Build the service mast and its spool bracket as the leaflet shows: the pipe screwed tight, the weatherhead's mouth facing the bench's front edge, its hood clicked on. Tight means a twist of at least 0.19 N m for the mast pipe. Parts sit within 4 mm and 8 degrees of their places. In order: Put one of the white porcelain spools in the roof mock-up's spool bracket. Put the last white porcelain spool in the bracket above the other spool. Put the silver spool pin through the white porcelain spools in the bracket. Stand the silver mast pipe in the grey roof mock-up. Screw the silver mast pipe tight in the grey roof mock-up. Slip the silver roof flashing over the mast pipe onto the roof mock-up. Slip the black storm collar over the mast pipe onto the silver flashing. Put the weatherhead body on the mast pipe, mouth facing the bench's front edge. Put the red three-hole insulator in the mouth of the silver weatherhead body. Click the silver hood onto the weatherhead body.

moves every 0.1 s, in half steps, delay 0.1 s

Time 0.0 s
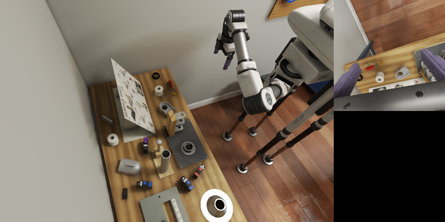C557 R578675445500600500526500403110e597653363

hold
R493504501501494499500e507490499
R479512504501484496500e517476497
R463520505503474492500e513478502
R449530508504464490500
R442538509506458489500
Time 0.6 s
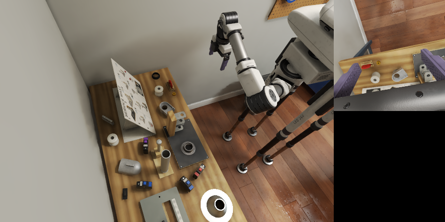C557 R573679446505600502540500408110e599649363

R442542512507458490495
R446542511507460490500
R448542509509460492491
R449542511510460493500
R453544512510462493488
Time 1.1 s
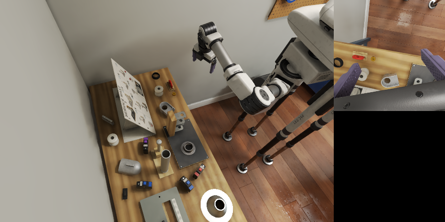C557 R557690449512599512572500431103e595653365

R453544512510460493500
R450544512511458495496
R449546513511456495500
R447548512511456497496
R446548513511456497500
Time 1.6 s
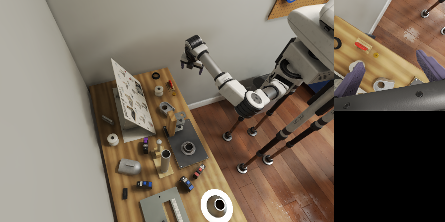C557 R543704453510596528595500468090e591662365

R443546513513454499496
R443546513513454499500e494516500
R445544512511456500497e497516497
R445542512510458502500e494518500
R446542511510460502496
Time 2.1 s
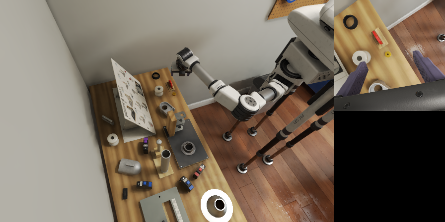C557 R529715456499592539600499505083e590666365

R445540509510462504500
R445542509510464504500
R445542509510464504500
R443544508508464506500
R442544506507464504500
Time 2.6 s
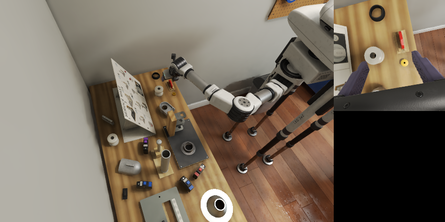C557 R513727459482588544592499540079e587672367

R445548506507464504500
R450552504507462507500
R456554501508460509500
R467548501508464509500
R479540501506470509500
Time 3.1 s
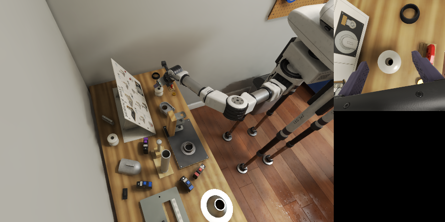C557 R499742460461583539570499572079e583676371

R489526500503480506500
R494510500
hold
hold
R501502501
R500512500
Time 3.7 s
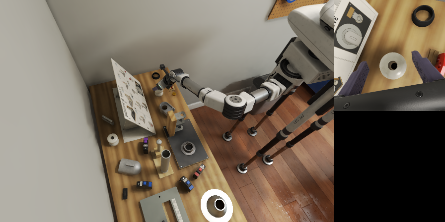C557 R498746460456582537563499577079e583676372

R501524499501500499500
R501538499
R500546500
R501542501
R501530501
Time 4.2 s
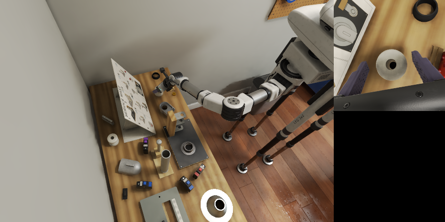C557 R498753460456582537563499577079e582680373

R500516500
hold
hold
R501500499500500500460
R501500499500500500460
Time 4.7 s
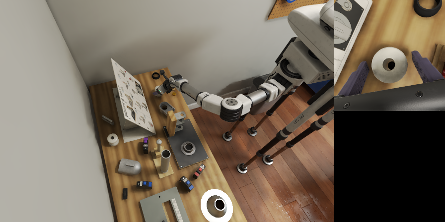C557 R498757460456582537563499577079e582683373

R499500499500500500460
hold
R500500500500500500460
R500500500500500500460
R500500500500500500490
R500500500500500500490
R500500500500500500490
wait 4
R500484500
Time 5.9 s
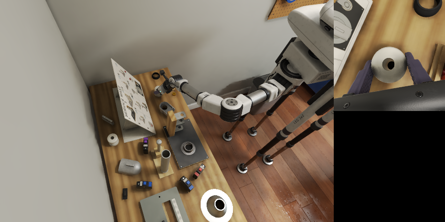C557 R498757460456582537563499577057e582683373

R501468499500498500500
R507454493501490501500
R517450486501480501500
R529454478503476503500
R540464469501478501500e529458469
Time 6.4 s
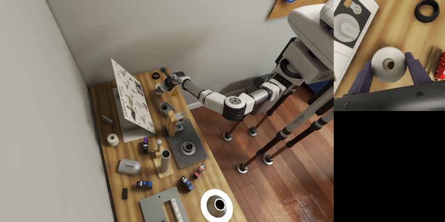C557 R500748458452581533555498583057e585674369

R549474467501480501500e530460471
R551478467501480501500e533468468
R554484464500480500500
R553488463499482499500
R551492461499482499500
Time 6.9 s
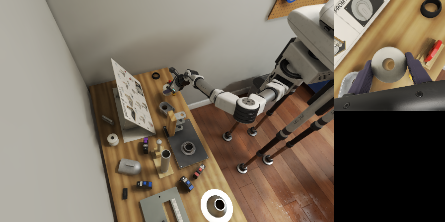C557 R514741448445580524538498593057e594666360

R553494460500480497500
R554498458500480497500
R556500454499480499500
R556502451497478497500e536486474
R553504448499478496500e536484476
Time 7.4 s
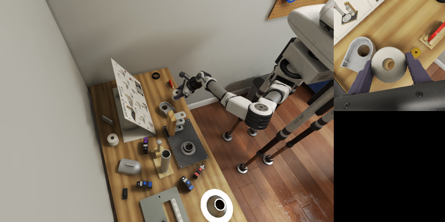C557 R529741436443581513520499598057e604663352

R549506450500478497500e537490475
R545506448500478497500
R539506445500480497500
R535506444500480497500
R529508441500480497500
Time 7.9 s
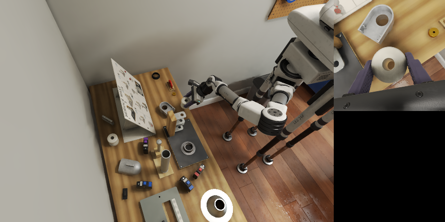C557 R540742423444583502502498600057e612662346

R524508438499478499500e538494479
R518508435500478500500e540496481
R511506437500480500500e538498482
R502506436499478501500e531500486
R497506436499476501500
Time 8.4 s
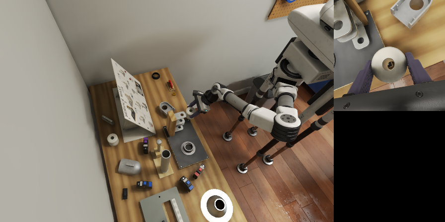C557 R545744406446583491482498598057e623662340

R494506448499478501500
R493504462499482501500
R497502480499488501500
hold
hold
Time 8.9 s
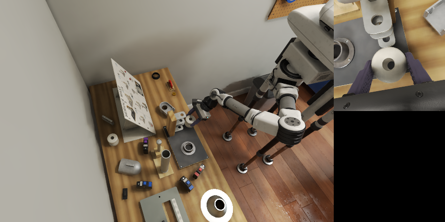C557 R544746394447583481464499593057e627664339

R487500496499500501500
R473502490
R463502485
R459500484
R458498482e484498507
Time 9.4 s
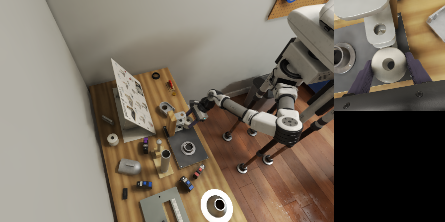C557 R539747392447582480464499593057e625665339

R459498484
R469500488
R480504491
R489502494
hold
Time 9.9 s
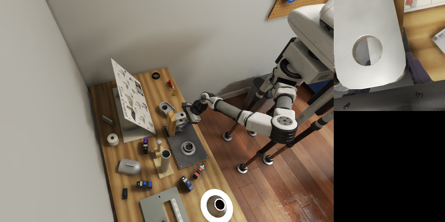C557 R530747388447582480464499593057e621665340

hold
R500502500
hold
R500500500
R500500500500500500518
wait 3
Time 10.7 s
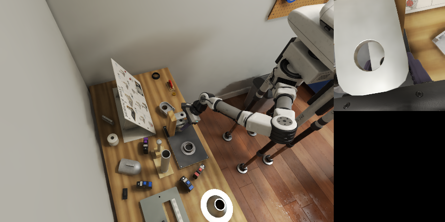C557 R529747388446582480464499593057e621666340

hold
hold
hold
hold
R514498506
R531496512
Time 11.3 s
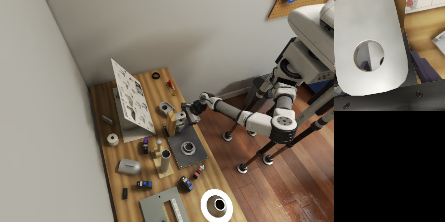C557 R530747389446582480464499593075e622666340

R548492518
R556486521499502499500e524480496
R548472518499504499500e527468499
R532456510501506499500e535480493
R518446502501506499500e538496488
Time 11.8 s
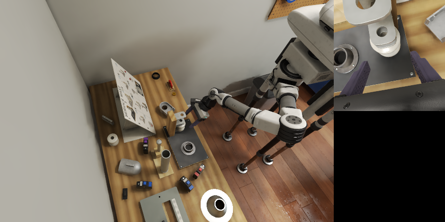C557 R542740393446582481467500594075e629661338

R510442499500506497500e533492491
R501440499499506499500e526488495
R496438499500508500503e526502492
R492438500500510500500e521502493
R486440500500512500500
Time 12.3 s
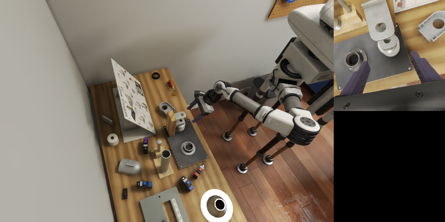C557 R543725393446583485473500596075e636660337

R479444501500514500500
R472448502500514500500
R465450507500516500500
R459452509500516500500
R457456508501514499500
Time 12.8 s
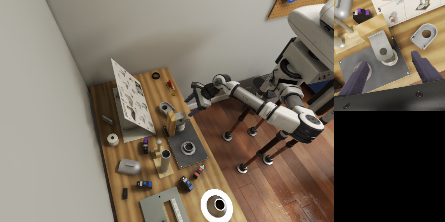C557 R536711394444583492486500599078e637656337

R457458508501512499500
R457458508500510497500e467502509
R462454509499508499500e462518507
R469460508500508500500e469518505
R479468504501506499500e480506505
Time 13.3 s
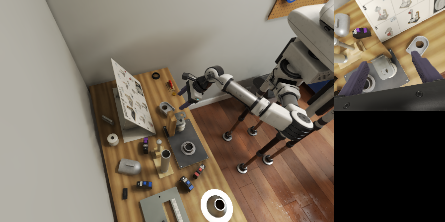C557 R524698396445584499497500600078e627658340

R489482500
hold
hold
R500500500
B501500500
B507503500
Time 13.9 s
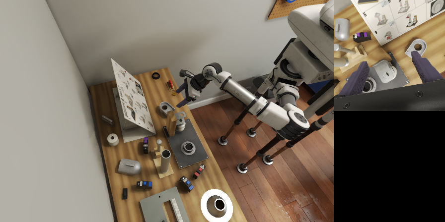C557 R523695396446584500498499600078e626658341

B518509501
B531516501
B542522502
B550525502
B554527502
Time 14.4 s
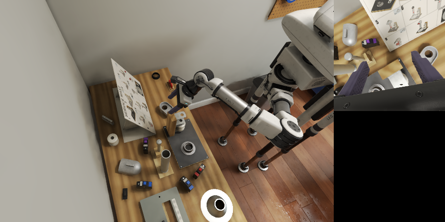C557 R509695382446584499498499600078e612658327

B553527502
B549525502
B542521502
B532516501
B520510501
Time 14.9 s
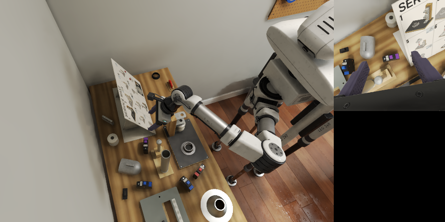C557 R488696362446584499497499600078e592658308

hold
hold
hold
hold
hold
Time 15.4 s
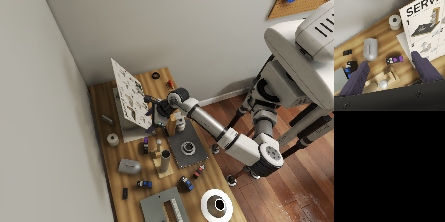C557 R487695360446584499497499600078e590658306

hold
hold
hold
R497502500500502500500
R487508504500510500500
R474518508500518497500
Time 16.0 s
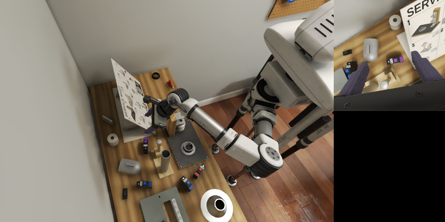C557 R486695360446584499497499600078e590658306

R462532509500526497500
R455540508500532497500
R456544498500536494500
R458546491499540493500
R459546484497544494500
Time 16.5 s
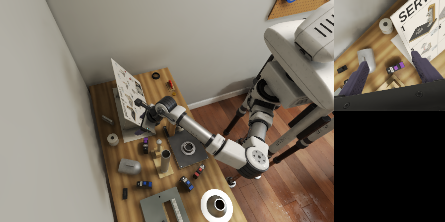C557 R477704362450586513523499597078e582667307

R461546477497544494500
R462544473497544494500
R461544471496546496500
R459544473497546497500
R458544474497542497500
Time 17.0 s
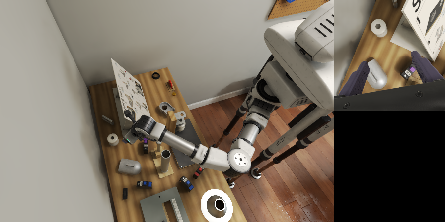C557 R466716356464589529561499580078e572679311

R456544478496538499500
R455544485496534499500
R453544498496528499500
R452544508497522500500
R452542519499514501500
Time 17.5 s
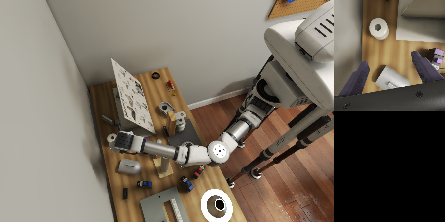C557 R452730352479590537585499552078e553687327

R452540528500506503500
R453536537503498503500
R457534545503494503500
R460532547503494503500
R464530546503494503500
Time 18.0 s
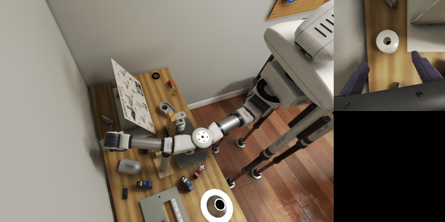C557 R440740361478589540586499550078e543691343

R473526541
R483520531
R491510517
R496504504
R499500499500502500500
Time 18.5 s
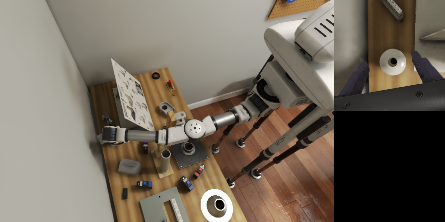C557 R435746369477589540585499552078e539692350

R500500500
hold
R500502500
R501510501
R504524501501498501500
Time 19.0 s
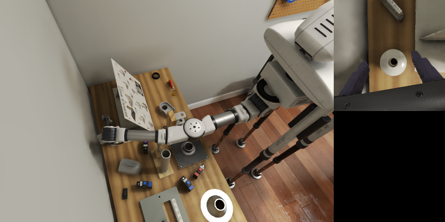C557 R435746369477588540586499551078e539693351

R504540501
R503548500
R500542503
R501532501
R500516500
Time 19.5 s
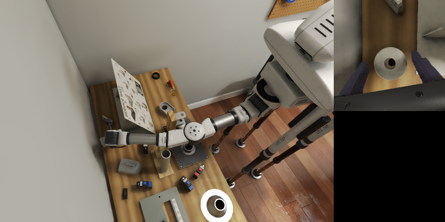C557 R436756370476588541585499552078e540698350

R500504500499500501500
hold
R500500500500500500460
R500500500500500500460
R500500500500500500460
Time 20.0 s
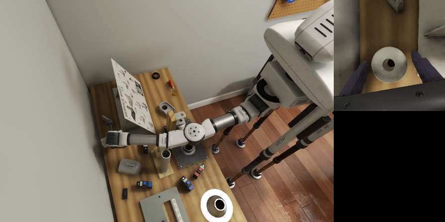C557 R436758370476588540585500552078e540699350

hold
R500500500500500500460
R500500500500500500490
R500500500500500500490
R500500500500500500490
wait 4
R500484500
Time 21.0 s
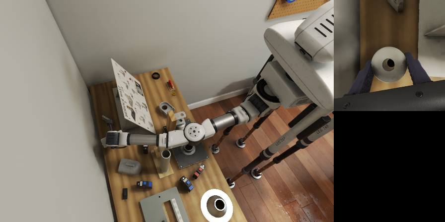C557 R436758370476588540585500552055e540699349

R501464499501502501500
R507436490503510503500
R516416479506520503500
R526408475508526503500
R533414471508526503500
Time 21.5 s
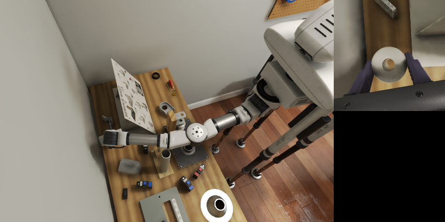C557 R439741366479586546591500541055e541692345

R537428469508522503500
R539438474510518504500
R548438475510520504500
R557434475511522503500
R558440480510520502500
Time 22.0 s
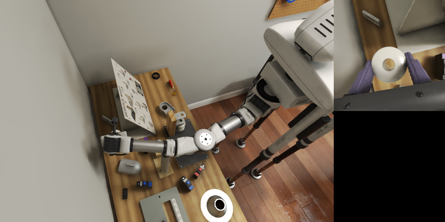C557 R449724359485582556597501524055e547687336

R558448485510518502500
R568450493510520502500
R576448495508520500500
R575454500508520500500
R572462505507520499500
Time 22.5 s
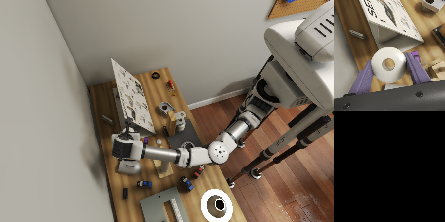C557 R467710356495577564600502506055e558686322

R579466512507520499500
R586466520506520500500
R582470521504520499500
R573478524504520499500
R579482529504520499500
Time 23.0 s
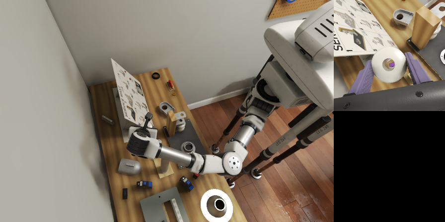C557 R491700361508574567599502486055e571688311

R586482537501522499500
R580486537500520500500e531504481
R570492535500518500500e531484481
R573496541499520499500e529482483
R581498549499522499500e524500488
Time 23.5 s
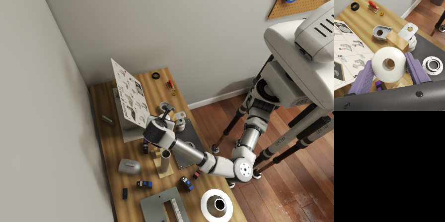C557 R512698370520574564595502468055e580688306

R574500548499520499500e517508492
R564504543497520500500e511506495
R564510549496522501500e507506496
R569512553496522501500e500506500
R563514550494522503500e499506501
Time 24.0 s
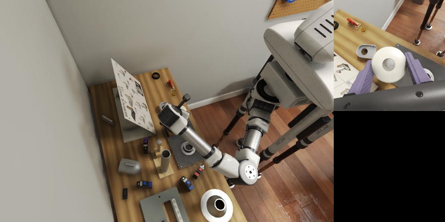C557 R531700383531577556587501450055e583689304

R556516546494520503500e494502503
R552524547493522504500e489500505
R550532549491526506500
R545534546493530507500
R536542540491530508500
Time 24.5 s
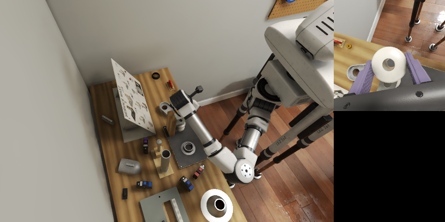C557 R544706395538582544575501433055e580689306

R521550527490532510500
R510556513491536511500
R497556494494538508500e483492508
R488554479496536507500e493460498
R488542473497530506500e500460497
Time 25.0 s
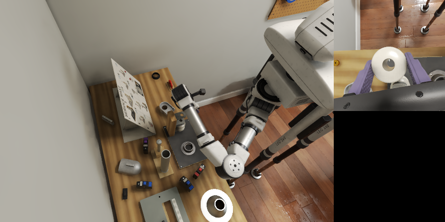C557 R548721399542588524549501413055e572691310

R490528476499522504500e501482499
R495514486497512503500e499498499
R499504496499504501500e499498501
hold
hold
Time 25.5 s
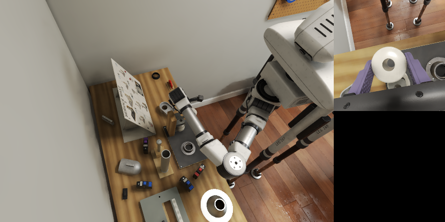C557 R546726395542589517536501407055e572686310

R489500494
R478500488501500499500e500484500
R466500485e497468503
R461498485e493470507
R459498484
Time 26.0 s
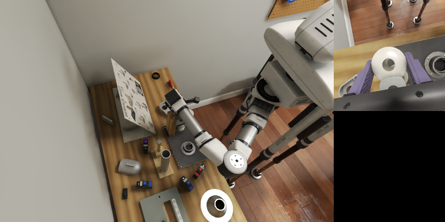C557 R539727392543589518536501407055e571682311

R462498484
R469502488
R479504493
hold
R499500499
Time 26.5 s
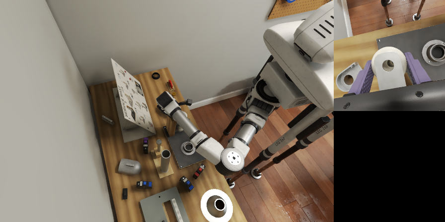C557 R532727389543589518536501407055e569682312

hold
hold
R500500500
R500500500500500500520
hold
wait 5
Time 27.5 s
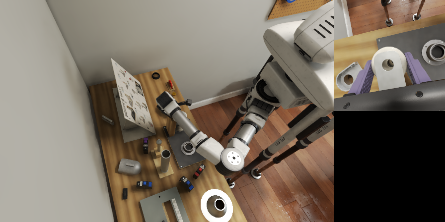C557 R532727389543589518536501407070e569682312

hold
hold
hold
R497484500
R496466499e500462503
R493446496e504436504
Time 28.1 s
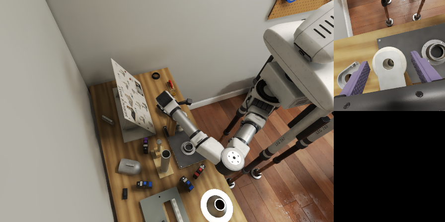C557 R532723389543589518536502407075e569678313

R490432496499498501500e506436506
R490434493499496504500e506456506
R489444486497494506490e513468499
R482464473497490508500e518478493
R474480461496488510484e523482489
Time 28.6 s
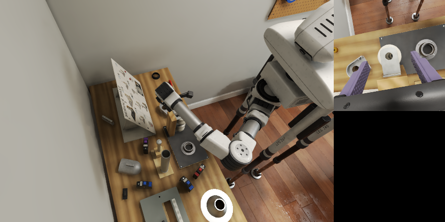C557 R529708386537591518540502409075e572666313

R465492453493484513500
R461500449491482517482
R460504447490480518500
R457504447488478517496
R456506446487478515500
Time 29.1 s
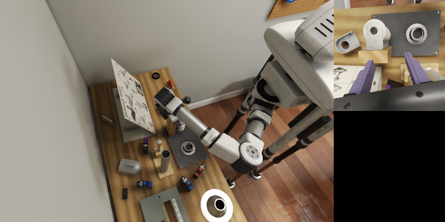C557 R519707373523596516554501416051e578664310

R457508447487480515500
R458508446488480514500
R460510447488480514500
R463514447487482513500
R465516450489482511497
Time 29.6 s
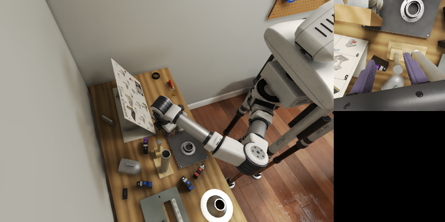C557 R507710357506600507570501429051e582662309

R472518460490482510500
R479518470491484508500
R488512484494490506500
hold
hold
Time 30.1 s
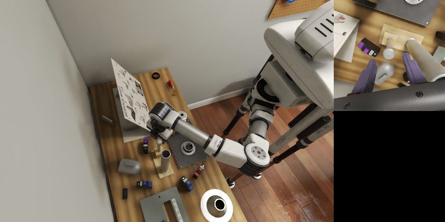C557 R502714351500600501578501437048e582662308

hold
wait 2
R500510500
R500520500
R499532499
R499540499
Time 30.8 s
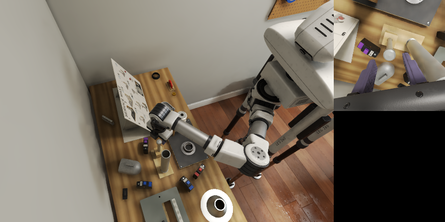C557 R502717351500600501578501437048e582663308

R499536501
R499526501
R500514500
hold
hold
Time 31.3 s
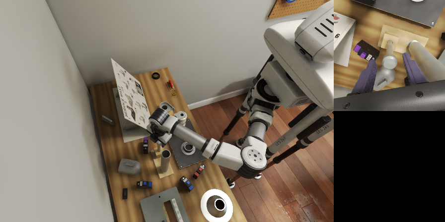C557 R501724351500600501578501437048e582666307

R500500500499500501460
R500500500499500501460
R500500500500500500460
hold
R500500500500500500460
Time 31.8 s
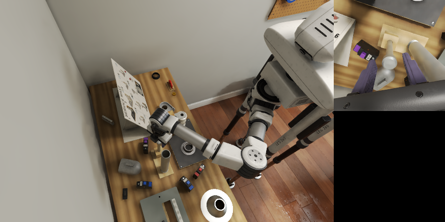C557 R501724351500600501578501437039e582666307

R500500500500500500468
hold
hold
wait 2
R500484500
R500464500
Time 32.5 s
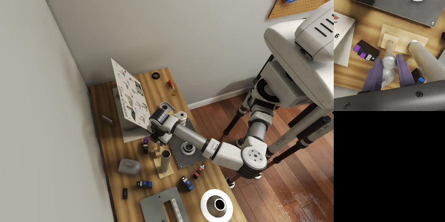C557 R501724351500600501578501437025e582666307

R500436500
R504420501
R511424509
R520438514e513462507
R532452522e518466505
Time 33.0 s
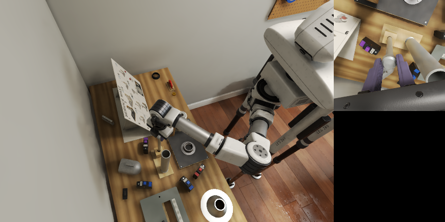C557 R502708351500600501578501437025e583659309

R541458527500502500500
R546462528
R549462528
R549460528
R550460529
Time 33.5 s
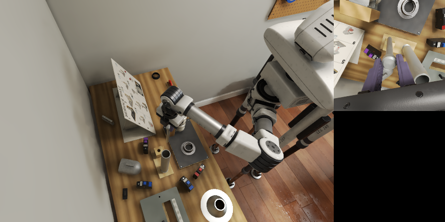C557 R515696359499600501577501436025e591650309

R548460529
R548460529
R545460532
R542460535e500500500
R536460537e490504501
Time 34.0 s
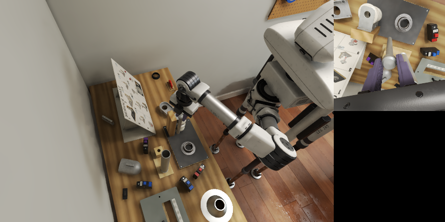C557 R528685367499600501577501436025e596646309

R529464539
R521466547
R511470554
R499480557e453496523
R491490556500498500500e442506523
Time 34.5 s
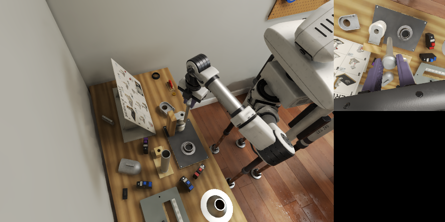C557 R534676379500600500577500436025e590643314

R487502546
R490508535500500500500
R495506518
hold
R500498500
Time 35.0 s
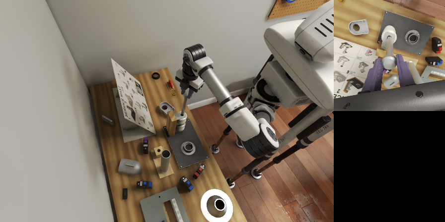C557 R532677389500600500577500437025e582643317

hold
hold
hold
R499508499
R496520499
R496526499
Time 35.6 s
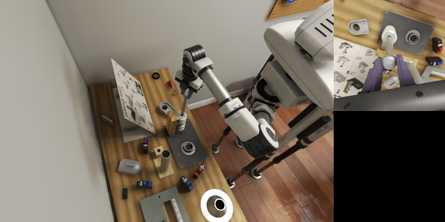C557 R531679389500600500577500437025e582643317

R500526500
R501526499
R500528500
R500532500
R500540500
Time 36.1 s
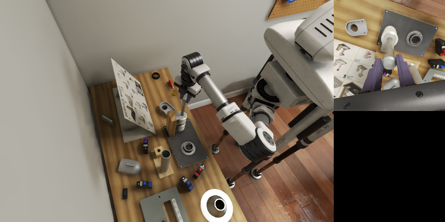C557 R531688389500600500577500437025e582647315

R500548500
R500556500
R500560500
R500562500
R500560500
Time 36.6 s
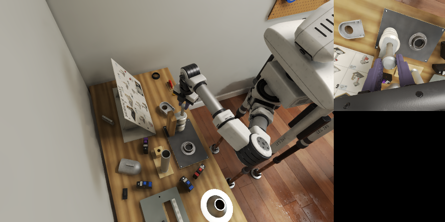C557 R531704389500600500577500437025e580654313

R500558500
R500548500
R500536500e500508497
R500528500
R500522500
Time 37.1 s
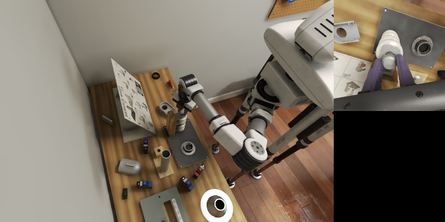C557 R531716389500600500577500437025e579658311

R499522499
R497520500
hold
hold
R497502500
R497502500501500501519
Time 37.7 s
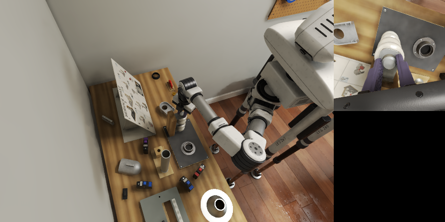C557 R531720389500600500577500437025e579660311

R497500500
hold
hold
hold
hold
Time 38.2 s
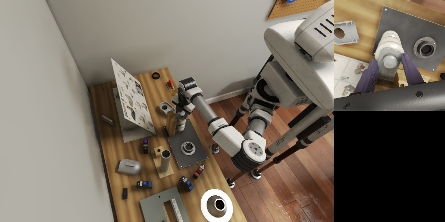C557 R530720389499600501578501437044e579660311

hold
hold
R501484499
R501468499500496500500
R499458496499482499500
R496456490499466499500
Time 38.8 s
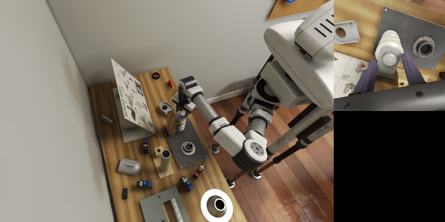C557 R531715389499600501579501439044e580657311

R493464482500452500500e513492496
R491476473500444500503e511510489
R488484464501442499500
R486484457500444500506
R485484453500446500500
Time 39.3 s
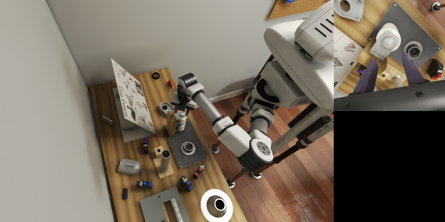C557 R528707382500600501598500483050e585655309

R485486450500446500503
R484486449500446500500e521508488
R482486447500448500503e514520486
R480488445501446499500e519506490
R481488443500446500503
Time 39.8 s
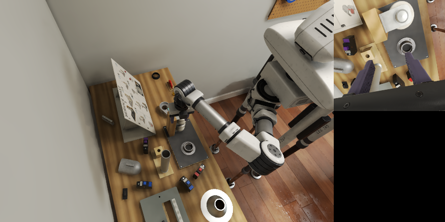C557 R524704369500600501596500528056e591655307

R481488443500446500500
R481488443500446500503
R481490443499446499500
R481490443499448499503e510496499
R480492445500448500500e507504496
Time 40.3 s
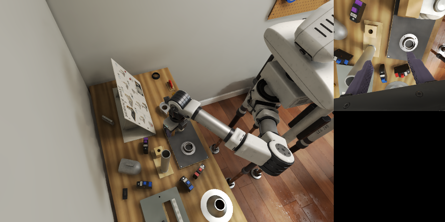C557 R518700352500600501566499575065e597652306

R478496446500446500503e507498499
R480498447500444500500
R481498449499444501500e500506497
R482500450497444500500e496520493
R482504456499442499500e494512497
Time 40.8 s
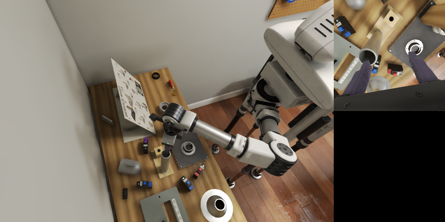C557 R513699339500600502524499597068e598652306

R485508464500438500500
R489510472500440500500
R493508482500452500500
R496506490500468500500
R499504496500484500500
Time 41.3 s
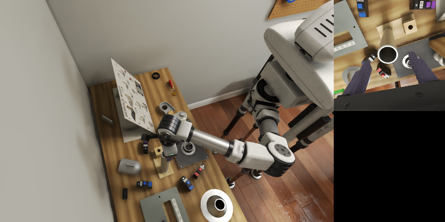C557 R509701330500600502469498595068e597652306

hold
hold
R500514500497500500500
R500530500
R500546500
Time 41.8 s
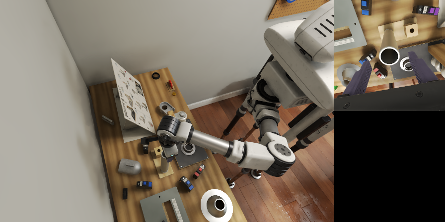C557 R509703329500600501464499593068e597652306

R501554499499498501500
R501550499
R500536500
R501520501
hold
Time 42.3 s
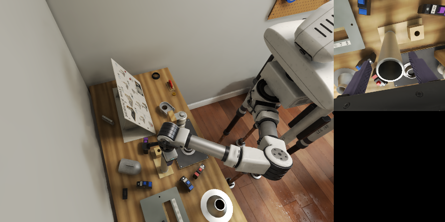C557 R510715329500600500463500593068e597657304

R500500500
R499500499500500500460
R500500500500500500460
R500500500500500500460
R500500500500500500460
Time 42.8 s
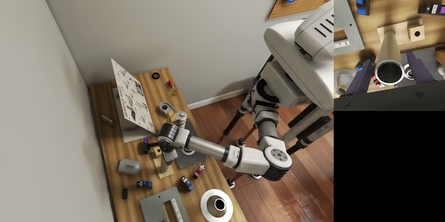C557 R510716329499600500463500593055e597657304

R500500500499500499460
R500500500499500499490
R501500499500500500490
R501500499500500500490
hold
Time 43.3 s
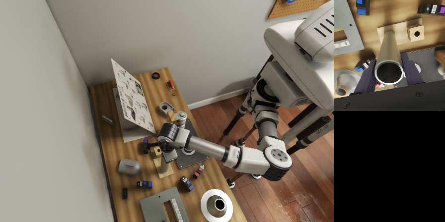C557 R510716329499600500463499593042e597657304

hold
hold
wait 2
R500486500
R500468500
R500440500
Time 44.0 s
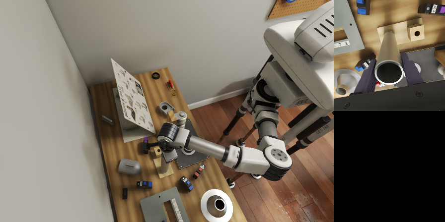C557 R510715329500600500463500593042e597657304

R501418501
R503426503499492501500e498482507
R506446506499480501500e497500500
R515472513500466500500e507498499
R522484520500458500500e516486502
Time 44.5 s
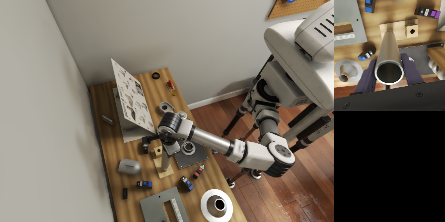C557 R511699331500600500450500587042e598652306

R529492527500456500500e521490499
R532494530500458500500e516506493
R535496530500458500500e520506492
R533496532500458500500e525490498
R535498533500460500500e524490499
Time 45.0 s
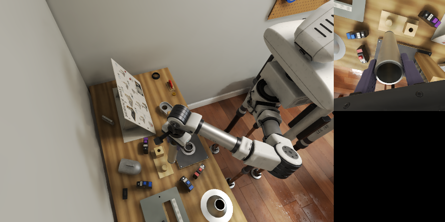C557 R519698338500600500422500563042e602652304

R538498533500462500500e517510492
R538496533500462500500e518506493
R539496532500460500500
R540496536500460500500e523488500
R540498536500462500500e516508493
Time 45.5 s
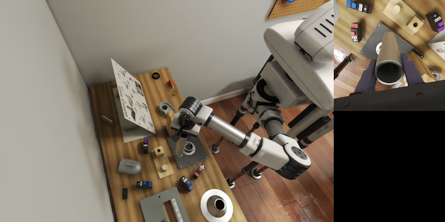C557 R529699347500600499405500530042e608651304

R540500536500464500500e514508495
R541502533500464500500e521490502
R539502532500462500500e520488503
R535504530500460500500e509510494
R524506522500468500500e503512494
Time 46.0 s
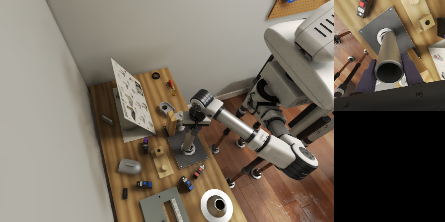C557 R540700356500600499400500495042e613651303

R511504511500478500500
R506500506500488500500
hold
hold
hold
R501502499501500499500
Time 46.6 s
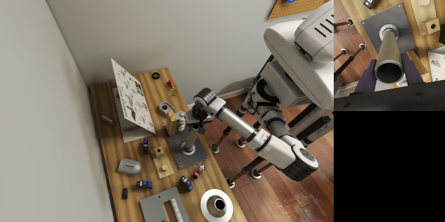C557 R543702358500600499402500480042e614652303

R503508497503500500500
R503510497
R501508499
R500508500
R500506500
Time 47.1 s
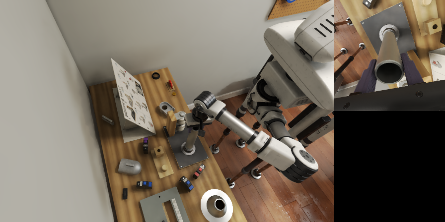C557 R543705358500600501402500480042e614654302

R501504499
hold
hold
R501504499500544500500
R501504499500590500500
R500504497500608500500e478562483
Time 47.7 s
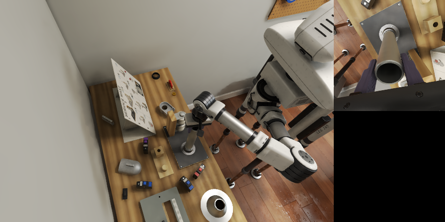C557 R543705358500600501400500503042e613658300

R500504497501610499500e486542488
R500504497501610499500e494520494
R500504497501610499500e500506497
R500504497500610500500e500508497
R500504497500610500500e503498500
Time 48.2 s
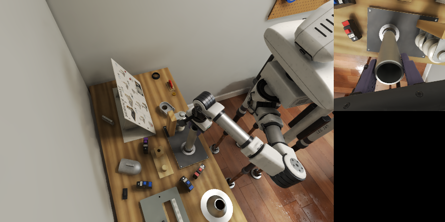C557 R543706358500600501442500581042e610663299

R500504497501610499500e503498500
R500504497501608499500e503498500
R500504497501610499500e499506499
R501504499501610499500e500506497
R501504499501610499500e503496500
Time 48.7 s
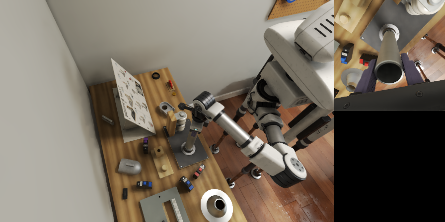C557 R543706358500600500548500588042e610664299

R501504499501610499500e501502499
R501504499500610500500e501504499
R501504499500610500500e497508500
R501504499500610500500e504496501
R501504499500610500500e501506499
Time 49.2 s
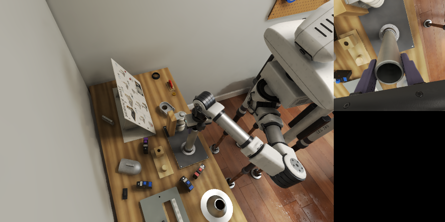C557 R543706358500600500600500505042e610663299

R501504499500610500500e503500500
R501504499500610500500e503500500
R501504499500608500500e503500500
R501504499500610500500e500510497
R501504499500610500500e501504499
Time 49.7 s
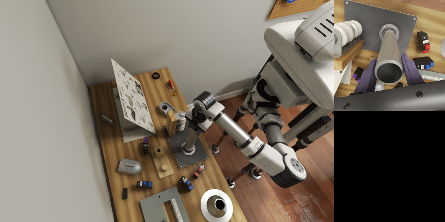C557 R543706358500600500565500424042e611663299

R501504499500610500500e500510497
R501504499500610500500e501506499
R501504499500602500500e497514497
R503504497500564500500
R503504497500524500500
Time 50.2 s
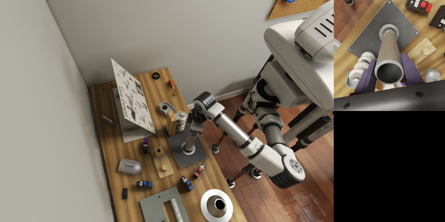C557 R543706358499600501465500406042e609666298

hold
hold
R501508499500500500515
R501508499500500500514
hold
hold
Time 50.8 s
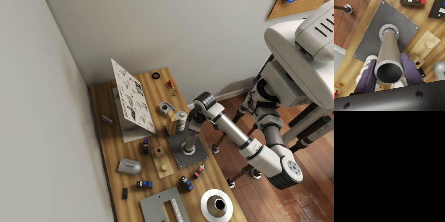C557 R543706358499600501461500408043e609667298

R501506499
hold
R500500500500476500500
R500500500500430500500e514462509
R500498500500398500500
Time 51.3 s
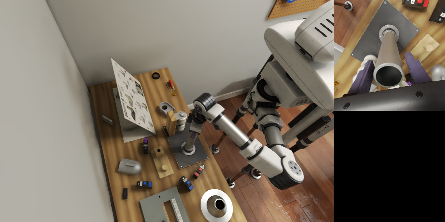C557 R543707358499600501475500403056e610666298

R500498500500390500500
R500498500500388500500
R500500500500388500500e508474509
R501500501500388500500e499496501
R500500500500388500500e499496501
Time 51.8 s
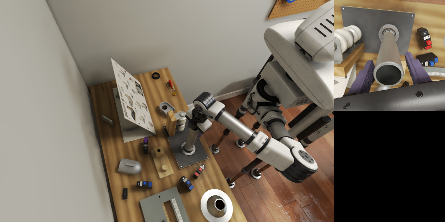C557 R543707358500600500578500437056e614654302

R500500500500388500500e500500500
R500498500500388500500e499504499
R500498500500388500500e499502499
R500500500500388500500e499504499
R501500501500388500500e504496501
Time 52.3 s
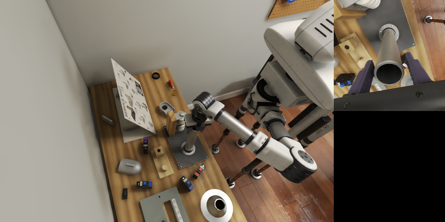C557 R543706358501600500596499527056e614654302

R500498500500388500500e503498500
R500498500500388500500e504494501
R500500500500388500500e503498500
R500500500499388501500e499510496
R499500501499388501500e500500500
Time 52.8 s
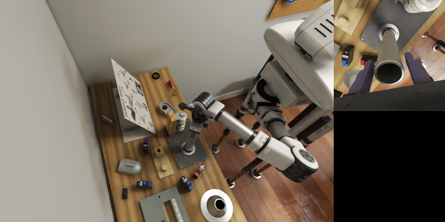C557 R543706358501600501524499597056e614653302

R500500500500388500500e503498500
R500498500500388500500e497508497
R500500500500388500500e500500500
R500500500500388500500e500500500
R500498500499388499500e501494501
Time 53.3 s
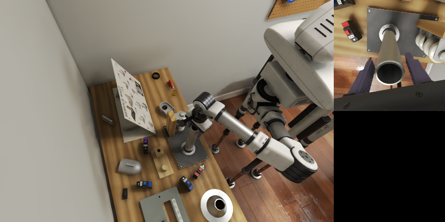C557 R543706358500600501427500569056e614654302

R500500500500388500500e500496503
R500500500500388500500e499506499
R500500500500388500500e501496501
R500500500499412499460
R500500500499458499460
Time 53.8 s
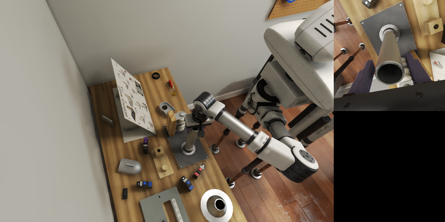C557 R543706358500600500406501467056e615651303

R500498500500490500460
hold
R501500501500500500460
R503500500500500500490
R503500500500526500490
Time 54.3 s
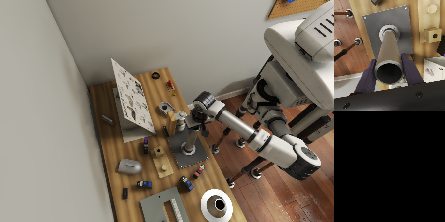C557 R543706358500600500407500462042e615651303

R503500500500572500490
R503500500500602500500e479558481
R503500500501612499500
R503500500501614499500
R503500500501614499500e492522494
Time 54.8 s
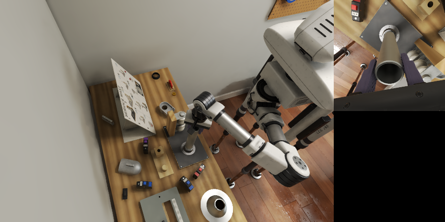C557 R543706358500600500407500537042e612660300

R503500500501614499500e503498500
R503500500501614499500e501502499
R504500499501614499500e503500500
R504500499500614500500e500504500
R504500499500614500500e501500501
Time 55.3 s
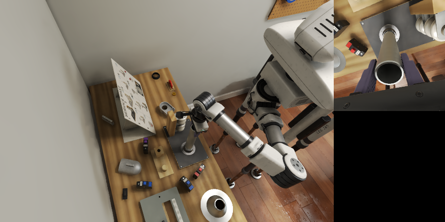C557 R543706358500600500486500599042e611663299

R503500497500614500500e501498501
R503500497500614500500e503500500
R503500497500614500500e504496501
R503500497500614500500e500504500
R503500497500614500500e503498500
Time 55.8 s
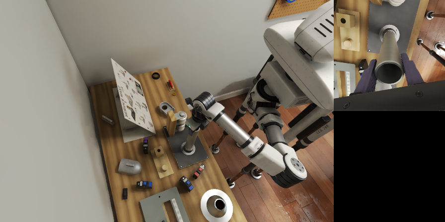C557 R543706358500600500585500552042e611663299

R503500497500614500500e501498501
R503500497500614500500e501500501
R503500497500614500500e500510497
R503500497500614500500e500502500
R503500497500614500500e501498501
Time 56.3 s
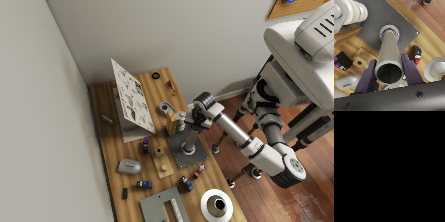C557 R543706358500600501587500451042e611664299

R503500497500614500500e500504500
R503500497500614500500e503498500
R501500499500614500500e500500500
R501500499500614500500e503498500
R501500499500614500500e497514497
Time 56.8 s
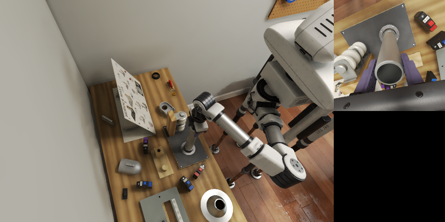C557 R543706358500600500511500401042e610664299

R501500499500588500500
R501500499500544500500
hold
hold
R501500499500502500514
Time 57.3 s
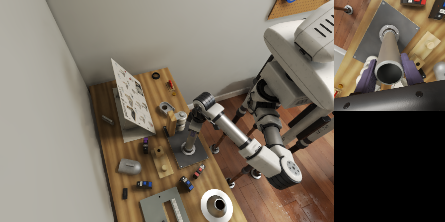C557 R543706358500600500461500408042e609667298

hold
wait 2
R501500499500500500500
hold
R500500500500492500500
R500500500500454500500
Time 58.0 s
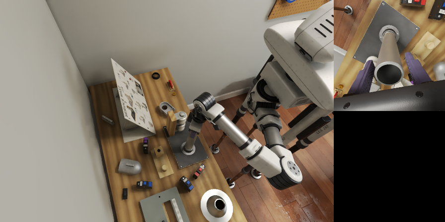C557 R543706358500600500461500408056e609667298

R500500500500412500500
R500500500500392500500e521444513
R500500500500388500500
R501500501500388500500e515458513
R500500500500388500500e510478507
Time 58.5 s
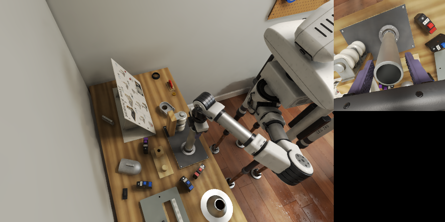C557 R543706358500600500545500411056e614655301

R500500500500388500500e501498501
R500500500500388500500e499504499
R499500501500388500500e499502499
R499500501500388500500e499502499
R500500500500388500500e503494503
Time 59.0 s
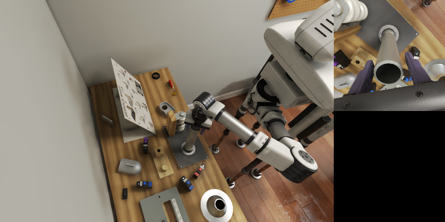C557 R543706358501600500600500495056e614654302

R500500500500388500500e503500500
R500498500500388500500e499506499
R500500500500388500500e500500500
R500500500500388500500e499504499
R500500500499388501500e501502499
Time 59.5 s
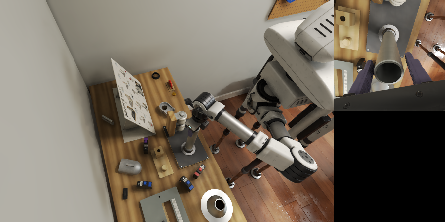C557 R543706358500600501553499585056e614654302

R500500500500388500500e500502500
R500500500499388499500e499502499
R500500500499388499500e500492503
R500500500500388500500e500500500
R500500500500388500500e500506497
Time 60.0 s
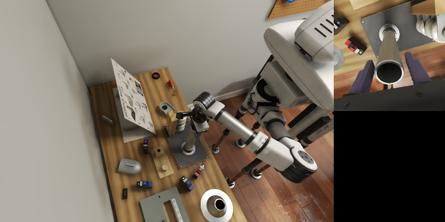C557 R543706358501600500462500593056e614654302

R500500500500388500500e500500500
R500500500499388499500e497500500
R500500500500388500500e503492503
R500500500500388500500e501498501
R500500500500394500460e504488504
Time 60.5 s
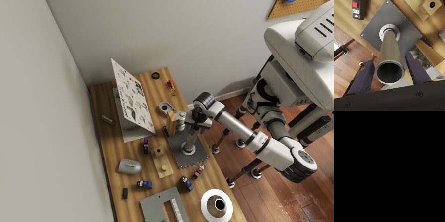C557 R543706358500600501401500512056e614654302

R500500500500434500460
R500500500500476500460
hold
R500500500500500500460
R503500500499502499490
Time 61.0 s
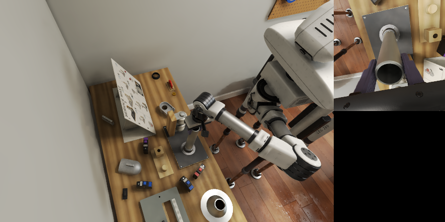C557 R543706358500600501407500462042e615651303

R503500500499510499490
R503500500500548500490
R503500500500590500500e482550484
R503500500500610500500
R503500500500612500500
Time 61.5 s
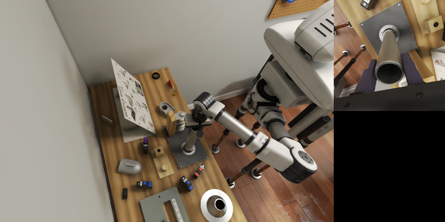C557 R543706358500600500400500506042e612659300

R503500500501614499500e487532493
R503500500501614499500e493520496
R503500500501614499500e500502500
R503500500500614500500e504500499
R503500500500614500500e503498500
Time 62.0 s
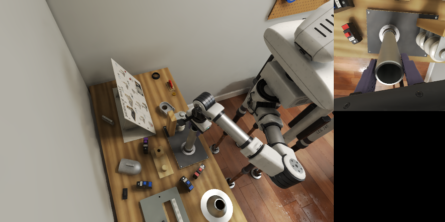C557 R543707358500600500447500585042e611664299

R504500499500614500500e506496500
R504500499500614500500e500504500
R504500499500614500500e504496501
R504500499500614500500e500504500
R504500499500614500500e503500500
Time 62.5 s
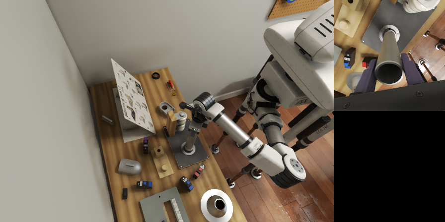C557 R543707358500600500557500582042e611664299

R504500499500614500500e499508499
R504500499500614500500e500502500
R503500497500614500500e501498501
R503500497500614500500e500504500
R503500497500614500500e504496501
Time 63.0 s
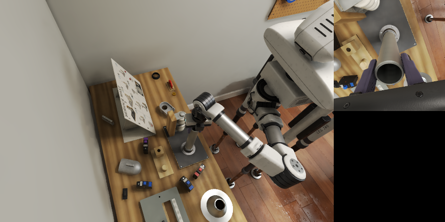C557 R543707358500600501600500491042e610664299

R503500497500614500500e501498501
R501500499500614500500e503496500
R501500499500614500500e500500500
R501500499500614500500e501502499
R501500499500614500500e499508499
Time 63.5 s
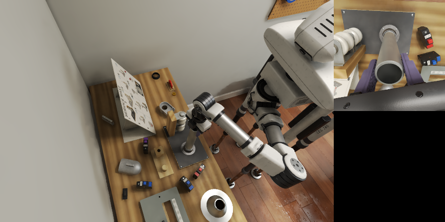C557 R543707358500600500541500409042e610664299

R501500499500614500500e500502500
R501500499500606500500
R501500499500566500500
R501500499500524500500
hold
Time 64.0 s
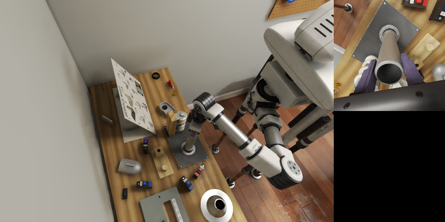C557 R543707358500600500463500407042e609667298

hold
R501500499500500500514
hold
hold
hold
hold
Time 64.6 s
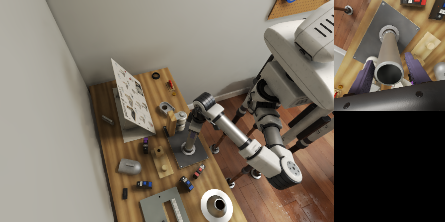C557 R543707358500600500461500408056e609667298

hold
R500500500500476500500
R501500501500430500500e515462507
R501500501500398500500
R500500500500390500500
R499500501500388500500
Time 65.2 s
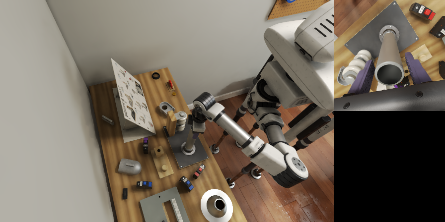C557 R543707358500600500515500401056e613658300

R497498500500388500500e511470509
R500498500500388500500e501496501
R500500500500388500500e503498500
R500502500500388500500e501502499
R500500500500388500500e504494501
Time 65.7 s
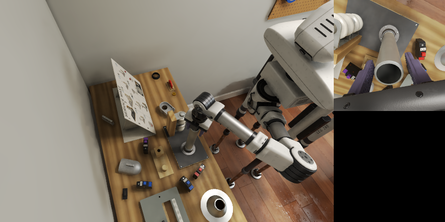C557 R543707358500600500589500455056e614654302

R500500500500388500500e500500500
R500500500500388500500e497510497
R500500500500388500500e500502500
R500500500500388500500e500500500
R500500500499388501500e501496501
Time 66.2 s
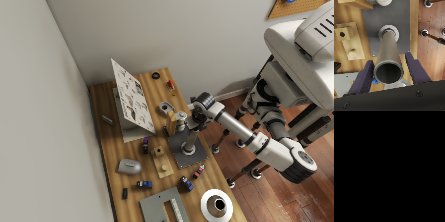C557 R543707358501600501577499564056e614654302

R500500500500388500500e501498501
R500500500500388500500e496508499
R500500500500388500500e499500501
R500500500500388500500e499500501
R500500500499388499500e499496501
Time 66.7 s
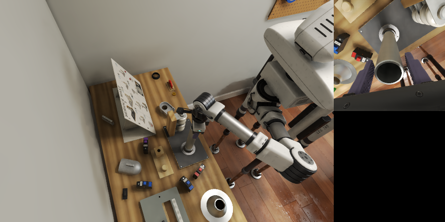C557 R543707358500600501482499598056e614654302

R500500500500388500500e501496501
R500500500500388500500e500500500
R500500500500388500500e499504499
R500500500500388500500e497504500
R500500500500388500500e499500501
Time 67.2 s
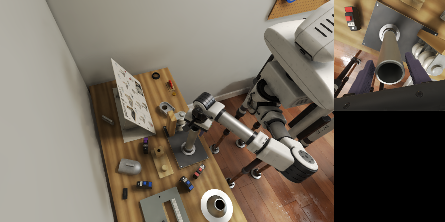C557 R543707358500600501409500543056e614654302

R500500500499388499500e500492503
R500500500499412499460
R500500500500458500460
R500500500500490500460
hold
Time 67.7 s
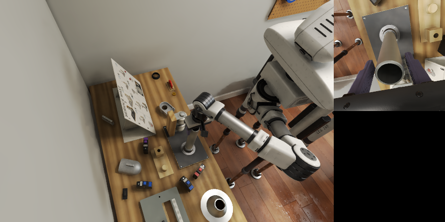C557 R543707358500600500407500463056e615651303

hold
hold
hold
R500500500500500500460
R501500501500500500460
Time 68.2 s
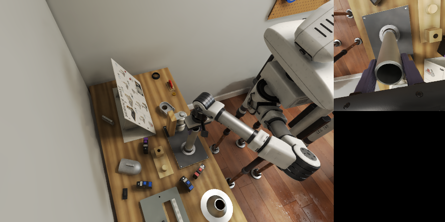C557 R543707358500600500407500463042e615651303

R501500501500500500490
R501500501500526500490
R503500500500570500490e488542484
R503500500500602500500
R503500500501612499500
R503500500501614499500
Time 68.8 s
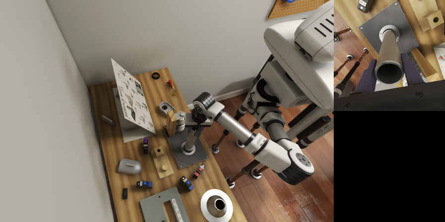C557 R543707358500600500400500506042e613658300

R503500500501614499500e492526494
R503500500501614499500e500502500
R503500500501614499500e500502500
R503500500501614499500e503498500
R503500500501612499500e500502500
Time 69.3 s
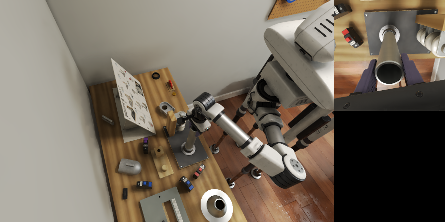C557 R543707358500600500466500594042e611664299

R503500500500612500500e503498500
R504500499500614500500e504496501
R504500499500614500500e503500500
R504500499500614500500e500504500
R503500500500614500500e499506499
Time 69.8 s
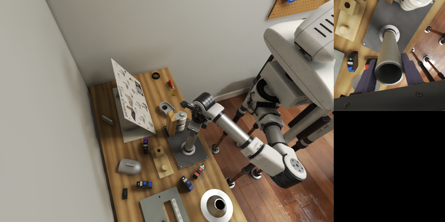C557 R543707358500600500565500576042e611664299

R503500500500614500500e501498501
R503500497500614500500e500504500
R503500497500614500500e501498501
R503500497500614500500e501498501
R501500499500614500500e501494501
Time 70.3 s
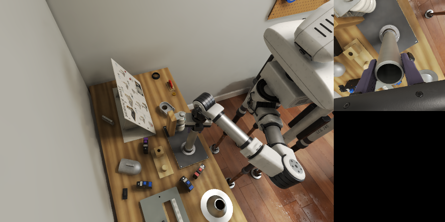C557 R543707358500600501600500491042e611664299

R501500499500614500500e499506499
R501500499500612500500e500502500
R501500499500612500500e503498500
R501500499500612500500e501502499
R501500499500612500500
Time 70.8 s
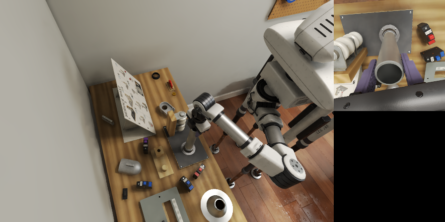C557 R543707358500600500531500405042e610664299

R501500499500614500500
R501500499500588500500
R501500499500542500500
hold
hold
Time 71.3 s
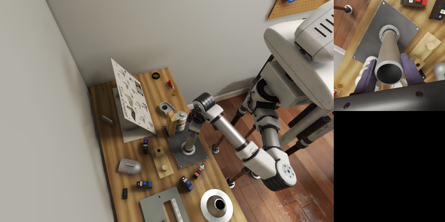C557 R543707358500600500461500408042e607672298

R501500499500500500515
R501500499500500500514e504492501
hold
hold
hold
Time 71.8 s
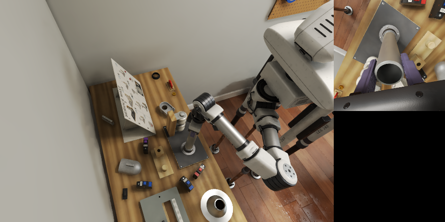C557 R543707358500600500460500408048e607671298

hold
R500500500500492500500
R501500501500452500500
R501500501500410500500
R499500501500392500500
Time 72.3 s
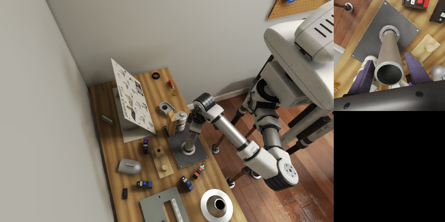C557 R543707358500600500475500403056e608670298

R499498501500388500500e520444512
R500498500500388500500
R500500500500388500500
R500500500500388500500e510476507
R500500500500388500500e506492503
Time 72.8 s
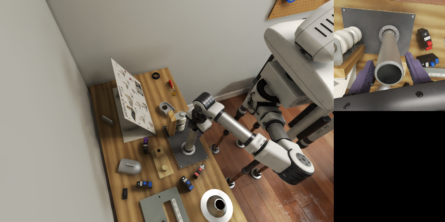C557 R543707358500600500578500437056e614655301

R500500500500388500500e503498500
R500500500500388500500e501502499
R500500500500388500500e503496500
R500500500500388500500e500500500
R500500500499388501500e499506499
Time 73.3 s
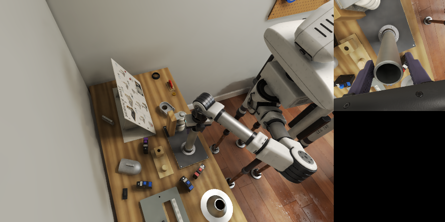C557 R543707358501600501593499537056e614654302

R499500501499388501500e500502500
R500500500500388500500e501502499
R500500500500388500500e501494501
R500500500500388500500e500500500
R500500500500388500500e501498501
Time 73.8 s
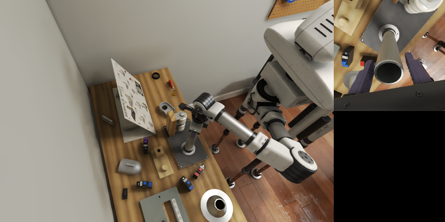C557 R543707358500600500514500599056e614654302

R500500500500388500500e503498500
R500500500500388500500e497508497
R500500500500388500500e499504499
R500500500500388500500e499500501
R500500500499388499500e499496501
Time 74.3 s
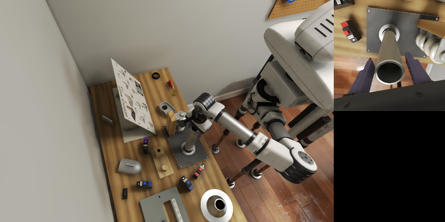C557 R543707358500600501420500561056e614654301

R500500500500388500500e500494503
R500500500500388500500e503492503
R500500500500396500460e504494501
R500500500500434500460
R500500500500476500460
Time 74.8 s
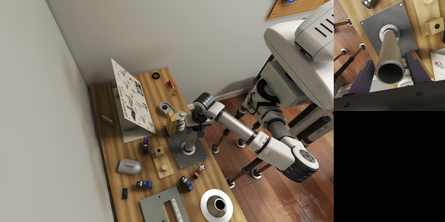C557 R543707358500600501406500467056e615653302

hold
hold
R500500500499500499460
R503500500499508499490
R503500500500544500490e490530490
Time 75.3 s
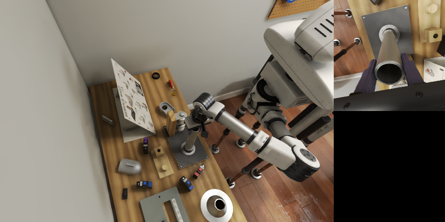C557 R543707358500600500407500462042e615652302

R503500500500584500490
R503500500500602500500
R503500500500606500500
R503500500501606499500e487532493
R503500500501606499500e493520496
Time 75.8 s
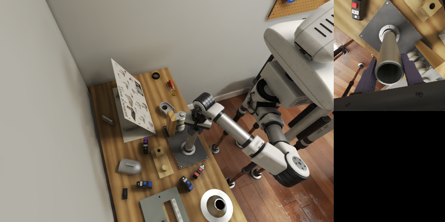C557 R543707358500600500409500541042e611663299

R503500500501606499500e500502500
R503500500501606499500e500502500
R503500500500606500500e500502500
R503500500500606500500e500502500
R503500500500606500500e504492501
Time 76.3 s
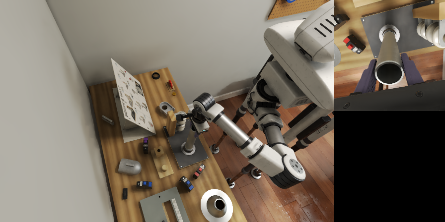C557 R543708358500600500483500599042e610664299

R503500500500606500500e500502500
R504500499500606500500e504496501
R504500499500606500500
R503500500500604500500e500502500
R503500500500606500500e500502500
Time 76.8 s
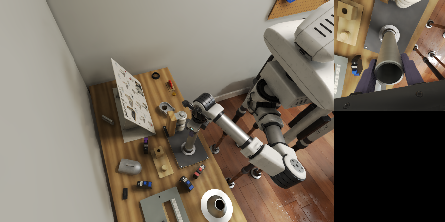C557 R543708358500600500573500569042e610665299

R503500500500606500500e506494500
R503500497500600500500
R503500497500564500500e496512499
R503500500500526500500
hold
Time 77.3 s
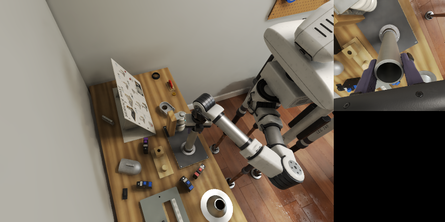C557 R543708357500600501600500501041e610666298

hold
R503500503499502499519
hold
hold
R503500503500502500500
hold
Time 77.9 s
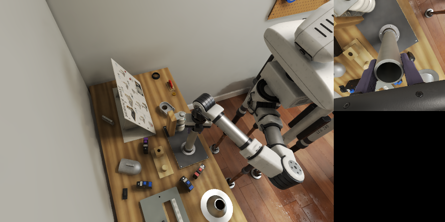C557 R543708358500600501600500500053e610666298

hold
hold
hold
R500484500
R500468500
R500452500
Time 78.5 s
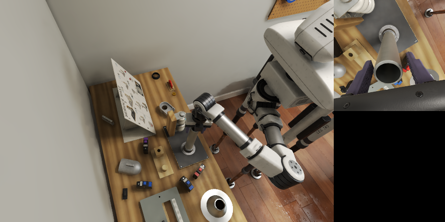C557 R543705358500600501600500499060e610664299

R501444496503500500500
R502456482510494499500e528476503
R503476469516490499500e551480501
R508496456514490500500e554504495
R511512448513492502504
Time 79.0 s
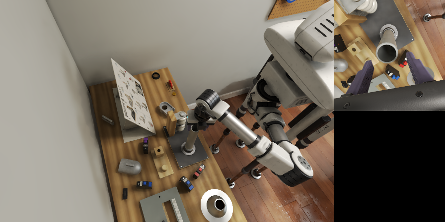C557 R544695353500600508600500504060e618660299

R514524445510494502500
R518528447510494502506
R521530449511494500500e561518499
R522534448511496500500e562510504
R525536448513496502500e558528502
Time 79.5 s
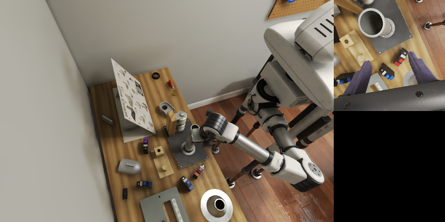C557 R548702338498598519600500510066e633669298

R525538448514496503504
R526538449516496502500
R526536452514494500500
R526536455513494502500
R526536455514496503503
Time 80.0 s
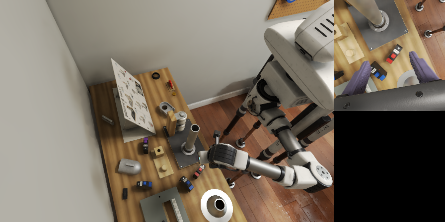C557 R554711326496595531599500513070e644679298

R529538452517496503500
R530540448520494503500
R529538450520494503500
R528534451517494503504e528524512
R526534452517494503500e525516512
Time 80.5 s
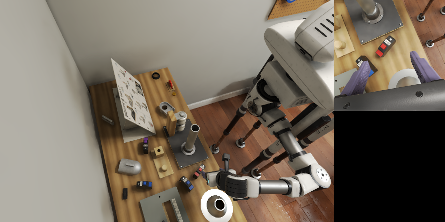C557 R562721313491588546598500518073e654693301

R526532452517492503500
R525532451518492505500e514522509
R526534449518492505500e514502506
R525534448518492505500e511506506
R523532449520490506500e500522503
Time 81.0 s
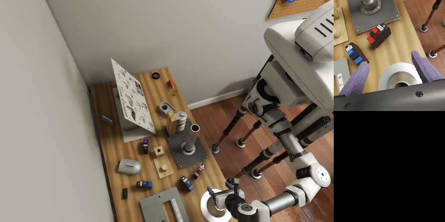C557 R569731299484578560597500525077e659697304

R519534454521490507500
R516536456521490507500
R512532469518490505500
R506526480514492506500
R502514490507496504500
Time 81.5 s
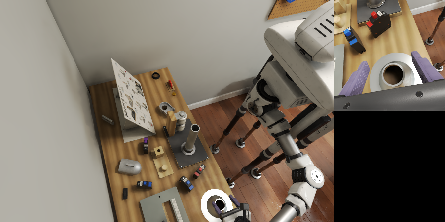C557 R574740287473563573594500535077e658706305

R500506497
hold
hold
R500510500
R497522500501500499500
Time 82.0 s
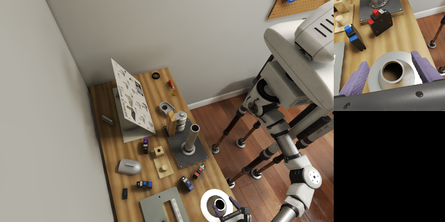C557 R574742286471561574593501536077e657707305

R497536500
R497544500
R499540501
R500530500
hold
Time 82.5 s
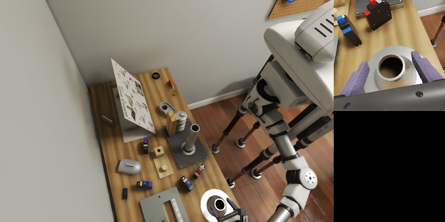C557 R574751286472561574593500536077e656711306

R500504500
R500500500
R500500500499498499460
R500500500499498499460
R500500500500500500460
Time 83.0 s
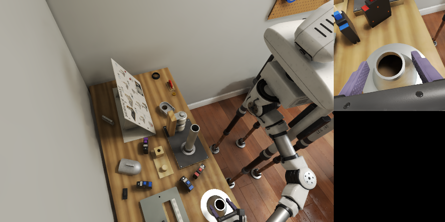C557 R574753286471561574593500536077e656712306

hold
R500500500500500500460
R500500500500500500460
R500502500500500500490
R500502500500500500490
R500502500500500500490
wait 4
R500486500
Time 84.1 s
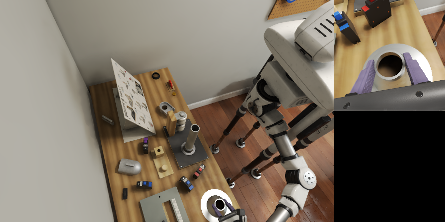C557 R574752286471561574593500536051e656712306

R500466500
R497438506
R493418513
R488416520
R485424525500500500500e510462496
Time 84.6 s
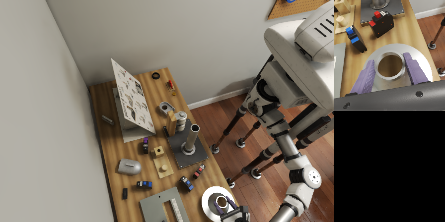C557 R573738288471561574593500536051e657707305

R484430529
R483432534500500500500
R484438535
R484442535
R482442537
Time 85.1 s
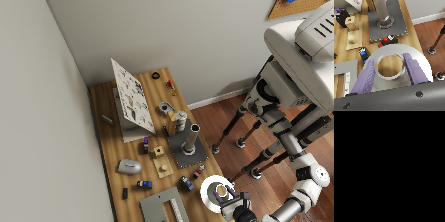C557 R568720297472562573593500536051e659699304

R482438539
R482438542500500500500
R484440544e500464497
R482442542
R485446539
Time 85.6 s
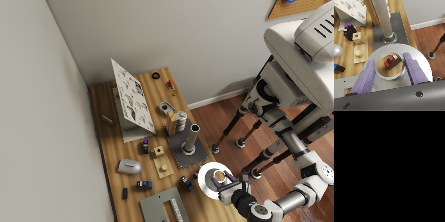C557 R563703309472562573593500536051e659689303

R485446542501500501500
R485446545
R482446548501502501500
R484446549e492470497
R484450549e489468497
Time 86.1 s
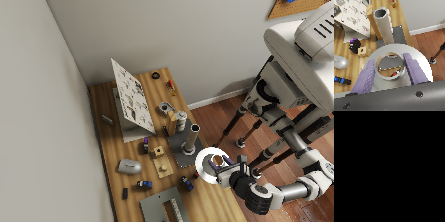C557 R559688322472562574594500535051e658682303

R484454549503500500500e489474497
R481460549e489478497
R479464551e486476497
R479470553e483476497
R478476555e483478497
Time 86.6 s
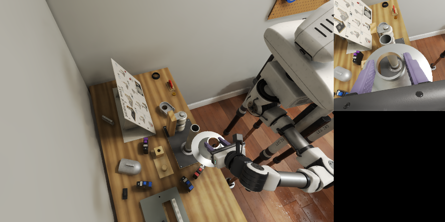C557 R554678336472561574594499535051e654675302

R474482556e482482495
R472492558e479482495
R472502558
R471510556
R471520556
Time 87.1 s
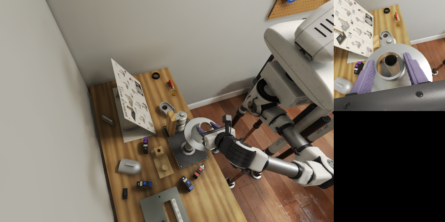C557 R546677352472561574594499535051e648671300

R472530552499500501500
R483542534e489502497
R493552515
R499550504
R500538500
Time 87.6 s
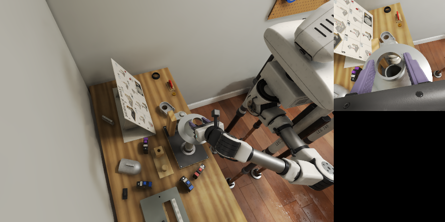C557 R542688360472561574594500535051e645674299

R501520499
R501506499
hold
hold
R500510500501500499500
R500522500
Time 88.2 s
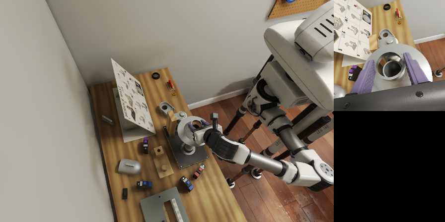C557 R542692360472561574594500535051e646676299

R500528500
R500530500
R500530500
R500530500
R501536499e506514500
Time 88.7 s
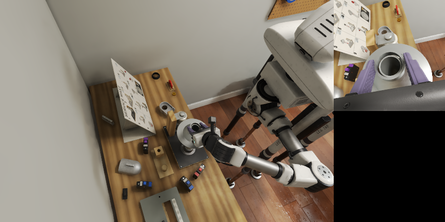C557 R542700360472561574594499535051e646680299

R501542499e508516500
R499560499e506522500
R499580499
R500590500
R501590499500498500500
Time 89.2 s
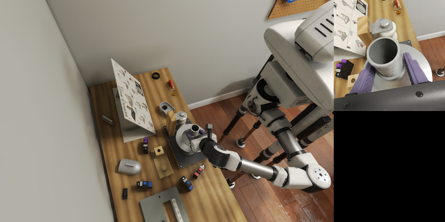C557 R542714360472561574594499535051e647686299

R501592499
R501590499
R500574500
R500558500
R500542500
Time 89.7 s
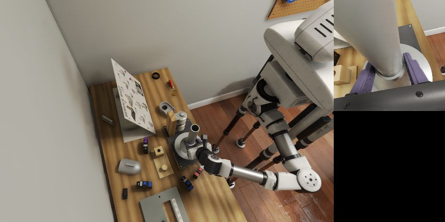C557 R542740360472561574593499536051e648699300

R500532500
R501528499
R501524499
R500514500
hold
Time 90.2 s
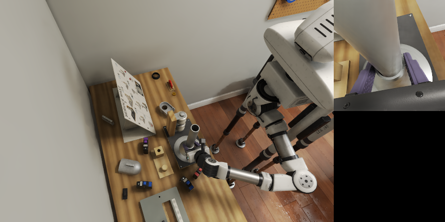C557 R542747360472561574593500536051e648703300

hold
R500504500
R500502500499500499518
R500500500
hold
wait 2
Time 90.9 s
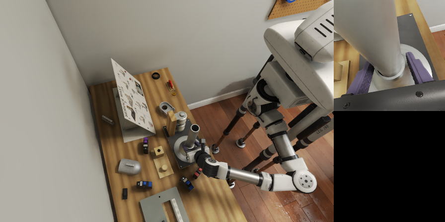C557 R542748360472561574593499536067e648703300

R500500500
hold
hold
R506498486
R513496468
R516488448500498500500e525486506
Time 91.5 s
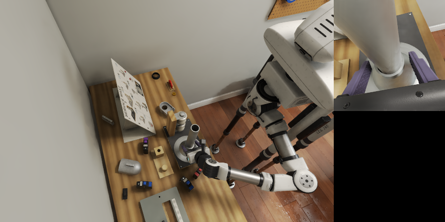C557 R543747356472561574593499536069e649702301

R514478434500494500500
R497456431494486497500
R477436439492478494500
R464436454490478496500
R457444470490482496500
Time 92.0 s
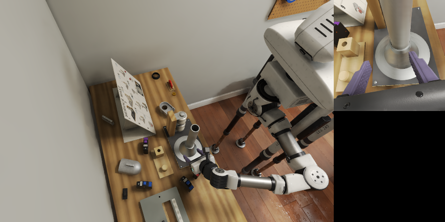C557 R540735340464566566587499549069e652691301

R447446482487482493500
R439446492487482493500
R441452502489484491500
R443458510490484493503
R440460525490484493500
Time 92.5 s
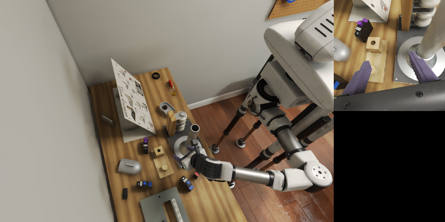C557 R525721339460575552579499562069e639673298

R439462534489484491500
R443470542490484493500e430420515
R448478547493484493500e436430517
R451482559493486493500e432464510
R451486567494486494500e428496503
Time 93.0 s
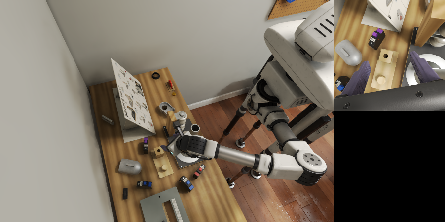C557 R510713351459582540569499573072e620656301

R458492569496486496503e434512500
R465494567497488497500e438500508
R466498577497488497500e429498513
R466502589497486497500e421504516
R472506583499488499500e426510516
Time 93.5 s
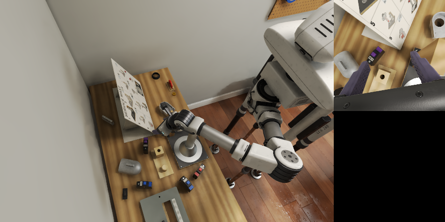C557 R500712372458585532559498581075e600657303

R478506572500490500500e439498520
R479508576500488500500e433506523
R479512587499488501500e423502533
R480516594500488503503e420510536
R483516592501488501500e422520537
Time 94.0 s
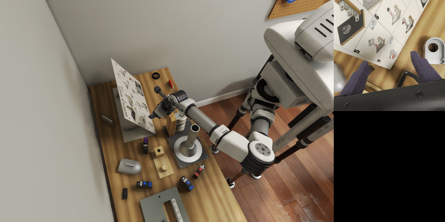C557 R494715395455585527550499587075e580658311

R487516582501490501500
R489516575500490503500
R490518582501488504500
R489522595503488506500
R490522593503488506500
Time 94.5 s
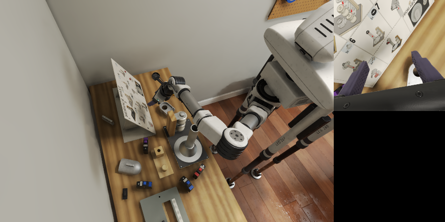C557 R491720416451584523541499591078e565658321

R493522582501490504500
R495520578503490506500
R496522579503490506503
R496526588503488506500
R496528593503486509500
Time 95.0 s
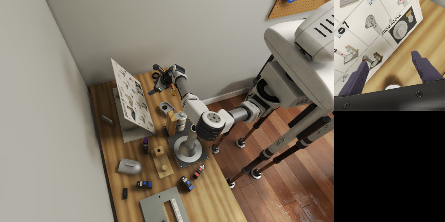C557 R489727441444581519531499595078e546662344

R497528586503488509500
R499524574501488507504
R499524574501488507500e469516586
R500528583501486510500e470520596
R500532586503486511500e474528600
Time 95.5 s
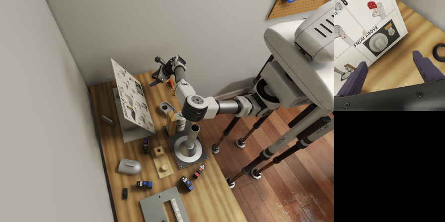C557 R489734464436576513519499598082e535667369

R500532581503486511500
R502530574501486510500
R502528571501484510500
R502532568501482510500
R502534568500480511500
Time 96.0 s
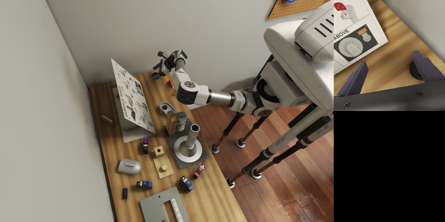C557 R489742482429570505505499600082e533675390

R503538564500478511500
R503540555500476511500
R502534540498476510500
R502526525498480507500
R501514513500488503500
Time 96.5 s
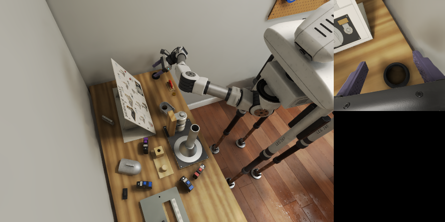C557 R490752497423563486482500598082e538687419

hold
R500500500
hold
R500502500
R501510499
R504522499
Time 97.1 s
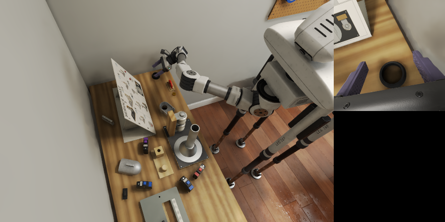C557 R490754497423562485480499598082e538688420

R506536497
R506544497499500501500
R504540499
R501528501
R500516500
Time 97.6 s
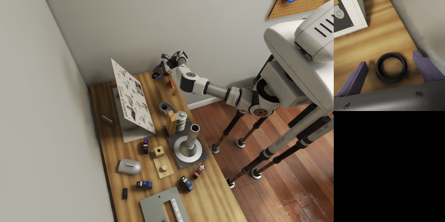C557 R491763497423562485480500598082e539693421

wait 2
R500500500500500500460
R500500500500500500460
R500500500500500500460
hold
R500500500500500500460
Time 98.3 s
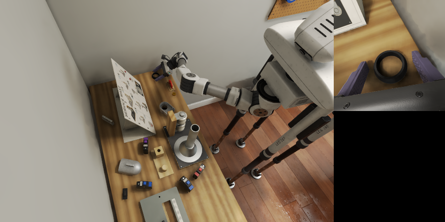C557 R491764497423562485480499598065e539694421

R500500500500500500460
R500500500500500500490
R500500500500500500490
R500500500500500500490
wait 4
R500484500
R500466497500502500500
R504454487500512500500e485458467
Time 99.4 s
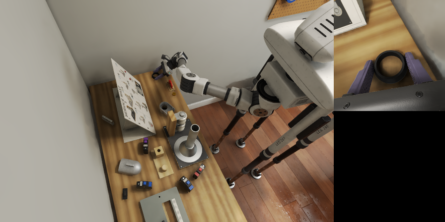C557 R491762497423562485481499598057e539692420

R509450475500524500500
R512452463500528500500
R516462454500530500500
R519464445499530499500
R521462438499530499500
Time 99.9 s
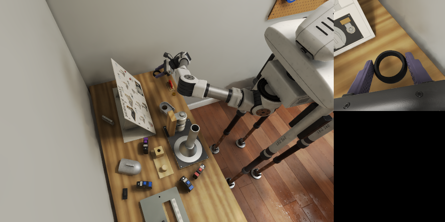C557 R494750488421561504504499600057e533679399

R522464440499528499500
R522466440501526499500e507450401
R521466441501526499500
R521464438499526499500
R521462435499524499500
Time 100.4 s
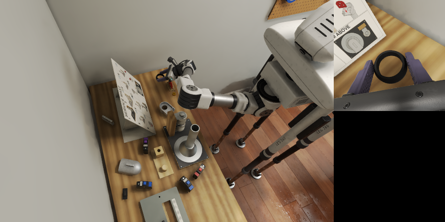C557 R500741473425562522528499596057e534668377

R524462432499524499500
R521464435499524499500e541478393
R519466439500522500500e544496393
R521464435501522499500e555508385
R524458430501524499500e570510382
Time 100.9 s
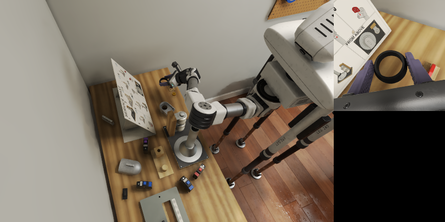C557 R506731455432563538548500588057e544661349

R522460434500522500500e572508394
R519464439500518500500e573492415
R521464435499516499500e582490421
R524458427499518499500e600480419
R524460432500516500500e597486431
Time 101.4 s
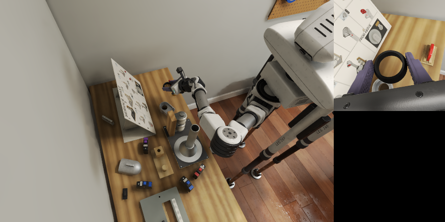C557 R512720437441563550564500577057e564660322

R522464440500514500500e587506440
R522464434499514499500e596504446
R524460427500514497500e610484455
R525462431500512500500e605480468
R524466438500510500500e591500473
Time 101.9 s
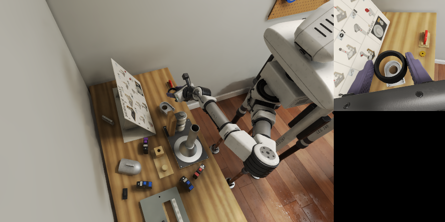C557 R519708416449563558575500566057e597657304

R525468434500508500500e587536469
R527464427500508500500
R528466428500508500500
R525472434
R525474434501504499500
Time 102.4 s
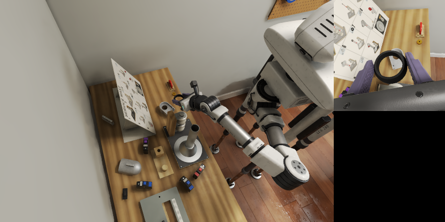C557 R526699399452563562579500561057e616667298

R528474428501504499500
R529478427500504500500
R528482428500504500500
R528486431
R526492433501504499500
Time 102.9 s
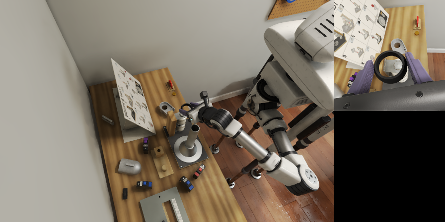C557 R533692380454562564581500558057e634682296

R529502430501508499500
R531510425500510500500
R525514440500508500500
R516512459499508499500
R507508479
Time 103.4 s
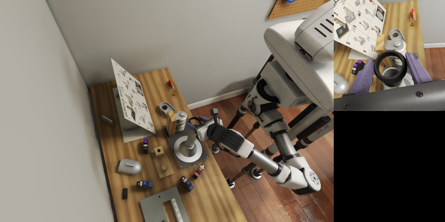C557 R541692362458560567585500553057e645695299

hold
hold
hold
R499510501
R499518501500500497500
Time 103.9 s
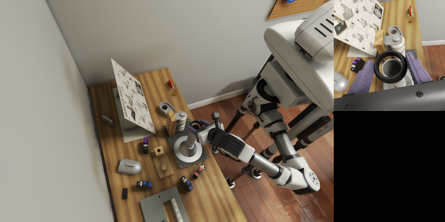C557 R542694359460561568586500551057e645696299

R500522500
R500524500
R500524500
R500524500
R499528499
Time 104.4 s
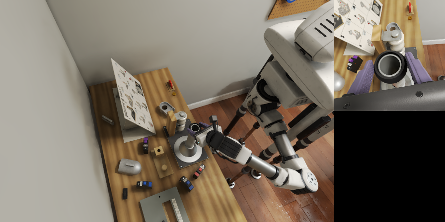C557 R542701360460562568586499551057e646700300

R499534499
R500550500
R500570500
R500584500e518542516
R501590499e520538517
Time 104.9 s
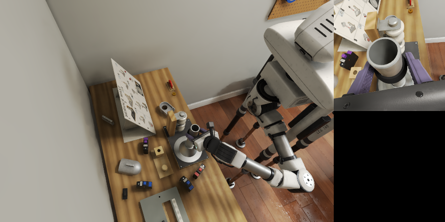C557 R541714360460562568586499551057e648707301

R501592499
R500588500
R500570500
R500554497
R500540497
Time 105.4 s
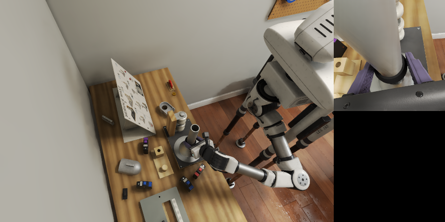C557 R541737359460562568586499551057e653719307

R500534500
R500530500
R500524500
R500514500
hold
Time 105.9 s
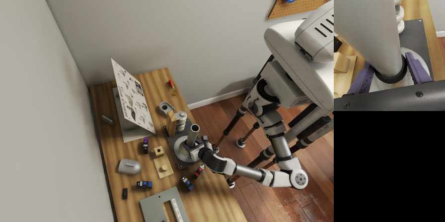C557 R541743359460561568586499551057e654722309

hold
R500508500
R500504500497500497520
hold
hold
hold
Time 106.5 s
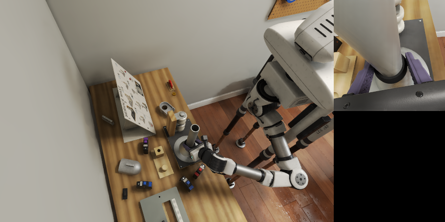C557 R541743359460562568586499551057e654721309

hold
R500498500
R500498500500500500500
hold
hold
R509498486
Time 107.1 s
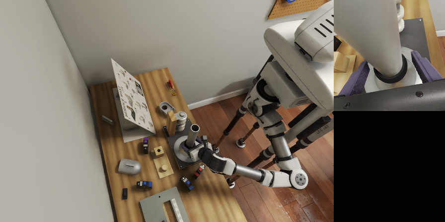C557 R541744359460562568586499551077e654721308

R519494471
R528488454499500499500
R529482447494498497500
R522466456486498491500
R512448472479498487500
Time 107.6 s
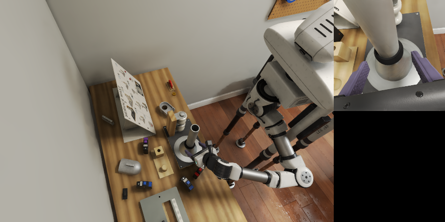C557 R547740349460565565585499553077e660715309

R504438485478496486500
R502434490479496487500
R499426496480498486500
R497422500480498486500
R494424506480498488500
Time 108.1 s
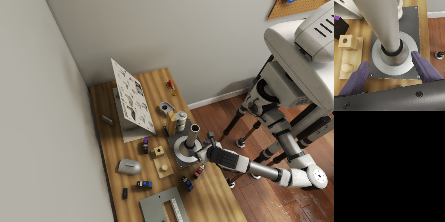C557 R548722346469581549584499555077e653691301

R496430510482498490503
R494434517483498488500
R491436525485498487505
R488438534483500488500
R485442542482500487500
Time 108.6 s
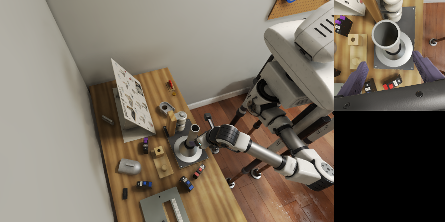C557 R546703350478591534582499557082e641667299

R484454549483498488500
R482466556485498490500
R479478559486498491500e421456510
R478488563489498491504e401490501
R473500570489498491500e385506503
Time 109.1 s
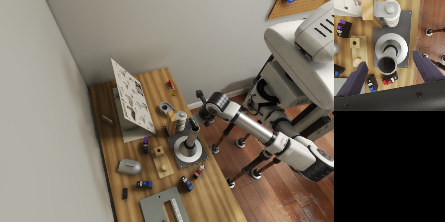C557 R542693365487597519582500558082e619652302

R472510575489500491505e380506514
R473518570490500493500e384516518
R475520563492498494500e401508524
R471528565492496494500e409492535
R468536570492498494500e399506542
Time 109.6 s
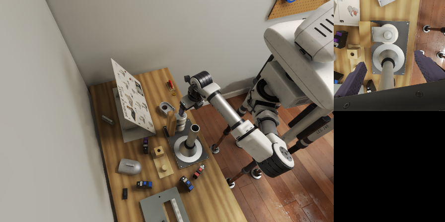C557 R535697384494599509581499559087e590653308

R469538566492498494500e406514541
R471538559493498496503
R469542558493496496500
R465548562492496494504
R467548557492496494500e420532555
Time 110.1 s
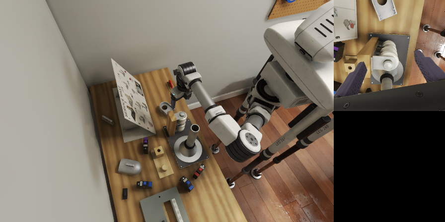C557 R527706400499600502579499561087e571653319

R468546550492496494500e427544551
R467552549493496493500e436532557
R464556552492496494500e441520563
R465556548492496494500
R468556542490496493500
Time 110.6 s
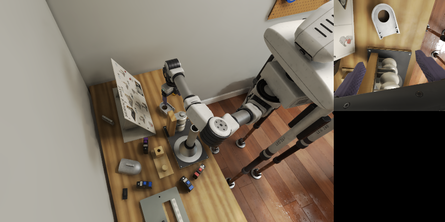C557 R517722416507599493576499565091e549662339

R471556536489496491500e458518566
R471556534489494491500e464514566
R473562526487494487500
R477566519486494486500
R486558511486494488500
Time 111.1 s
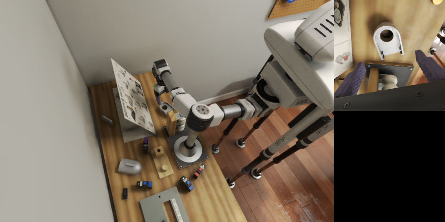C557 R510736424517597483573499568091e540667353

R493542504489496491500
R499520501493498496500
hold
R500500500500500500500
hold
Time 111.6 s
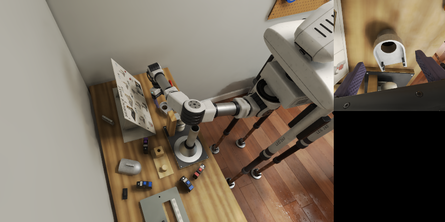C557 R508746426525594476571500571091e536673362

R499502499
R504512496
R509526492501500501500
R513540487
R514548486
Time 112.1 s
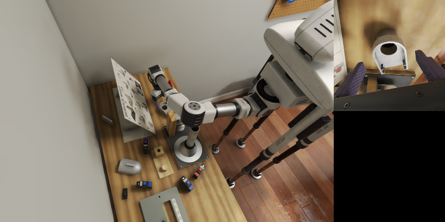C557 R509751424524594476571500571091e536675360

R513546487
R509534489
R504518496
hold
hold
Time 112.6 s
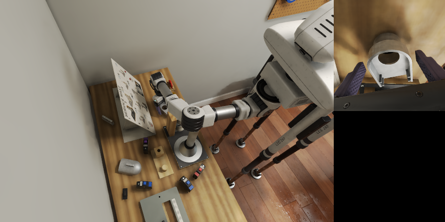C557 R511759422524594476571500571091e536678358

R500498500500502500460
R500500500500500500460
R500500500500500500460
hold
R500500500500500500460
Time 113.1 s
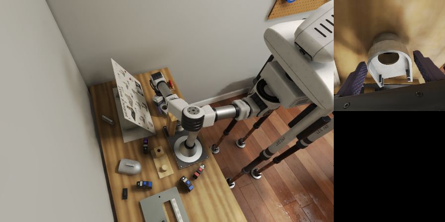C557 R511759422524594476571500570077e537678358

R500500500500500500460
R500500500500500500490
R500500500500500500490
R500500500500500500490
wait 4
R500484500
R501464499500498500500
R506440497500484500500
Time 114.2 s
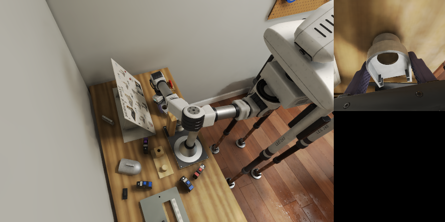C557 R511756422524594476571500570066e537678358

R510422496499468499500
R516422493499462496500
R521430490499462496500
R526436486497464497500
R526440483497466497500
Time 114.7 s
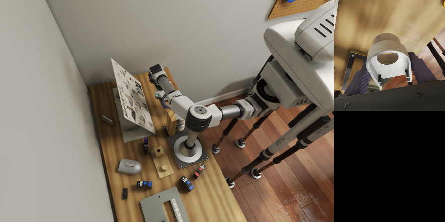C557 R516736420532593485544500590066e541666351

R526442481500468497500
R527442479501470499500
R531442475500472500500
R532442472500474500500
R533444468500476500500
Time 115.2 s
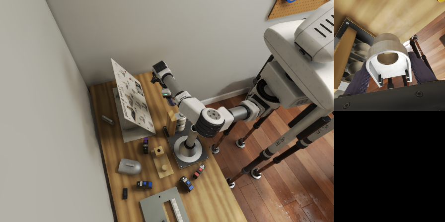C557 R523722414535593493520499598066e548658342

R532444464500480500500
R532446461500482500500e540492453
R530450459500482500500e539504451
R526454458500484503500e543496455
R526456455500488503500e549484461
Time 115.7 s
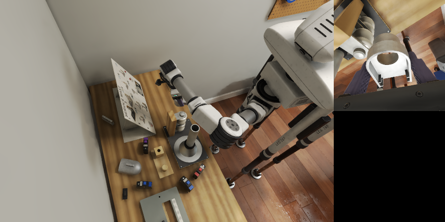C557 R532706403534594501500499600066e563652327

R528456454500490500500e553478465
R525458451500488500500e554480467
R522460448499488501500
R522460445499488501500
R522462442500488500500
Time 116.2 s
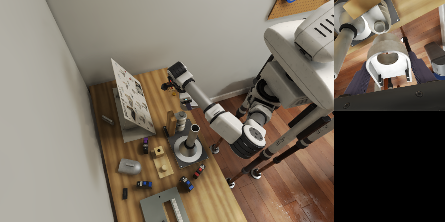C557 R539695389532595504489499599066e578647317

R519466439500488500500
R519470439499488499500
R519474439499486499500
R518482438500482497500
R518492441501480499500
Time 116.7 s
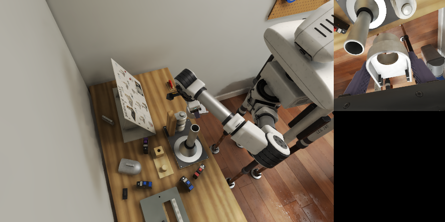C557 R544687372532594509475499597066e594647310

R516500451501482499500
R513504465500484497500
R507504482499490499500
hold
hold
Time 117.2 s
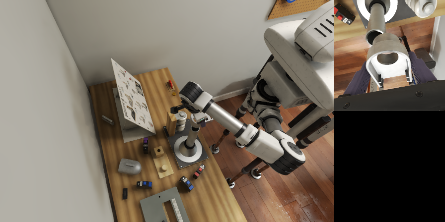C557 R547688364531594513464499593066e603648306

hold
R496500487501500499500
R495502474
R495508474500500497500
R496512482
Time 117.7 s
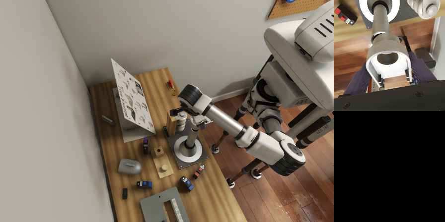C557 R546689360533594513464499593066e603649305

R499516490
R500518497
R500520500
R500520500
R499524499
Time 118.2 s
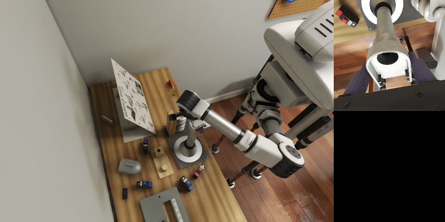C557 R546693359533593513465500594066e603651305

R499526499
R499526499
R499522499
R499514499
hold
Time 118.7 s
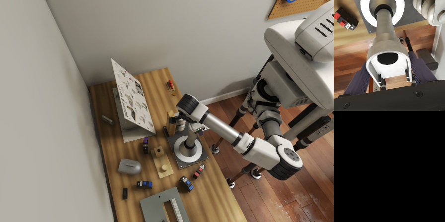C557 R546699359533594513465500593066e603654304

hold
R499504499
R499502499500500500518
R499500499
hold
hold
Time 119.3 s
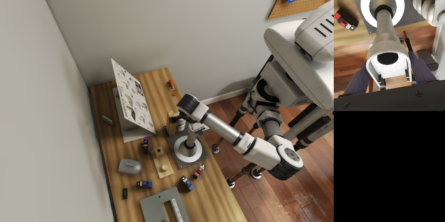C557 R546699359532594513464500593073e603654303

hold
hold
hold
hold
R499484501
R500468503500502500500
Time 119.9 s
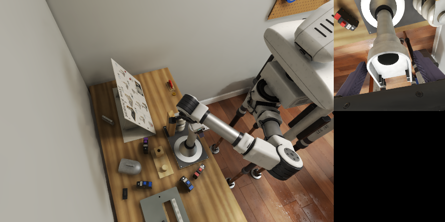C557 R546697359532594513465500593084e603653304

R498454510499510501500
R495448521499518504500
R491460539500526506500
R486476555498530507497
R482490565497530508500
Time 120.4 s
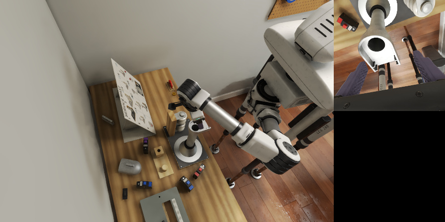C557 R544687365531595507480499598084e599649307

R482498570498526507500
R482506570500524508500
R481512569501524507500
R482514568500522506491
R482518565500520506486
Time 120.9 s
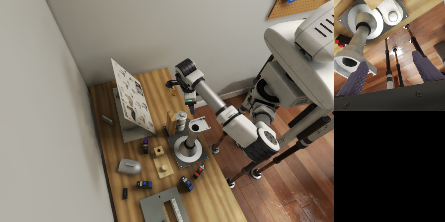C557 R539688386524597498506500600072e581645317

R482524568503522506500
R482530570501524504496
R482532568501522504500
R482532565503520503496
R485534562501520501500
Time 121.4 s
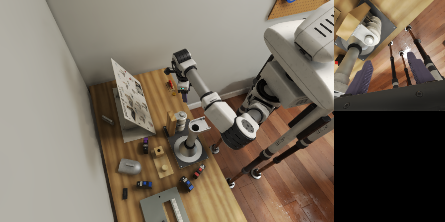C557 R535695403520598495524500597059e568646325

R485538562501522501495
R483542563501522501500
R482544565501522501496
R485542562501522501500
R486540558500520500496
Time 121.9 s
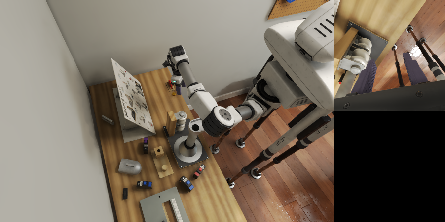C557 R530706420519598492544499590050e554651339

R485544559500520500500
R485548565501522501496
R483546563501522501500
R485544559500520500496
R488542559500520500500
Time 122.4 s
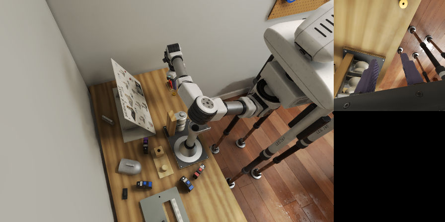C557 R526720438517598487562499578038e541659358

R488544562500520500497
R485544565501520501500
R485544565501520501500
R486542561501520501500
R488540559501520501500
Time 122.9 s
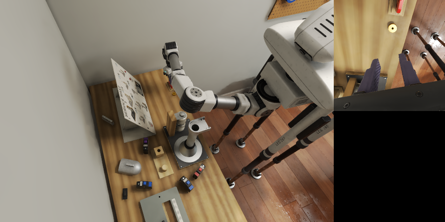C557 R523730454514598485575499566035e535665373

R486540561501522501500
R486542563501524501500
R488544562503526503500
R489544555503528503500
R491538539503526503500
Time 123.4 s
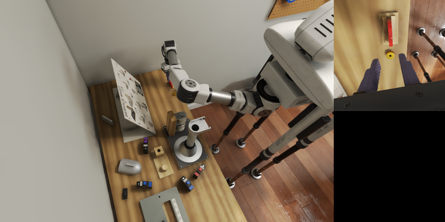C557 R519743472509598483589500545035e533674393

R495530527504522501500
R497516514503512500500
hold
hold
hold
hold
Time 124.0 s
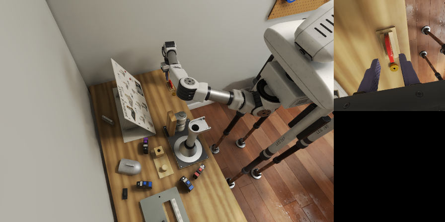C557 R519747475507598484593499536035e533677397

R501510499
R504522496
R504536493501498501500
R504544493
R503538494
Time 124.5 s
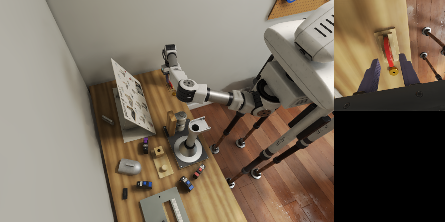C557 R519754474507599485593500537035e532680395

R503528494
R500514497
hold
R500500500
R500500500500500500465
R500500500
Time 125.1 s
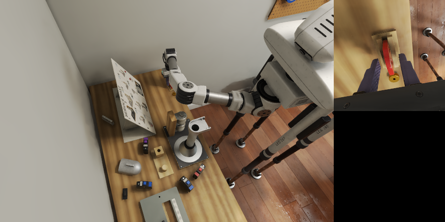C557 R520758474507599485593500537035e532682395

hold
hold
hold
hold
hold
hold
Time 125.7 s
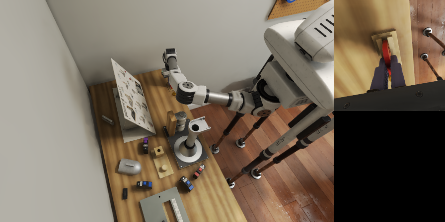C557 R520758474507599485593500537007e532682395

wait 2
R500484500
R500466497
R502452490
R502446479
R503448466499498499500
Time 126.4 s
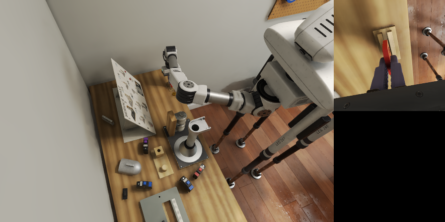C557 R520750472506599485593500537007e532676392

R506454455
R511454445e504476441
R512452441500500500500e507474435
R511452442501498501500e509472438
R514454445
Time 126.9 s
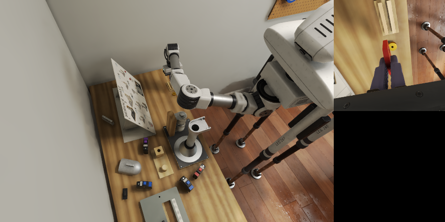C557 R522737459506599485593500538007e534669376

R515454444
R514452442501500499500
R516450439
R518450438
R519450442501500501500
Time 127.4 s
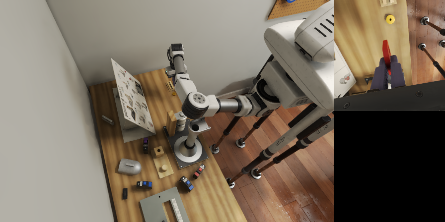C557 R526724442506599487592500538007e540661359

R518452444
R519450439
R522448437501500499500
R521450441
R521454444
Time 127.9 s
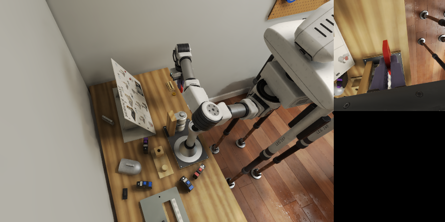C557 R531710426505599489592500538007e549655343

R524454441500500500500
R525450437501500501500
R524452438
R522458445501500499500
R524458441501502499500
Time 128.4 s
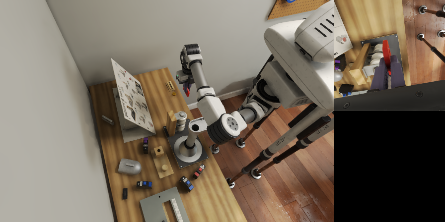C557 R537698411504599490592500538007e560651331

R526456435e547506451
R525460437
R522466442
R524470441499502499500e554496464
R526470435497502500500e573480463
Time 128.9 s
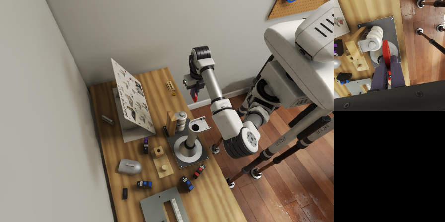C557 R543687395504600491593500537007e572652318

R526474433496500499500e573484466
R526480433e574486470
R524488435497502497500e577486473
R522494437496502499500e568496476
R521506438494500497500e570494480
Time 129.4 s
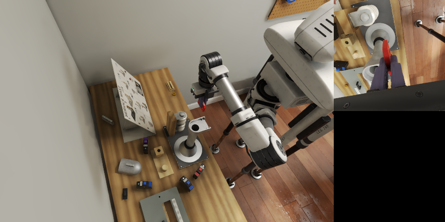C557 R550681377505599489593500536007e593649309

R518514441494500497500e567496483
R515516449e550508485
R509516463496500499500e538502491
R505510482e524492499
R501502496
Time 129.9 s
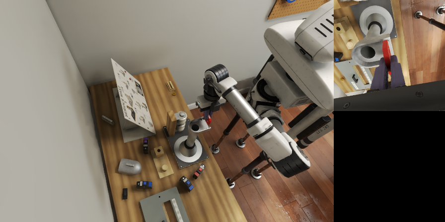C557 R555684362506599485593499536007e608649305

hold
hold
R500506497501502501500
R500512497
R500514497501500501500
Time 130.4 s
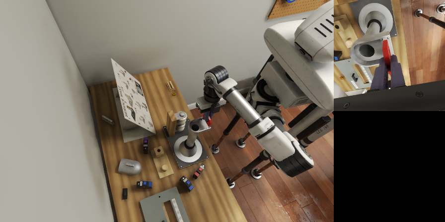C557 R555686362506599484594500535007e609650304

R500516500
R500518500
R500518500
R500518500
R500518500
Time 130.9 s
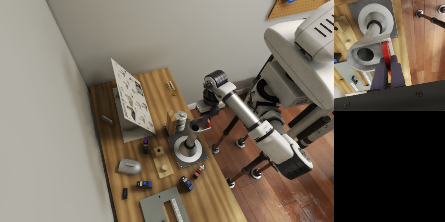C557 R555690361506599485594500535007e609652303

R500512500
hold
hold
R499502499
R499500499500500500519
hold
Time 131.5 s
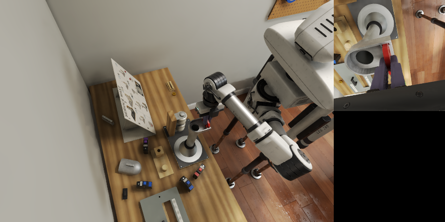C557 R555692361506599485594500535007e609652303

hold
hold
hold
hold
hold
hold
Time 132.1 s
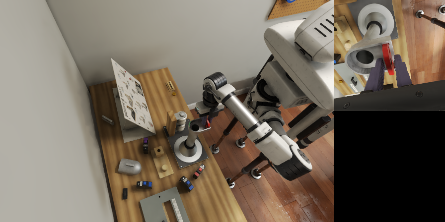C557 R555692361506599485594500535026e609653303

hold
hold
R501484501
R499466501
R492452500503494500500
R480446497504486501500
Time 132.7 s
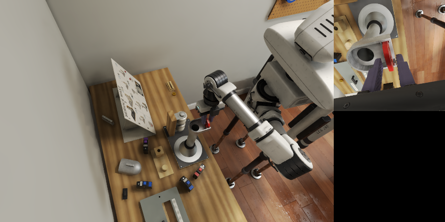C557 R554687361506599485593500536026e609650304

R463460491506480503500
R446480488507478504503
R438496485507478504500
R437508483506480503500
R438518482506482503500
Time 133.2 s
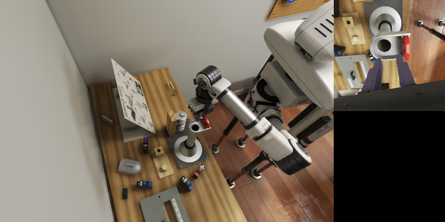C557 R542680359505600492585500553028e604647306

R437524481503482503500
R437530481501482504500
R437534481501482504504
R438538479501482501500
R438540479501482501500
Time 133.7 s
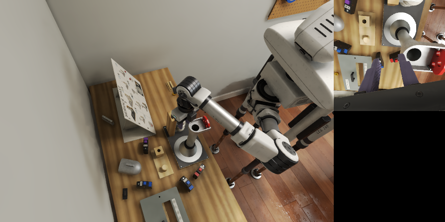C557 R525687353504600496574499567033e595650308

R442542481500484503500
R448542481500484503500
R448544481500484500500
R444548479500484500504
R444550479499484501500
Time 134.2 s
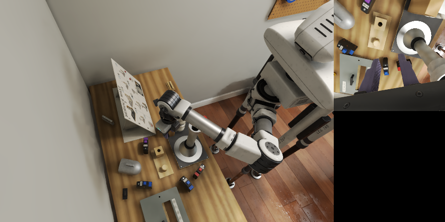C557 R511698349505600497564499577033e587654309

R444550479499484501500
R447548479499484501500
R449546479500484500506
R447548479501486501500
R442552478500486503507
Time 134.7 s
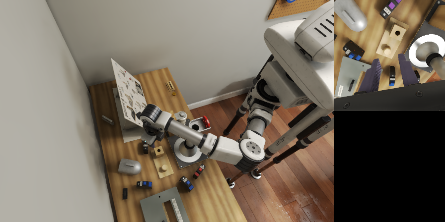C557 R496711343506600498551499586033e577661312

R445552478500484503500
R447548479500484503500
R449546479500486503500
R449548479500486503500
R447550479500486503500
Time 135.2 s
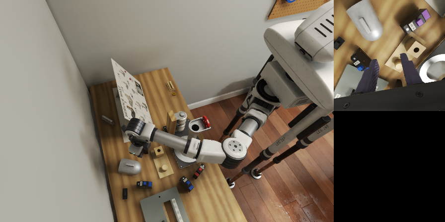C557 R480726337505600499538499593040e565671318

R445550481501484504500
R448550481501482507500
R455550482501482507500
R465542487500482506500
R475532491500484503500
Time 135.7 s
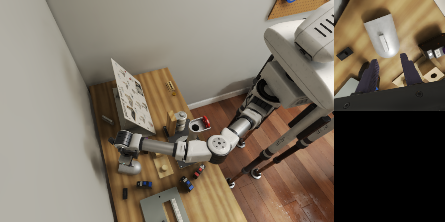C557 R467738332501600501524499597040e557678324

R487516496500492503500
R496506499
hold
hold
R501512501
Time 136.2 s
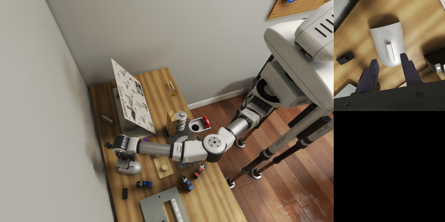C557 R464743331500600501517499599040e555681326

R501524501
R501540501
R501550501
R501546501
R501532501
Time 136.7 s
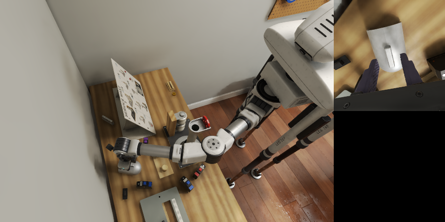C557 R464751331499600501517499599040e555685325

R500516500
hold
R500500500
R500500500500500500460
R500500500
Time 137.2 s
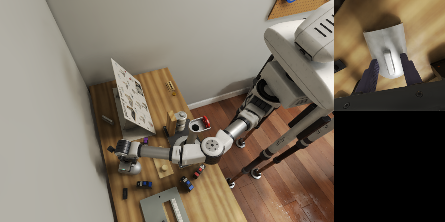C557 R464755331499600501517499599040e555687325

hold
hold
hold
hold
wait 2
R500484500
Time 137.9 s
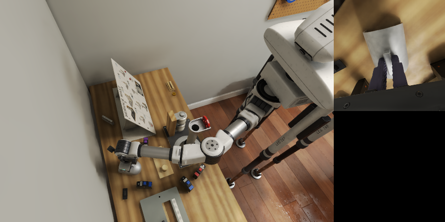C557 R464755331499600501517499599011e555687325

R501466501500504500500
R507442504499518501500
R514424509500534500500
R521420513500542500500
R527428519500546500500
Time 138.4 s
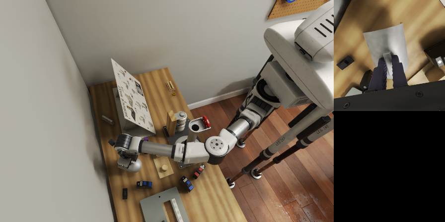C557 R467740333499600501538500593011e558678322

R532436522500546500500
R535440525500544500500
R535444525500540500500
R535448525503538500500
R539448529501540499500
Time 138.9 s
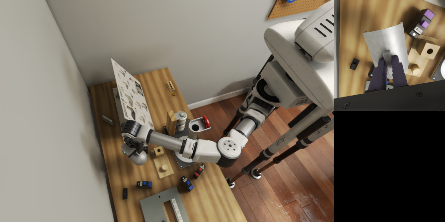C557 R476724339498600501571500570011e566670317

R542446532501542499500
R543444530501542499500
R542448529500542500500
R539450529500542500500
R538452530501540499500
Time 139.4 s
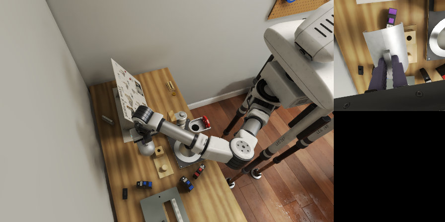C557 R488709348498600502593501536011e573663314

R541452530501540499500
R543448533500544500500
R545448532500544500500
R543452530501542499500
R541456527499540499500
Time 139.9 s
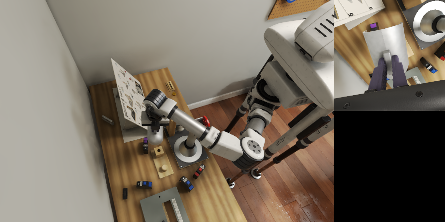C557 R499696356499600503600501497011e578658312

R539456529499538499500
R542454529500538500500
R545454529500540500500
R548456529499540499500
R549456530499540499500
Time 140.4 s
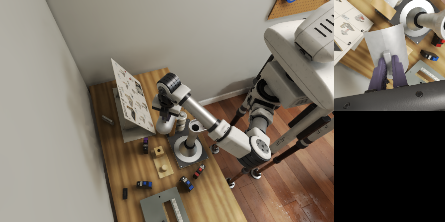C557 R510685363500600502593501464011e581654312

R549460530499538499500
R548464529500536500500
R549466528500536500500
R551470526500538500500e517480500
R553474529499538499500e527470502
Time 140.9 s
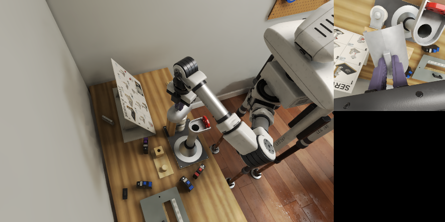C557 R525674371500600501572501430011e585650312

R555480531499540499500e520482500
R553490529500544500500
R551498526500544500500
R538502522500536500500
R525504515501524499500e504498499
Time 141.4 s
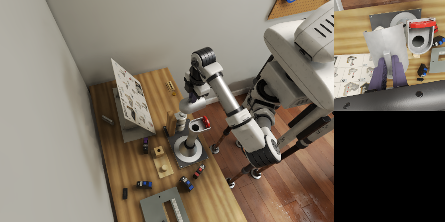C557 R539672379499600500541500409011e586651311

R511502506500512497500e511488500
hold
R499500501500500500500
hold
hold
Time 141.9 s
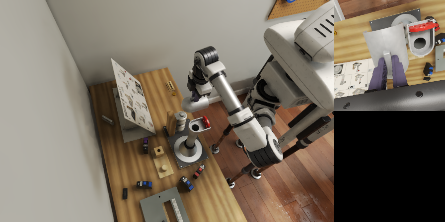C557 R540672380500600500536500407011e588649311

hold
R507498485
R513498468
R521498449e558500477
R525498437e577492476
R526498435e584488480
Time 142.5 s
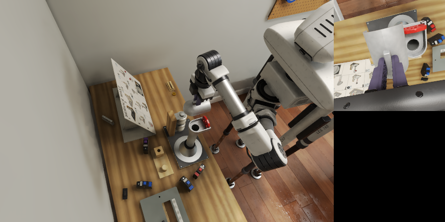C557 R542672373500600500536500407011e594650308

R524502441e574496484
R518516458e547512485
R509532478e523522486
R502540490e511520489
R500538497e517506495
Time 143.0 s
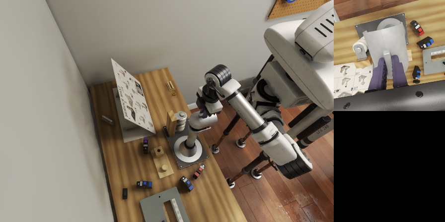C557 R548677360500600500536500407011e610653303

R500528500e520492500
R500520500e518490502
R500516500e511496500
R500516500e506504497
R500516500e501508496
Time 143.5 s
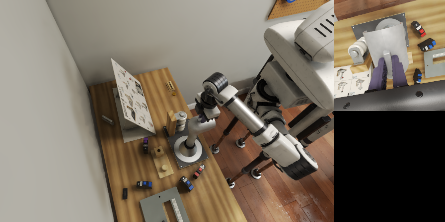C557 R548684360500600500536500407011e613652303

R500516500e501508496
R500516500
R500516500501500499500
hold
hold
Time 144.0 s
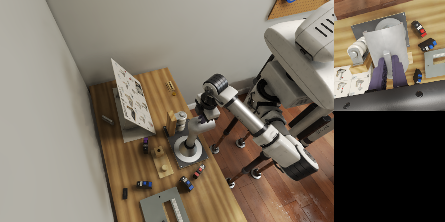C557 R548684360499600500536500407011e614652303

R500510500
R500502500
R500496500
R500490500
hold
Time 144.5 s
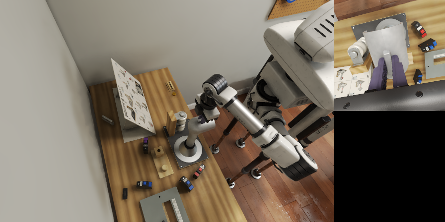C557 R548684360500600501536501407011e613652303

R500494500
hold
hold
R500504500
R500510500
hold
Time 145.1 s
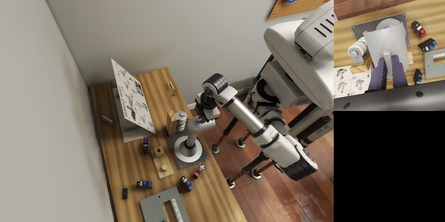C557 R548684360500600501536501407011e613652302

hold
hold
hold
R500502500500500500518
hold
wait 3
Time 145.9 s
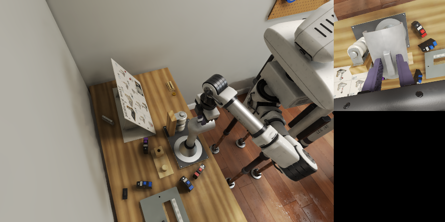C557 R548684360500600501536500407029e613652302

hold
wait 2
R501484501
R500468503
R494458506
R486458511500500500503e484470515
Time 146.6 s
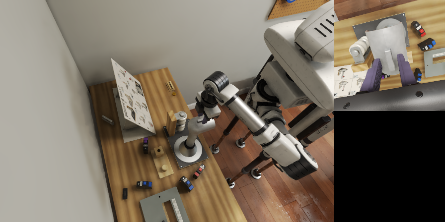C557 R548680360500600501536501407029e613651303

R471468522
R459482532500500500509
R453492537
R453496537500500500508
R454498539
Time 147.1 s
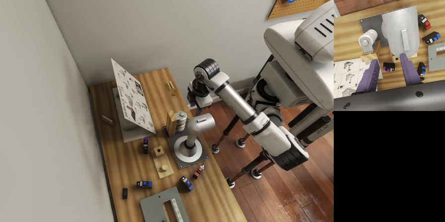C557 R537674369500600501536500407046e600643310

R453498540500500500508
R451500539e436504523
R451500539501500501507e433512523
R453500540e440504527
R453498540499500501507
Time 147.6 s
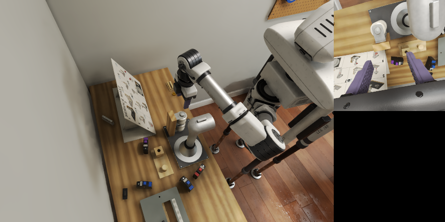C557 R524673380501600501536501407061e584642317

R454498539
R453498537
R450496537501500501500
R451496539e449508536
R451496539e441520537
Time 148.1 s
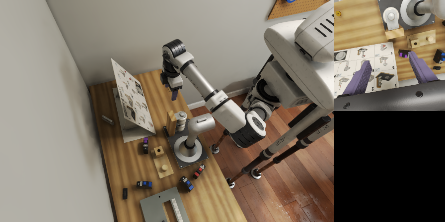C557 R511672390501600501536500407068e570641327

R450498537500500500503e447516540
R459498532
R470498524
R484498512
hold
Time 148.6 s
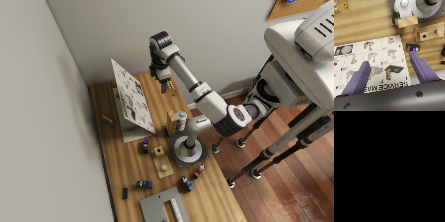C557 R502672398501600501536500407071e561643335

hold
R500500500
hold
hold
hold
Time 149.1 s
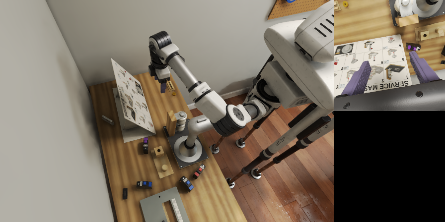C557 R501672398501600501536500407071e561643336

hold
hold
hold
hold
hold
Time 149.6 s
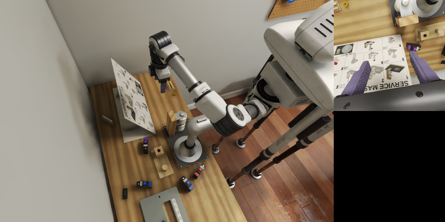C557 R501672398501600501536500407071e561643336

done
